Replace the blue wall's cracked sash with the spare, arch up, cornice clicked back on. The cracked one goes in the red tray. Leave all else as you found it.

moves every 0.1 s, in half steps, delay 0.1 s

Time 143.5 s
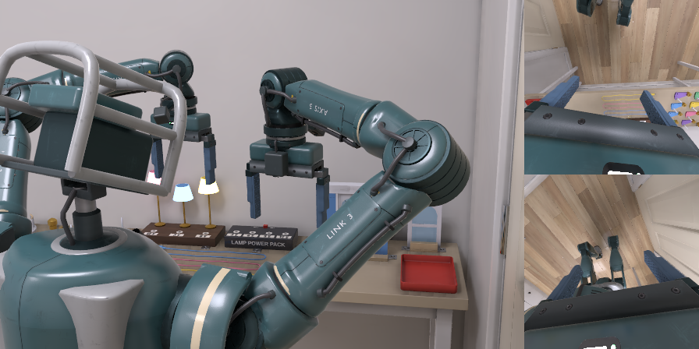C515 R506586491500600500588500452110e547548430 L458582543500600499412500548110e386541532

hold
R500496500 L500496500
R500484500e500484500 L500484500e500484500
R500468500e500466500 L500468500e500466500
R500454500e500456500 L500456500e500458500
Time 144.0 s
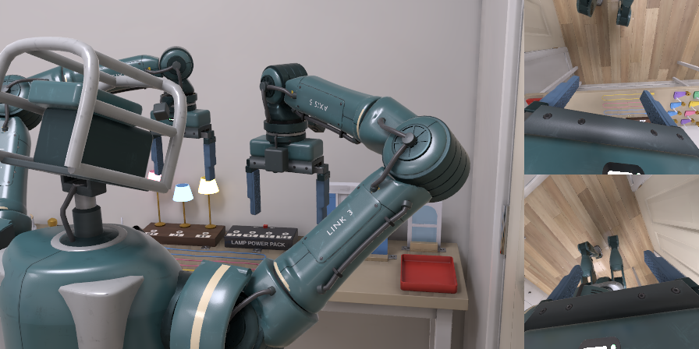C515 R506585491500600500588500453110e547547430 L458580543500600499412500548110e386540532

R500448500e498456501 L500448500e502456499
R500450500e498456501 L500450500e502456499
R500456500e500458500 L500456500e500458500
R500460500e500460500 L500460500e500460500
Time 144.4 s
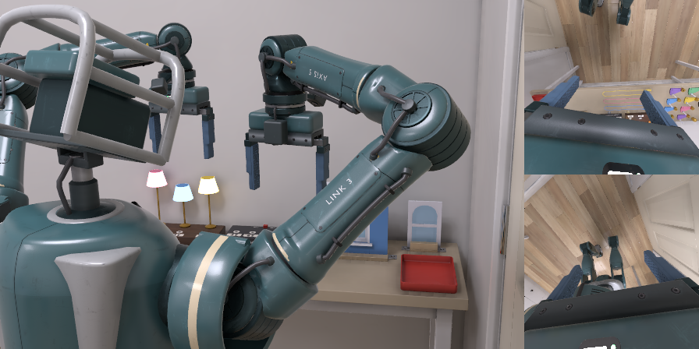C515 R506573491500600500588500452110e546537431 L458568543500600499412500548110e386530531

R500464500e500460500 L500464500e500460500
R500462500e500460500 L500462500e500460500
R500466500e502462499 L500466500e498460501
R500478500e504468498 L500478500e497466503
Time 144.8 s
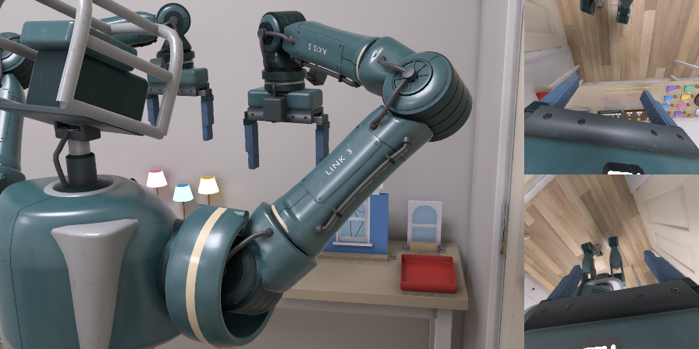C515 R506564491500600500588500453110e546528431 L458559543500600499412500548110e386521531

hold
hold
hold
hold
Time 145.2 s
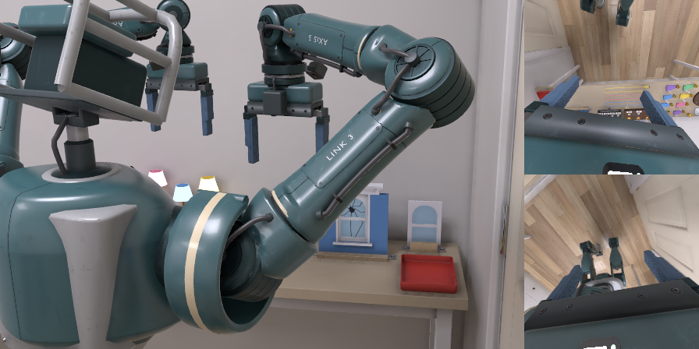C515 R506562491500600500588500452110e547524430 L458558543500600499412500548110e386517532

hold
B501501500
B506503500
B515506500
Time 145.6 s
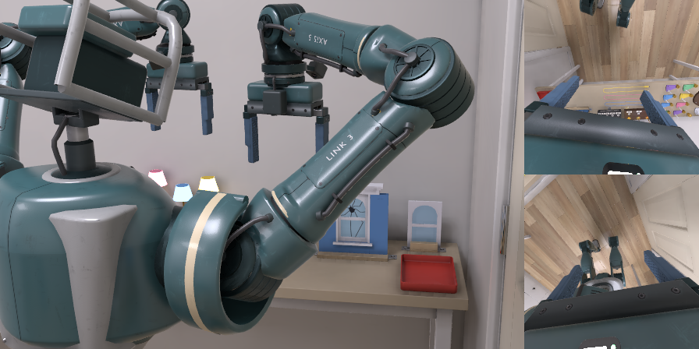C515 R506562492500600501588500453110e547524431 L458557543500600499412500548110e386517532

B524510500
B533514500
B540518500
B546521500
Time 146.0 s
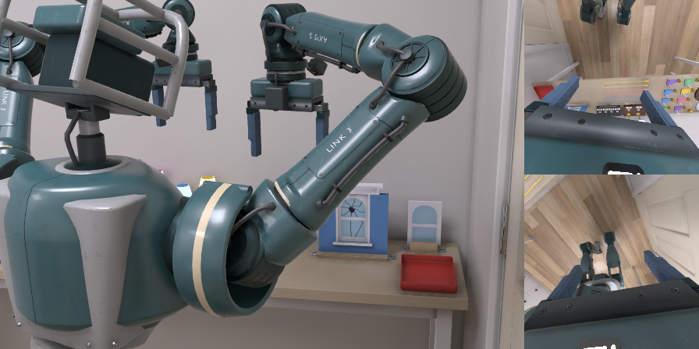C515 R507562504500600501588500453110e548524441 L459557556500600499412500548110e387517542

B551523500
B556524500
B559526501
B561527501
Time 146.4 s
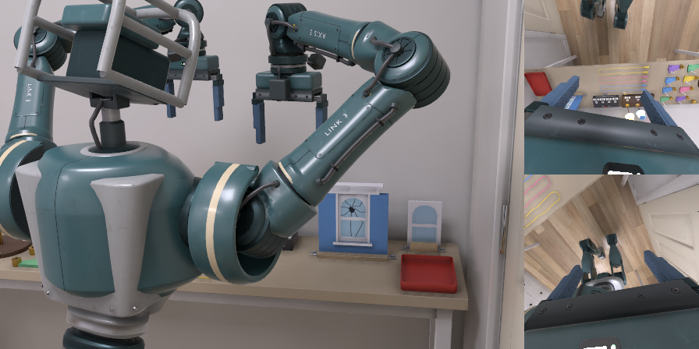C515 R510562530500600501588500453110e550524466 L461557582500600499412500548110e389517567

B561527500
B561527500
B559526500
B556524500
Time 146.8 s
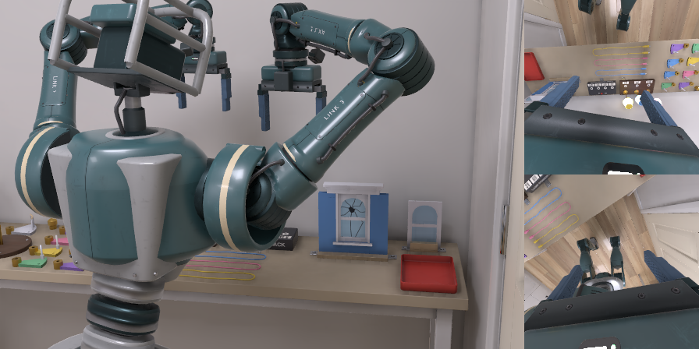C515 R512562560500600500588500453110e552524496 L464558612500600499412500548110e391517597

B552523500
B546521500
B540517500
B533514500
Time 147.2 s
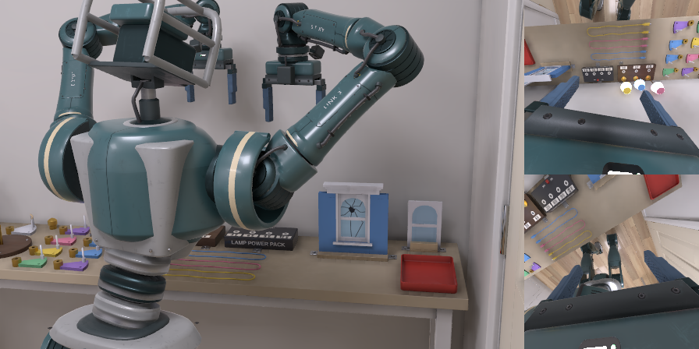C515 R514562585500600500588500453110e555524521 L466558636500600499412500548110e393517622

B525511500
B516507500
B507503500
hold
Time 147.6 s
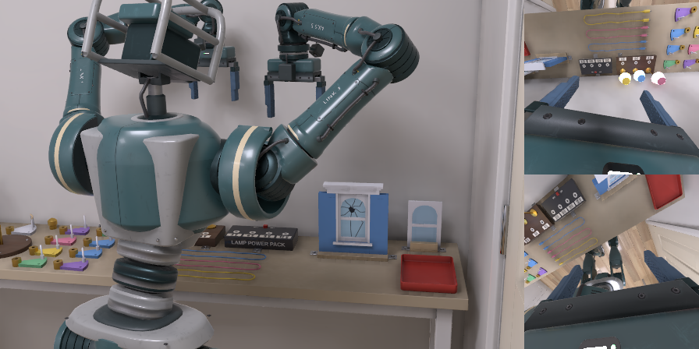C515 R515562595500600500588500453110e556524534 L467558647500600499412500548110e394517635

hold
hold
hold
hold
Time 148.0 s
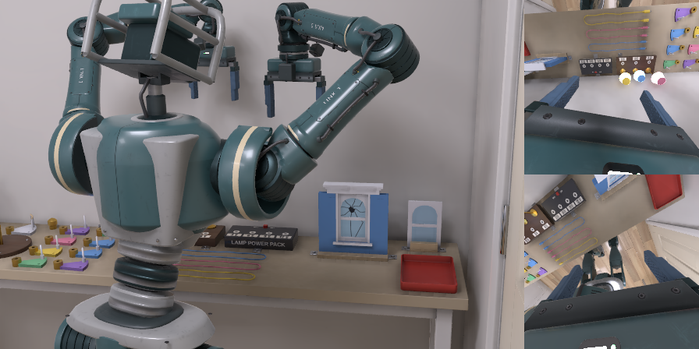C515 R515562595500600500588500453110e556524534 L467557646500600499412500548110e394517635

hold
R519510498500510500460 L515508495497490497460
R541524499500520500460 L533518491492480497460
R562534496500528500460 L550526488489472496460
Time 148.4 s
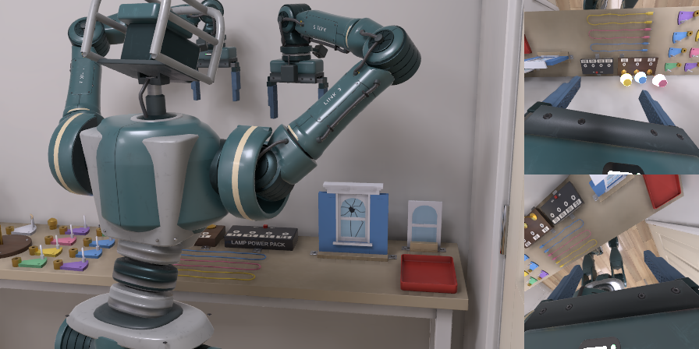C515 R518564595500600501585500448104e557524533 L469559646501600497410502543100e395517635

R574538495501534497460e524530470 L557530485489468494460
R577542496501536497460e521530469 L557530485486466493460
R576542494501536497460 L557530485486464493467
R576542494499538498460 L560532486486464493500e537504499
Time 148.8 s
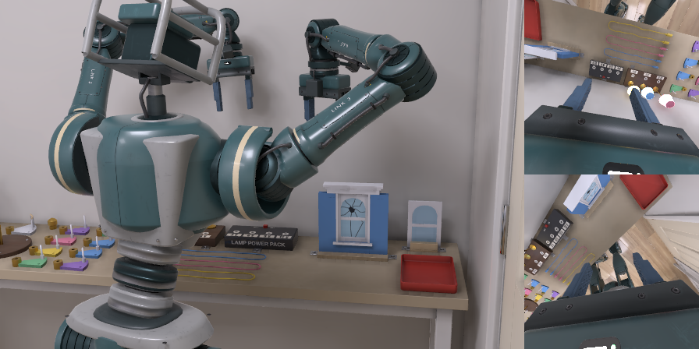C515 R532571594501600501572500431073e562531527 L480564643506599490403508522069e403519637

R577542496499538498460 L559530484488466492500
R577540496501536497500 L557530485489466494500
R577540496500536496500 L558530487486466493500
R577542496500536496500 L560530486486466493500
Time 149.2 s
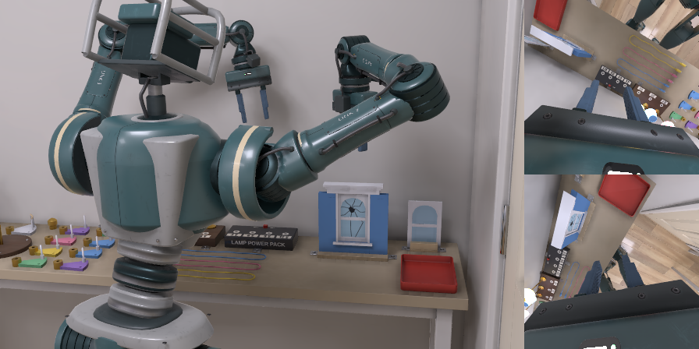C515 R551581593503600501546500411032e567539522 L495572640515597482401513491045e412520637

R574542495501536497500 L560528486488466492500
R576540494501536497500 L558528487488466492500e533506496
R576542494501538497500 L558530487486466493500
R574542495501538497500e511532495 L559530489488466492500
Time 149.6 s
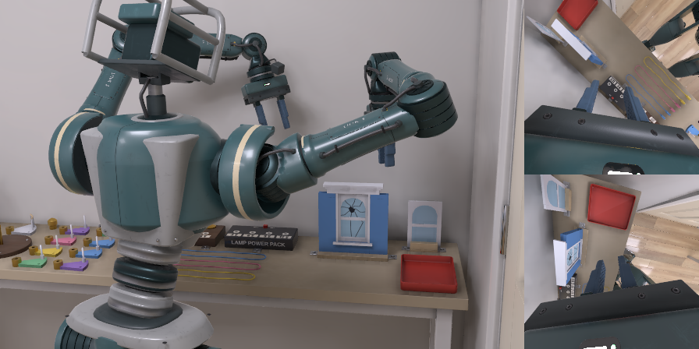C515 R568591593504600500520499402024e570546519 L508578637525594477408516464045e419523637

R577542496501536497500e513538499 L559530489489466494500
R577540496501536497500e511532500 L560528486487466495500
R572538494501534497500 L560528486486464493500
R557532496501528497500 L559528489488464492500
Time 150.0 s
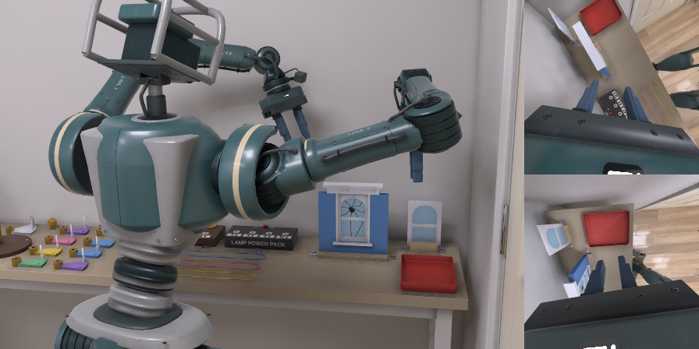C515 R583599592505600500494500400024e572554518 L519584634534591476420514442045e427526636

R542522496499520498500e506516508 L557530490488466492500
R522512499499510498500e504514505 L559528489488466492500
R506504499 L559528489488466492500
L559530489488466492500
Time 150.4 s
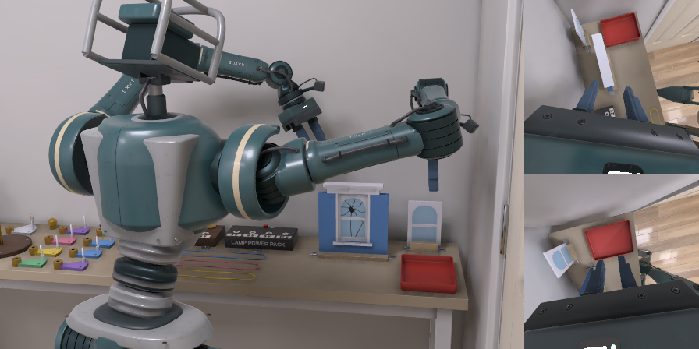C515 R593604591506600498478500402024e573557519 L534592632546586478442511419045e435529634

L559528489486466493500
L557528490486466493500e537526490
L556528492489466494500e534530493
L545522493491472495500e527528497
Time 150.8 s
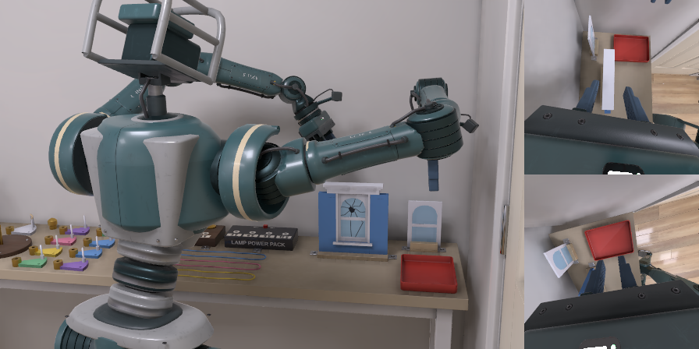C515 R593604591506600499479500402024e573557519 L547598630555582483466503406045e444534631

L532514494493482494500e520522500
L518508496497490497500e509514500
L508504499497494499500e503508503
hold
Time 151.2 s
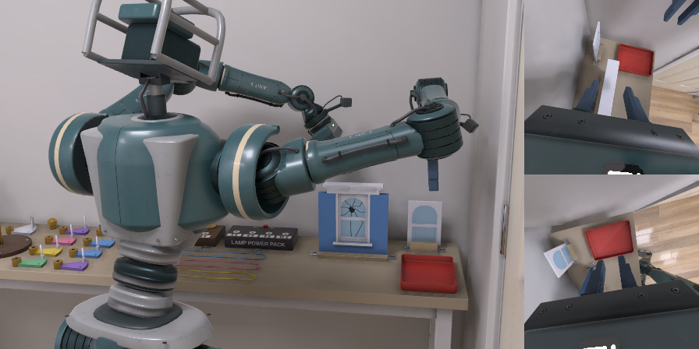C515 R593604591506600499479500402024e573557519 L553601628558580487478500402045e449539631

hold
hold
L502518499
L506536499502500499500e509526509
L508552499e511534510
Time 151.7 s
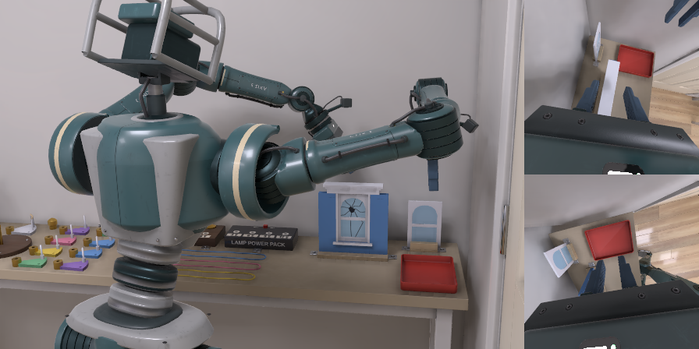C515 R593604591506600499479500402024e573557519 L554603629559580487479500402045e449540631

L506558499e513534509
L504548498e509532511
L501534497e504522509
L500518500e502510504
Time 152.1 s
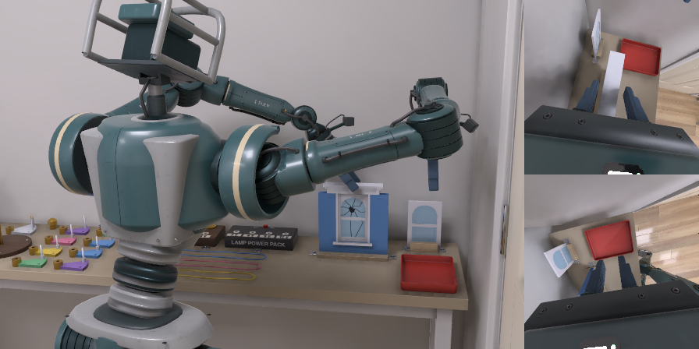C515 R593604591506600499479500402024e573557519 L555614628559580487479500402045e451548634

L500510500e503506501
hold
hold
L500498500500498500460
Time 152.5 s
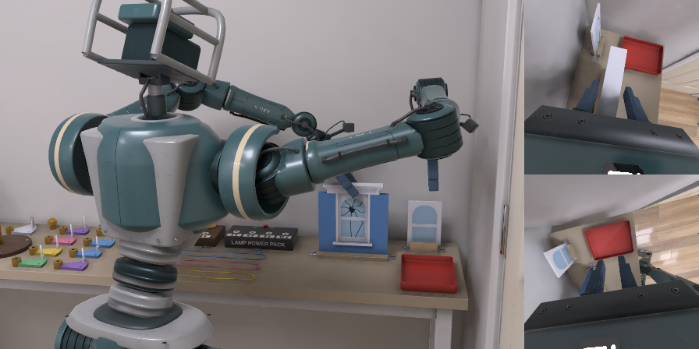C515 R593604591506600499479500402024e573557519 L555617628559580487479500402045e452549634

L500498500500498500460
L499500498500500500460
L500502500500500500465
hold
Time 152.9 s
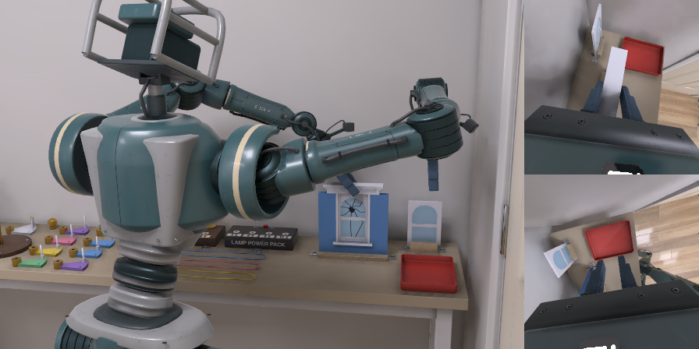C515 R593604591506600499479500402024e573557519 L555617629559580488480501402028e452549634

hold
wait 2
L498494495
L498484495
L498472495
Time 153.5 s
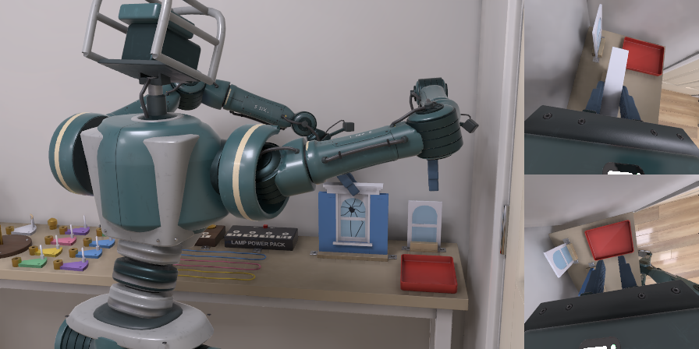C515 R593604591506600499479500402024e573557519 L555617629559580488480501402027e452549634

R496498500 L498460496
R484502514 L500464500
R470506531 L499466503
R451508551 L481460502
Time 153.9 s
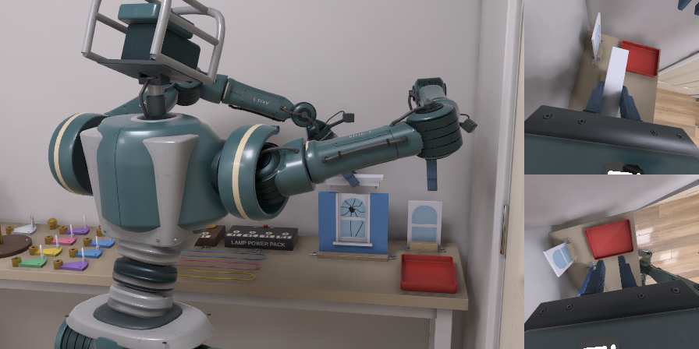C515 R591604592506600499479500402024e573556520 L555610628559580488480500402027e450546633

R435508565 L459458501
R428510570 L428472502
R427510571e490474566 L405490504
R425510571501500502500e486474570 L395498501
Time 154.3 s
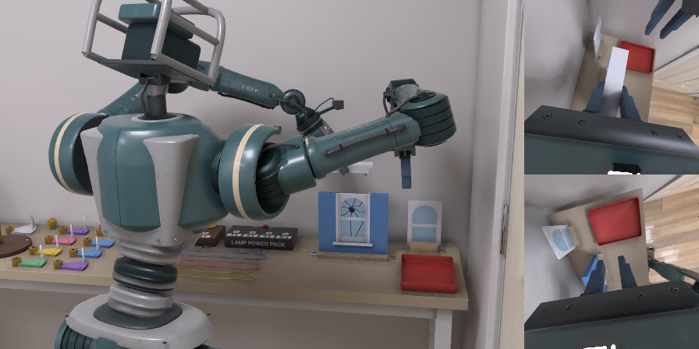C515 R580606603506600498479500402024e573553531 L549602628559580488480501402027e442537636

R427510571e484480571 L395500501498502501500
R430512569e481486570 L395500501
R435510565503498501500 L395500501
R450506549 L397500501
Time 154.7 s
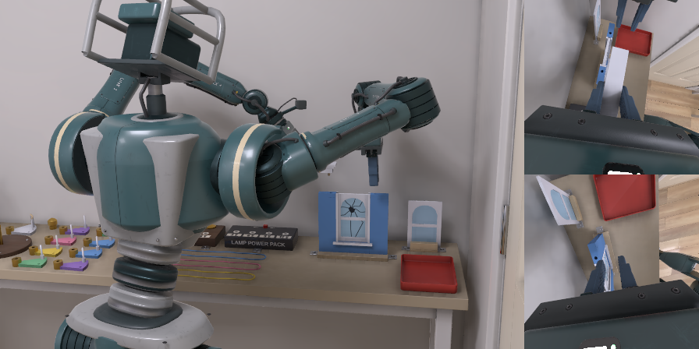C515 R562608621506600498478499402024e569548548 L523602629560579488479501402027e422527640

R468504530 L404500502
R485504516 L427500503
R494500507 L452500502
L477502502
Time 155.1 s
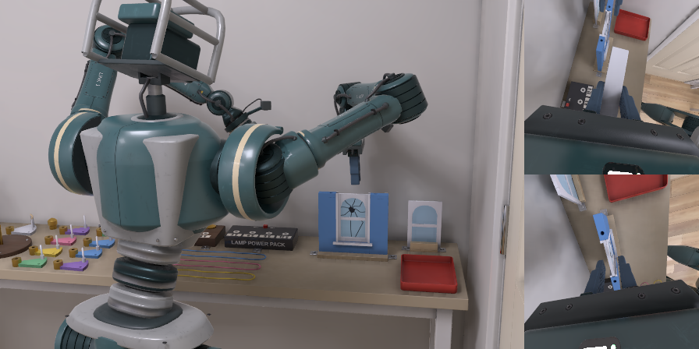C515 R554609628505600499479500402024e566547556 L503601629560579488479500402027e404522640

R500500500
L500500500
hold
R500502500
R499516503
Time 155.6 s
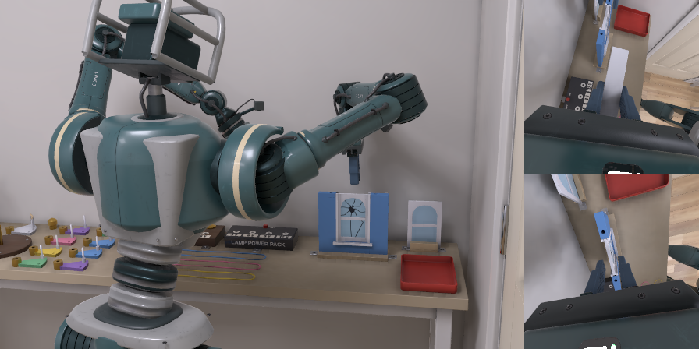C515 R554609629505600499479500402024e566547556 L500602629559580488479500402027e402522640

R498534505
R496548506
R498554505
R499546503
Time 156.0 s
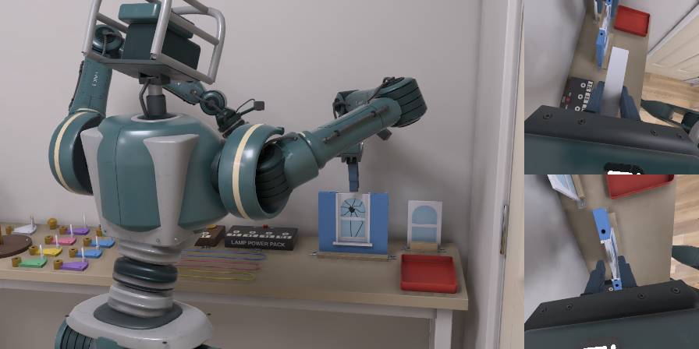C515 R553614629505600499479500402024e566550558 L500602629559580488479500402027e402522640

R500530500502500499500
R500516500
R500508500
hold
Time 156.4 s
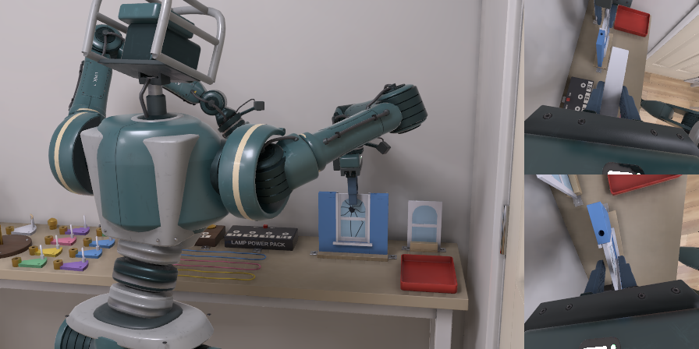C515 R553623630505600500479501402024e567553559 L500602629559580488479500402027e402522640

hold
R500500500500500500476
hold
hold
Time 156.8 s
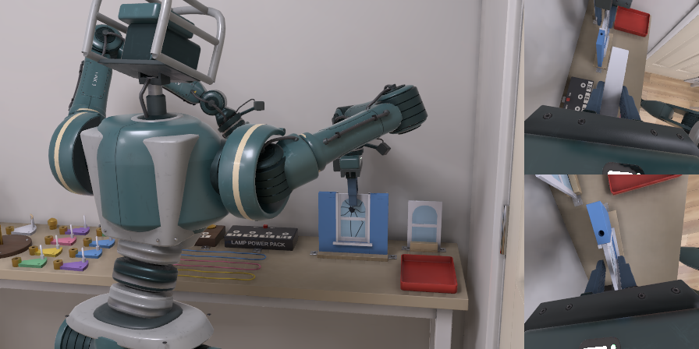C515 R553624630505600500479501402019e567553559 L500602629559580488479500402027e402522640

hold
hold
hold
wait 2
R500484500e496486500
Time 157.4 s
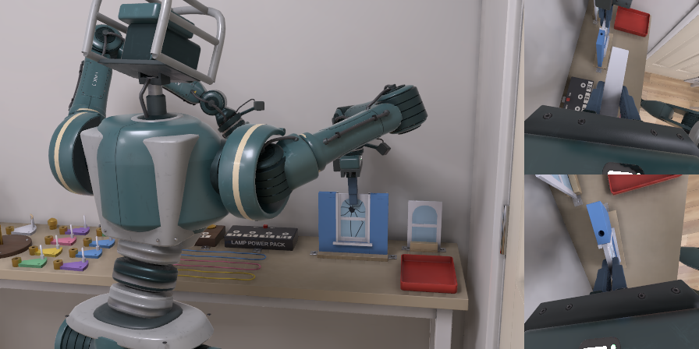C515 R553624630505600500479501402004e567553559 L500602629559580488479500402027e402522640

R500464500
R500442500
R502426499
R502406499
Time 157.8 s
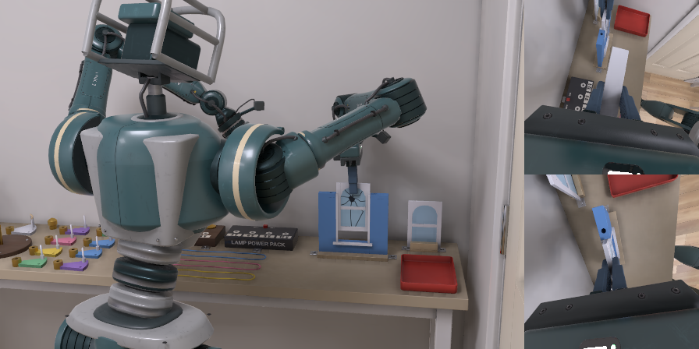C515 R553617630506600500479501402004e566550558 L500602629559580488479500402027e402522640

R500398500
R500400500e481460498
R505410496
R521436478505502498500
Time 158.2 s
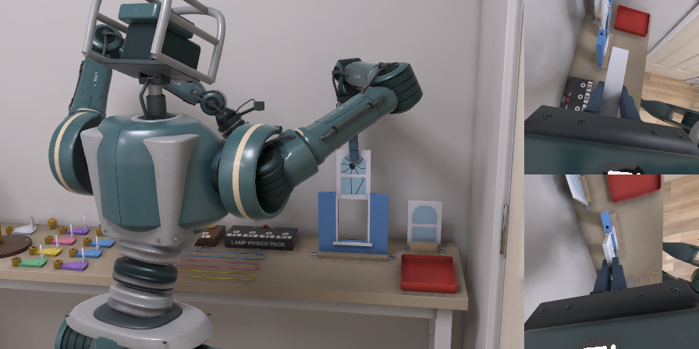C515 R553593630505600500479501402004e563542556 L500602629559580488479500402027e402522640

R541464455515502495500
R557496437522500495500
R563522430524500496500
R564546434524500494500
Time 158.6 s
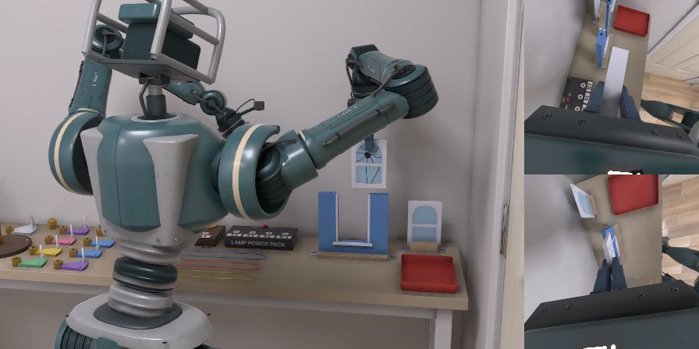C515 R563587619509599513479514403004e568542542 L500602629559580488479500402027e402522641

R561560441522500495500e522564398
R560574453520500495500e512566406
R557582461520500495500e506570421
R555586466520500495500e498570424
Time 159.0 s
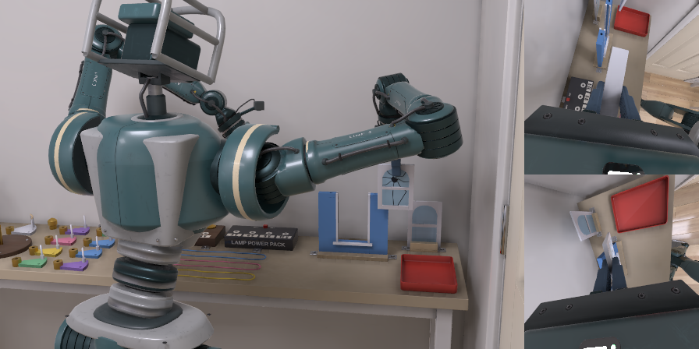C515 R575599608512595528480530407004e573556519 L500602629559580488479500402027e402522641

R555584466520500495500e492568429
R552582465520500495500
R550576469519500494500
R538558476514500496500
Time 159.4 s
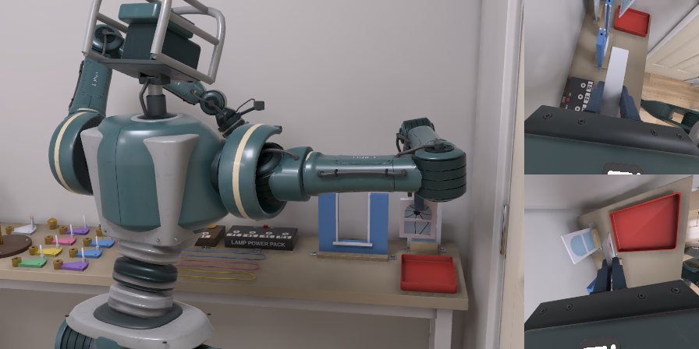C515 R589620600515588544481546413004e572571503 L500602629559580488479500402027e402522640

R524536485508500499500
R512518492
R505508496502502499500
R502502499
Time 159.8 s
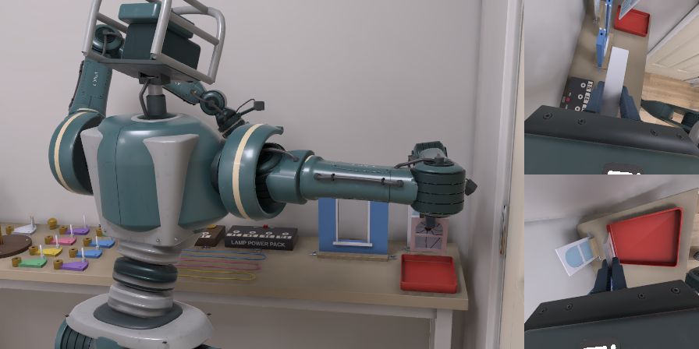C515 R593627598516586549482551416004e569576497 L500602629559580488479500402027e402522640

hold
hold
R499516503
R498530505499500498500
R498532505
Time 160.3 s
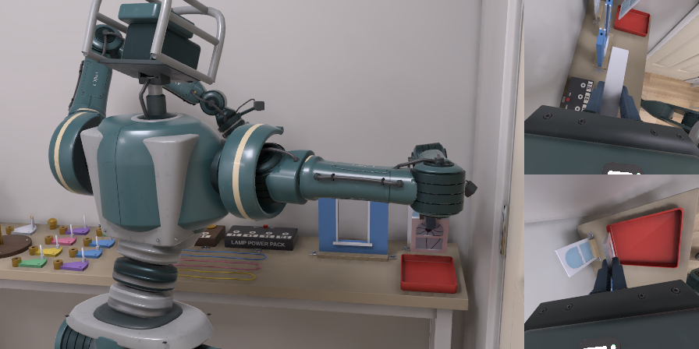C515 R593629598517585549481552417004e569576497 L500602629559580488479500402027e402522640

R497526503
R498518501
R500510500502500499511
hold
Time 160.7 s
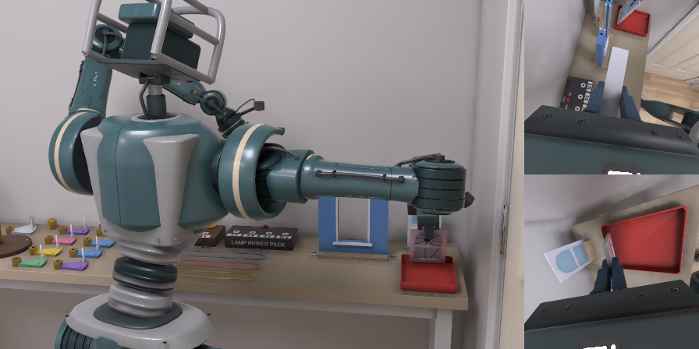C515 R593635599517585549482552416004e570576499 L500602629559580488479500402027e402522640

hold
hold
R499504498498500501521
R498516490
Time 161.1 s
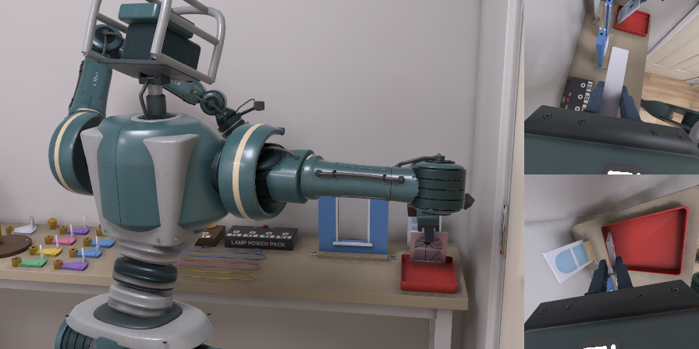C515 R593635599518585550482552417015e570576498 L500602629559580488479500402027e402522640

R495532480500500500500
R493544470
R492550464
R493554466
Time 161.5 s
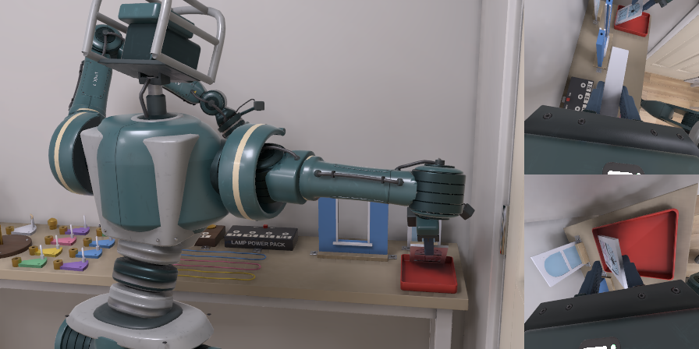C515 R592641595518585549482552417036e569578496 L500602629559580488479500402027e402522640

R492554468
R493536470
R491516471
R495506480
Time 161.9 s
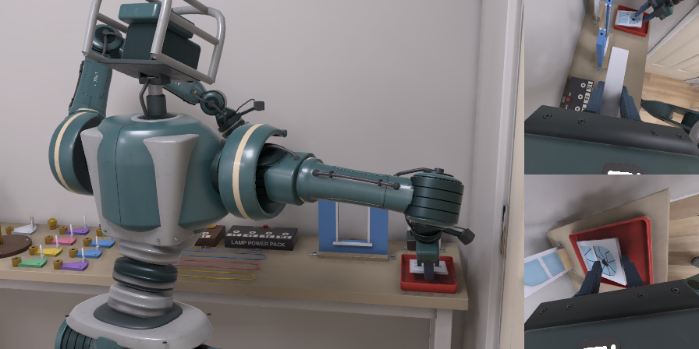C515 R591651588518585549482552417036e566580491 L500602629559580488479500402027e402522640

hold
hold
hold
R500480500500500500497
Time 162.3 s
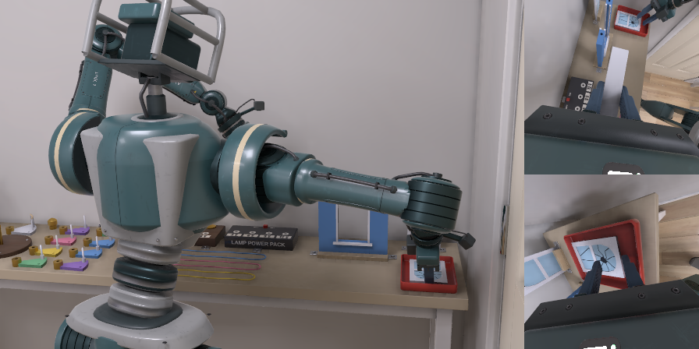C515 R590653585518585549482552417036e565581489 L500602629559580488479500402027e402522640

R500458504498500501487
R503438516495500502500
R508426532488500503500
R510426550482500504500
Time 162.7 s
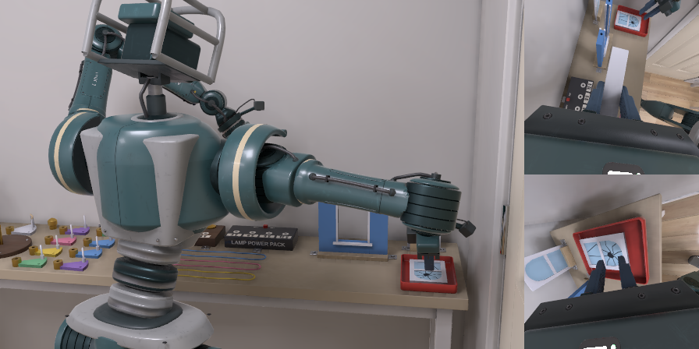C515 R590647586517586548481551416023e565580489 L500602629559580488479500402027e402522640

R513432562476500506500
R514438569475500507500
R513444573474500505500
R515452577474500505500
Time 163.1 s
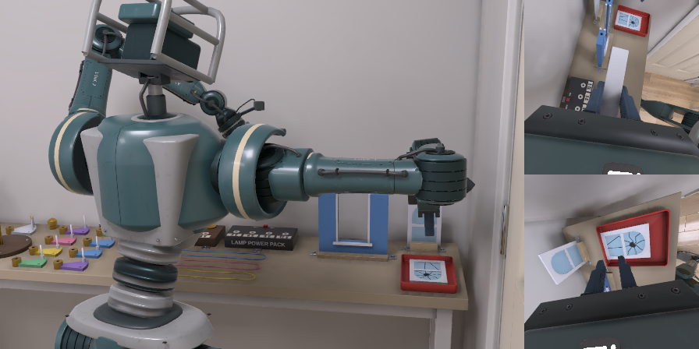C515 R593629599513594533480535409023e573572507 L500602629559580488479500402027e402522640

R517462582476500506500
R519474586478498505500
R520484588477498504500
R518490584479500503500
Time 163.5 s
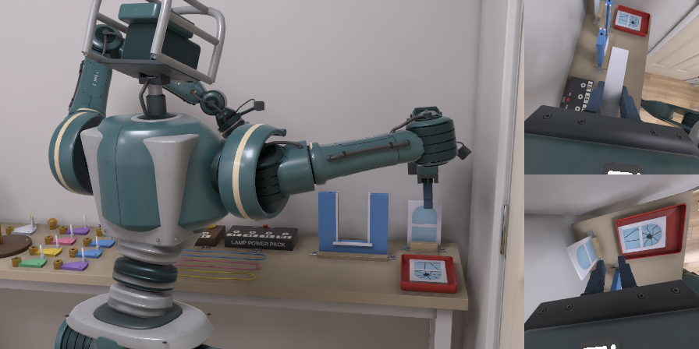C515 R596620617509599515479516403023e575563536 L500602629559580488479500402027e402522640

R518494578484500503500
R514496560488500503500
R509498540492502501500
R507498521
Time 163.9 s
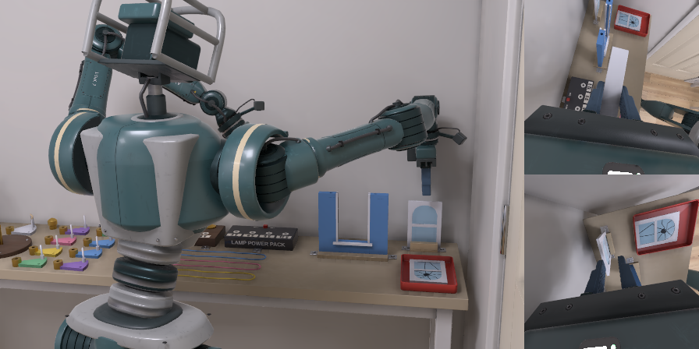C515 R599619634505600501480502402023e567563564 L500602629559580488479500402027e402522640

R504498509499500498500
R503498503
hold
hold
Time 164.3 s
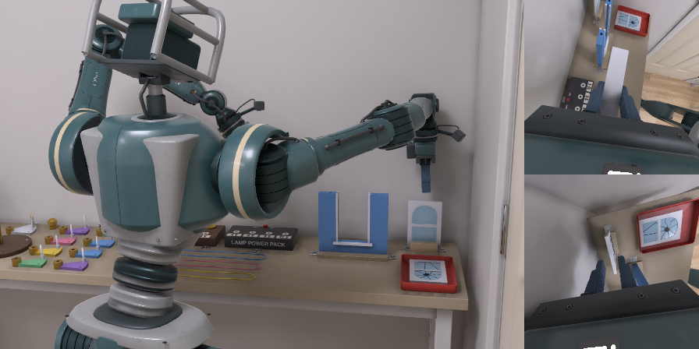C515 R600618637505600499479500402023e564564570 L500602629559580488479500402027e402522640

R503518501
R504536500
R503550501
R503554501499500498500
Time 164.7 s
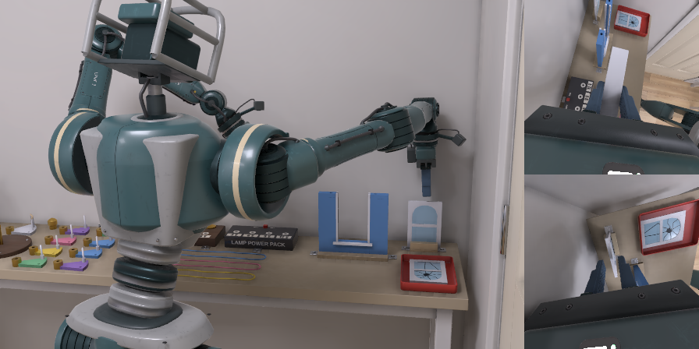C515 R601622637505600499479500402023e564566570 L500602629559580488479500402027e402522640

R502548499
R500532500
R500518500
hold
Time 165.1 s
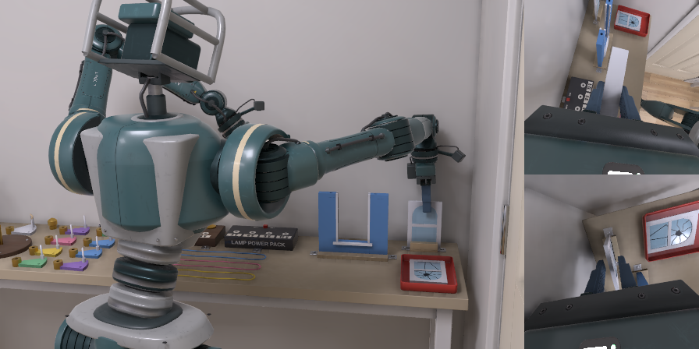C515 R601632637506600499479500402023e565571571 L500602629559580488479500402027e402522640

R500502500
R500500500500500500476
hold
hold
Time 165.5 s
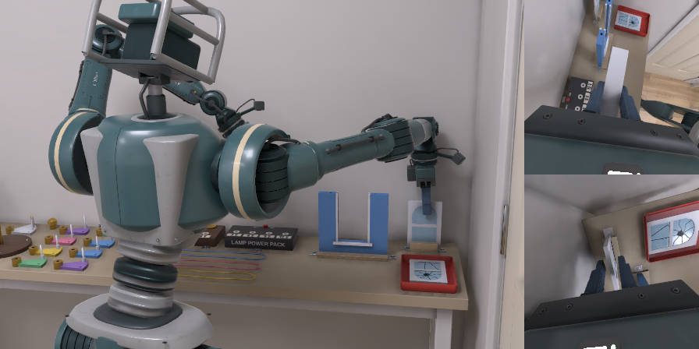C515 R601633637506600499479500402023e565571571 L500602629559580488479500402027e402522640

hold
hold
hold
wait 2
R500488500
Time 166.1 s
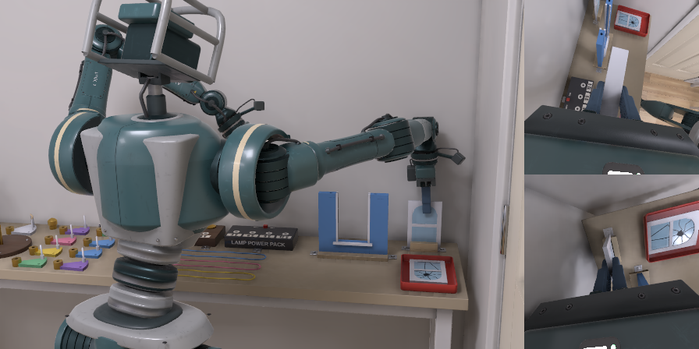C515 R601633637506600499479500402005e565571571 L500602629559580488479500402027e402522640

R500470500
R500450500
R498434501
R488420503
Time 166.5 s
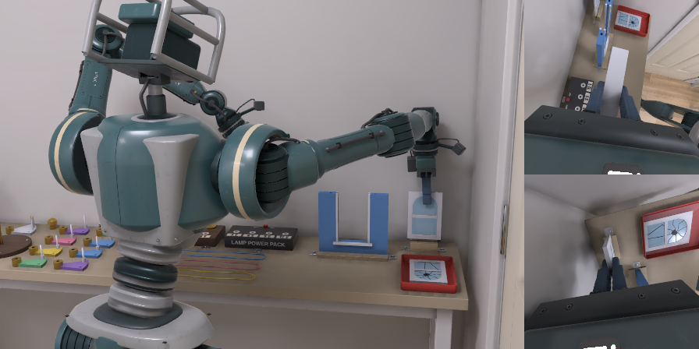C515 R601625637506600499479500402005e564568570 L500602629559580488479500402027e402522640

R476412504
R456416505499500498500
R440424508498500496500
R433426508
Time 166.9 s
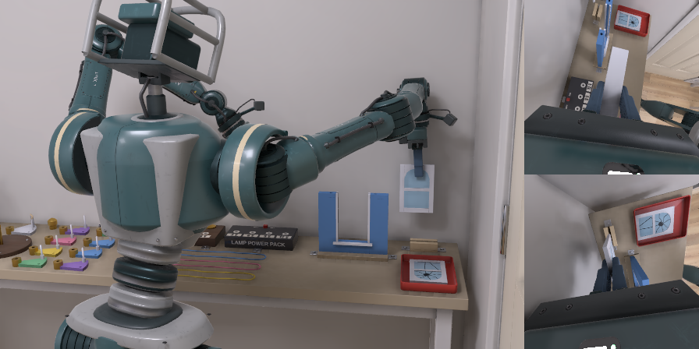C515 R596609637507600499479500402005e564559569 L500602629559580488479500402027e402522640

R431426507499500498500
R427430504500498496500e488454488
R423438500e489458490
R418456489499500498500e494466483
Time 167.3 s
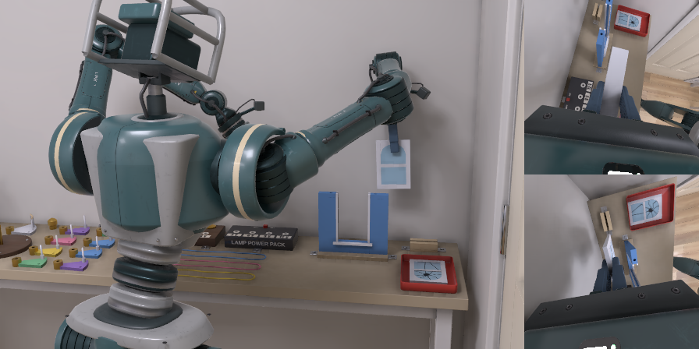C515 R578591638511599498480501402005e562550566 L500602629559580488479500402027e402522640

R411474479499500498500
R412488470499500498500
R417498467499500498500
R441512476
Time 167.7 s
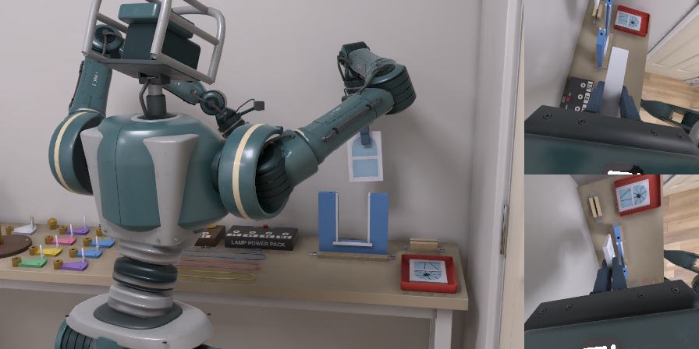C515 R559586633513599498480501402005e562543561 L500602629559580488479500402027e402522641

R466522489
R485520496
R497512499
R500506500
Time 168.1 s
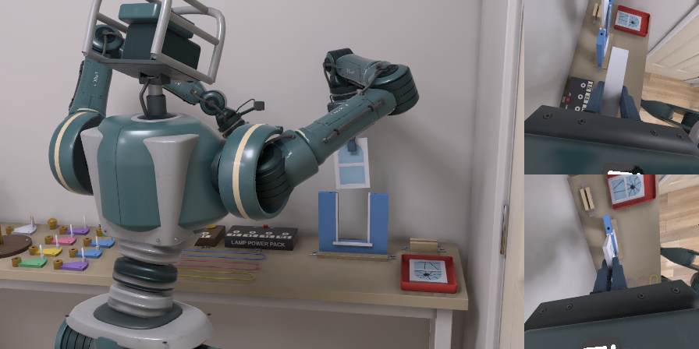C515 R552589630513599498480500402005e563543559 L500602629559580488479500402027e402522640

R500504500
hold
hold
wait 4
R500502500499500498500
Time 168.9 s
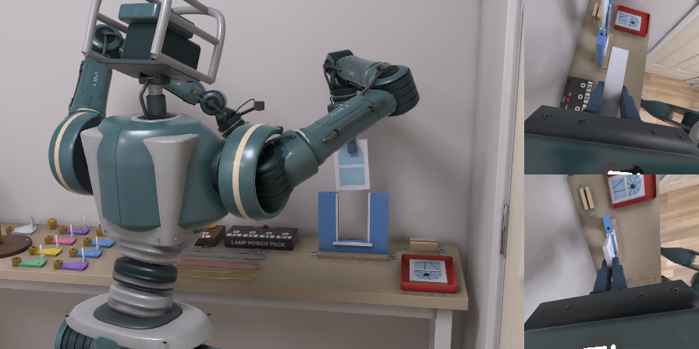C515 R552590630513599498480500402005e563544559 L500602629559580488479500402027e402522640

R500506500
R500508500
R500508500
R498506501
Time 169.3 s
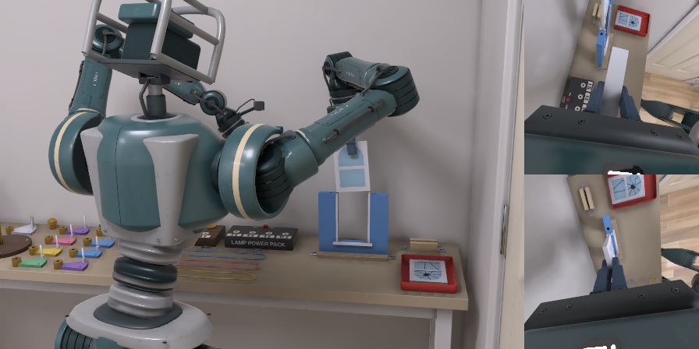C515 R552591630514599497480500402005e563544559 L500602629559580488479500402027e402522640

R498506501
R500508500502500504500
R504510498
R504510498502500505500
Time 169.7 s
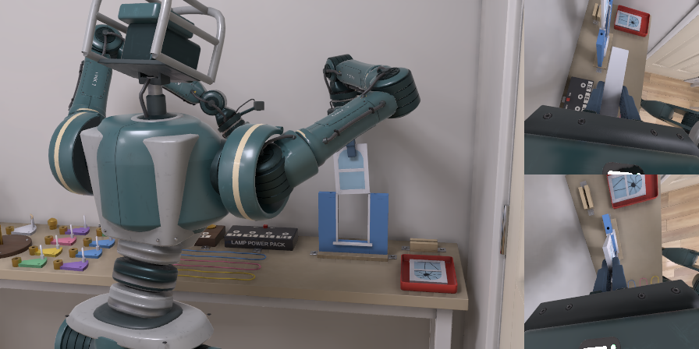C515 R552593630513599498480500402005e564545559 L500602629559580488479500402027e402522640

R504508500501500506500
R503506501
R500502500
hold
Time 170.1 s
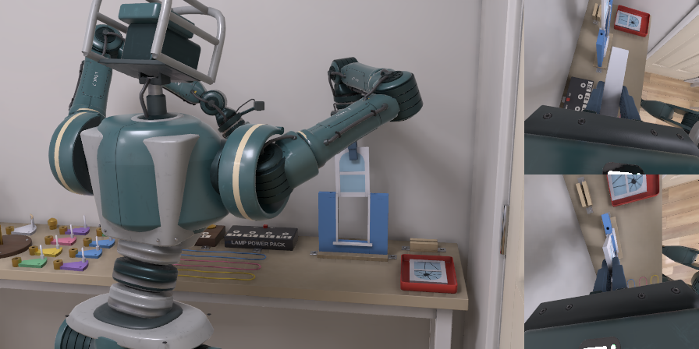C515 R553595630510600498480500402005e565547558 L500602629559580488479500402027e402522640

hold
R502518499502502504500
R504540498502502505500
R504564498
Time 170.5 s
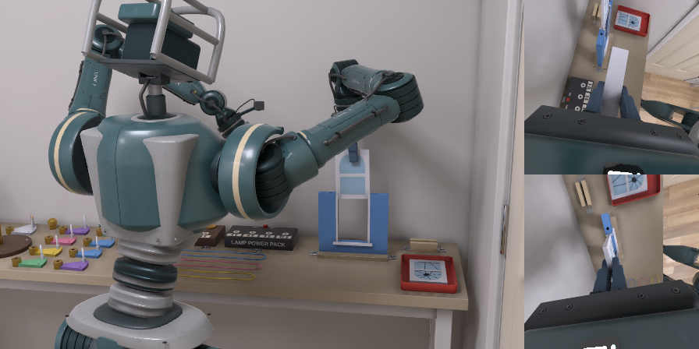C515 R553597630509600499479501402005e565547558 L500602629559580488479500402027e402522640

R502580499501500502500e511528500
R500588500e508528503
R499586498e507528506
R499570498
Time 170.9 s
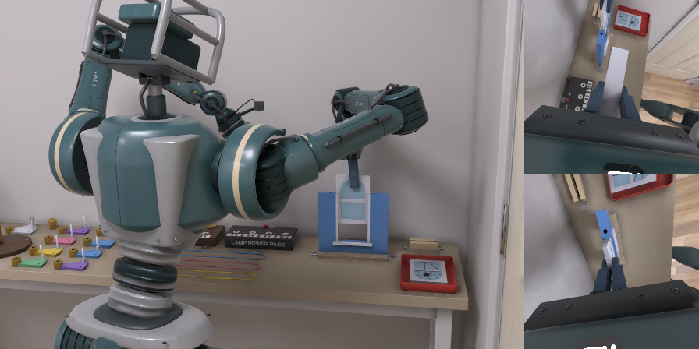C515 R554613630507600499479501402005e567553558 L500602629559580488479500402027e402522640

R500550500
R500528500
R498512501500500500519
hold
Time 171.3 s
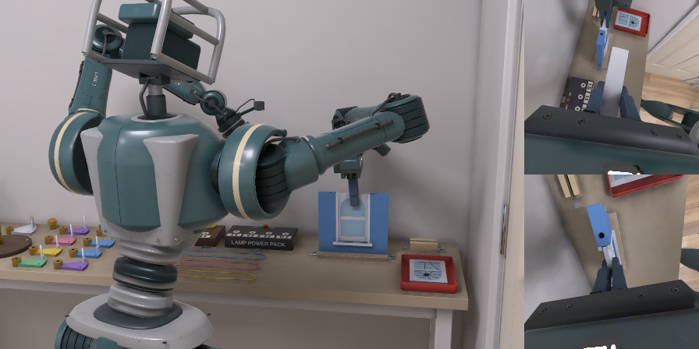C515 R554625630507600499479501402005e568558559 L500602629559580488479500402027e402522640

hold
hold
hold
hold
R500486500
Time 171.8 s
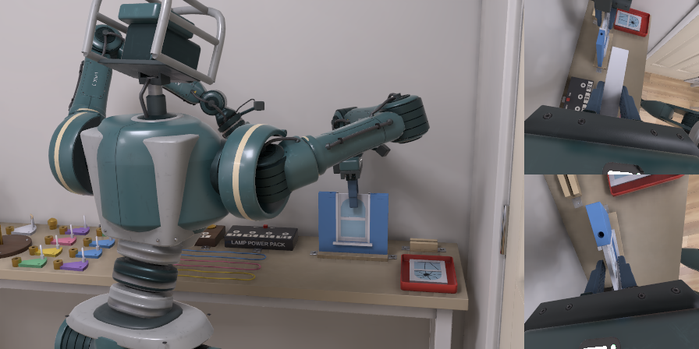C515 R553625630507600499479501402024e568558559 L500602629559580488479500402027e402522640

R500470500
R500452500
R504440498 L504500498
R519436485 L522502499
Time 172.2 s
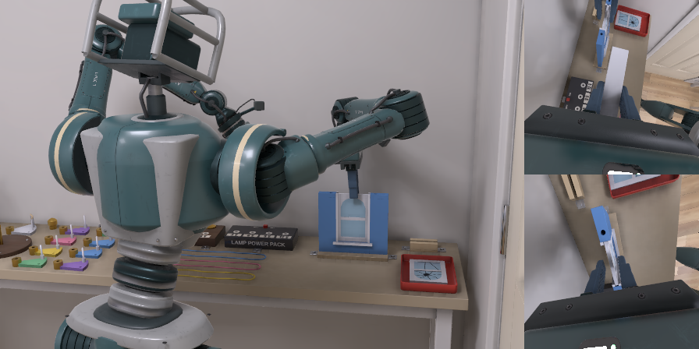C515 R553617630507600499479501402024e568556558 L500602629559580488479500402027e402522640

R535442466 L548506500
R556462448 L577510500
R570484437 L598512499
R576496430e518510428 L607512500502498499500
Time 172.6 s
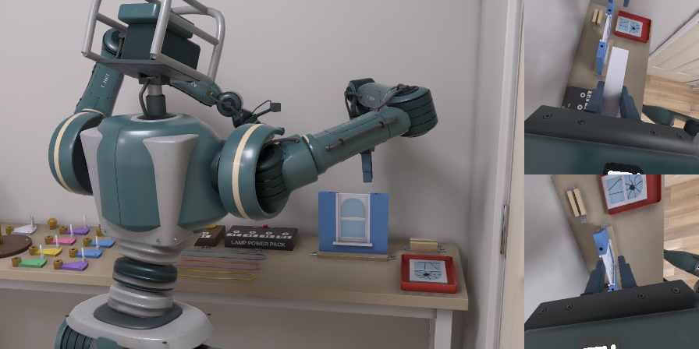C515 R563606621507600500479501402024e570553550 L513603629559580487479500402027e411524641

R575496429e513510428 L609512499
R575494429e511516431 L609512499
R576496430e507518438 L607514500
R572496432 L599518501
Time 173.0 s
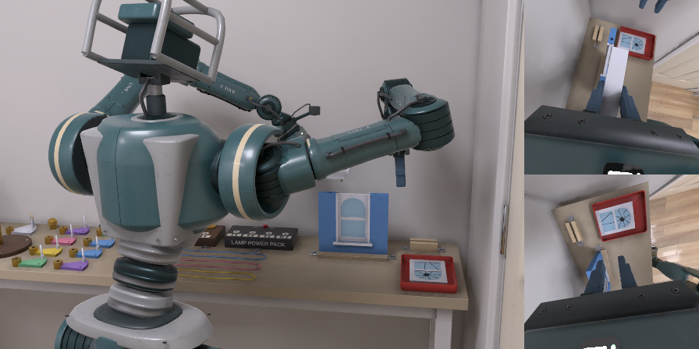C515 R580606606507600500479501402024e574556533 L537606629559580488480500402027e433533639

R566494437 L586522501
R551496453 L564524500
R534498469497500499500 L542524501
R517498484 L519518502
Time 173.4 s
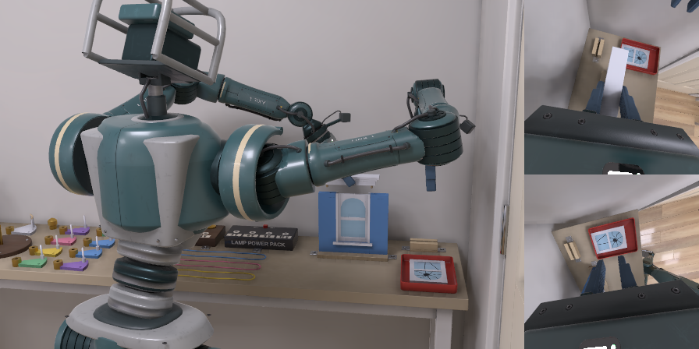C515 R593605594507600500479501402024e574560522 L554611629559580488480500402027e448545635

L505510502
L501504502
L498504501
hold
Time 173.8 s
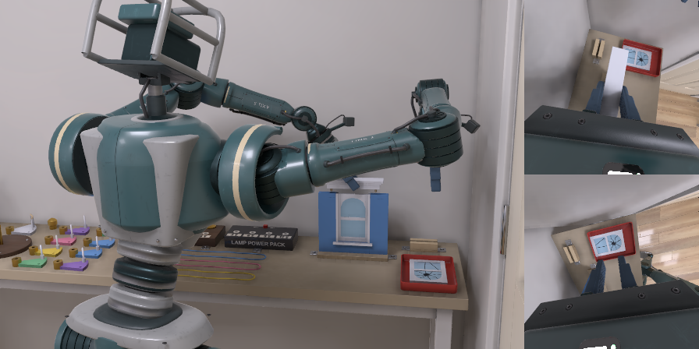C515 R594605593507600499479500402024e574561521 L555613629559580488480501402027e451549635

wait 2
L500500500
L502502499
L502504499
L500508500
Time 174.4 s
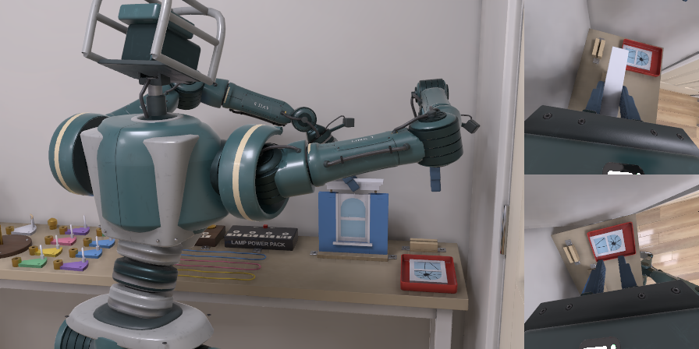C515 R594605593507600499479500402024e574561521 L555614629559580488480501402027e451549635

L500510500
L500510500
L500510500
L500510500
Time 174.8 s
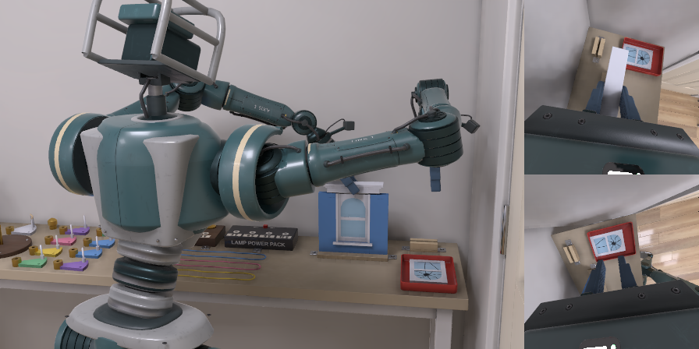C515 R594605593507600499479500402024e574561521 L555616629559580488480500402027e451550635

L500508500502500499500
L500500500500500500500
L500500500500500500500
hold
hold
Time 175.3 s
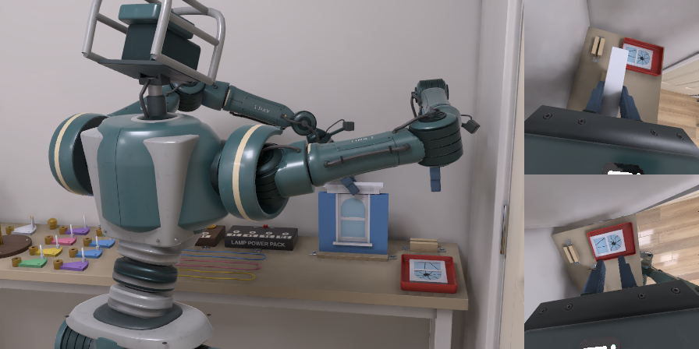C515 R594605593507600499479500402024e574561521 L555616629559580488480500402027e451550635

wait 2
L500508500
L500514500
L500520500503500501500
L500524500
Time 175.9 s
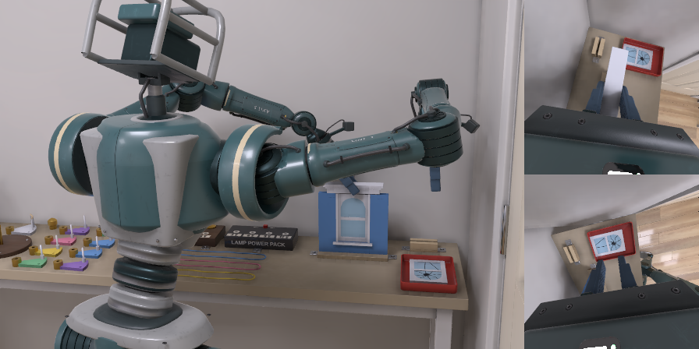C515 R594604593507600499479500402024e574561521 L556616629560579488480500402027e451550635

hold
hold
hold
L500512500
L500504500
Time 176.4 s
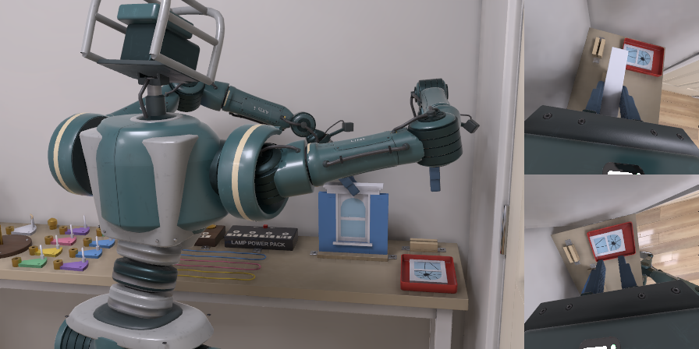C515 R594604593507600499479501402024e574561521 L555617629560579489480501402027e451550635

L500498500
L500496500
hold
L500494500
hold
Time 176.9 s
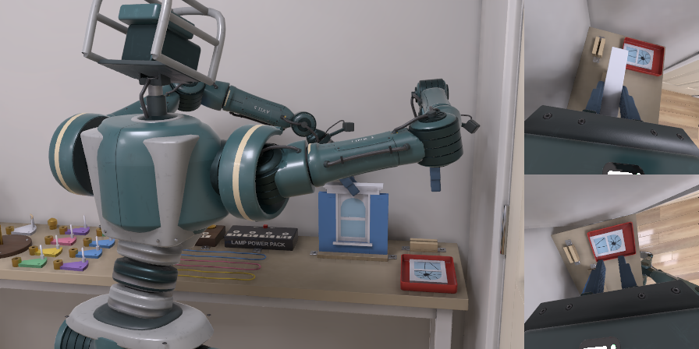C515 R594605593507600499479500402024e574561521 L555617629560580489480501402027e451550635

hold
L500500500500500500500
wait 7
L500500500500500500515
hold
hold
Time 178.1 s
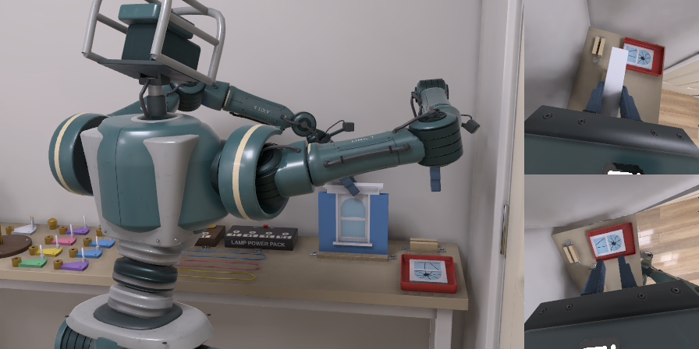C515 R594605593507600499479500402024e574561521 L555617629560580489480501402027e451550635

hold
L500496500500500500508
L500476500
L495452498
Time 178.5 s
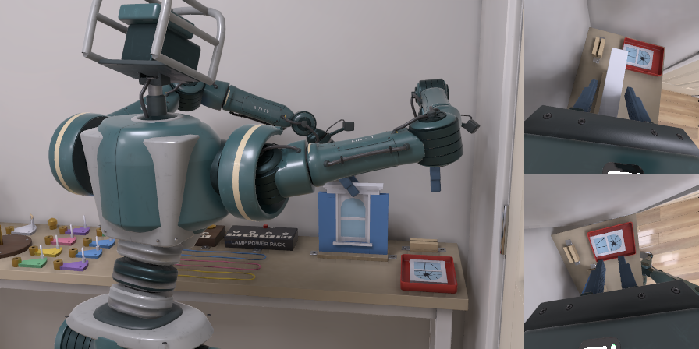C515 R594605593507600499479500402024e574561521 L555616629560580489480501402050e451550635

L475436494
L454434486
L433446478
L425462475
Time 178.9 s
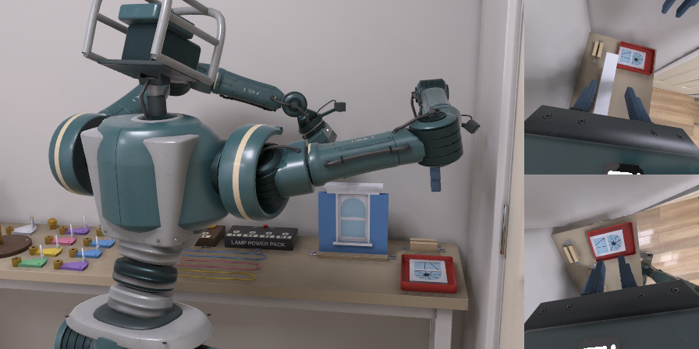C515 R594605593507600499479500402024e574561521 L548602627560579489480501402050e445540635

L439476482
L459486488
L480494494
hold
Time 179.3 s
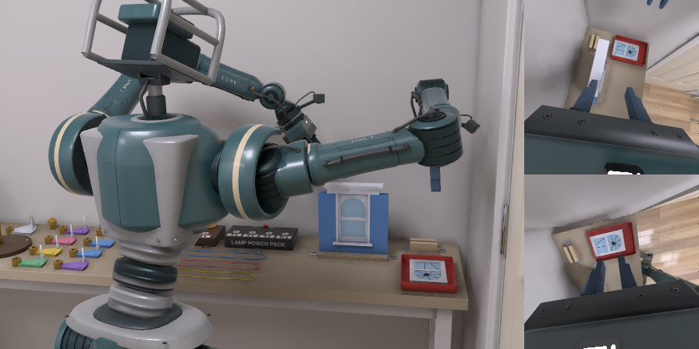C515 R594605593507600499479500402024e574561521 L536597623560579489480501402050e433529635

hold
hold
hold
hold
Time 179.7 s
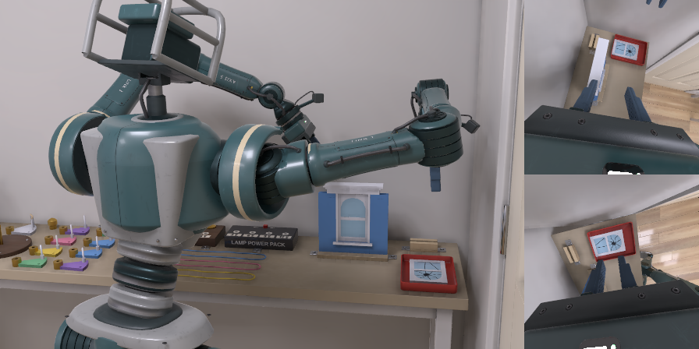C515 R594605593507600499479500402024e574561521 L536597623560580489480501402050e433529635

hold
hold
hold
hold
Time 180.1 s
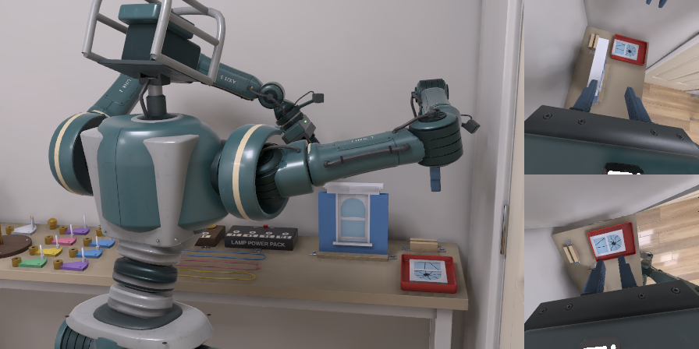C515 R594605593507600499479500402024e574561521 L536597623560580489480501402050e433529635

done
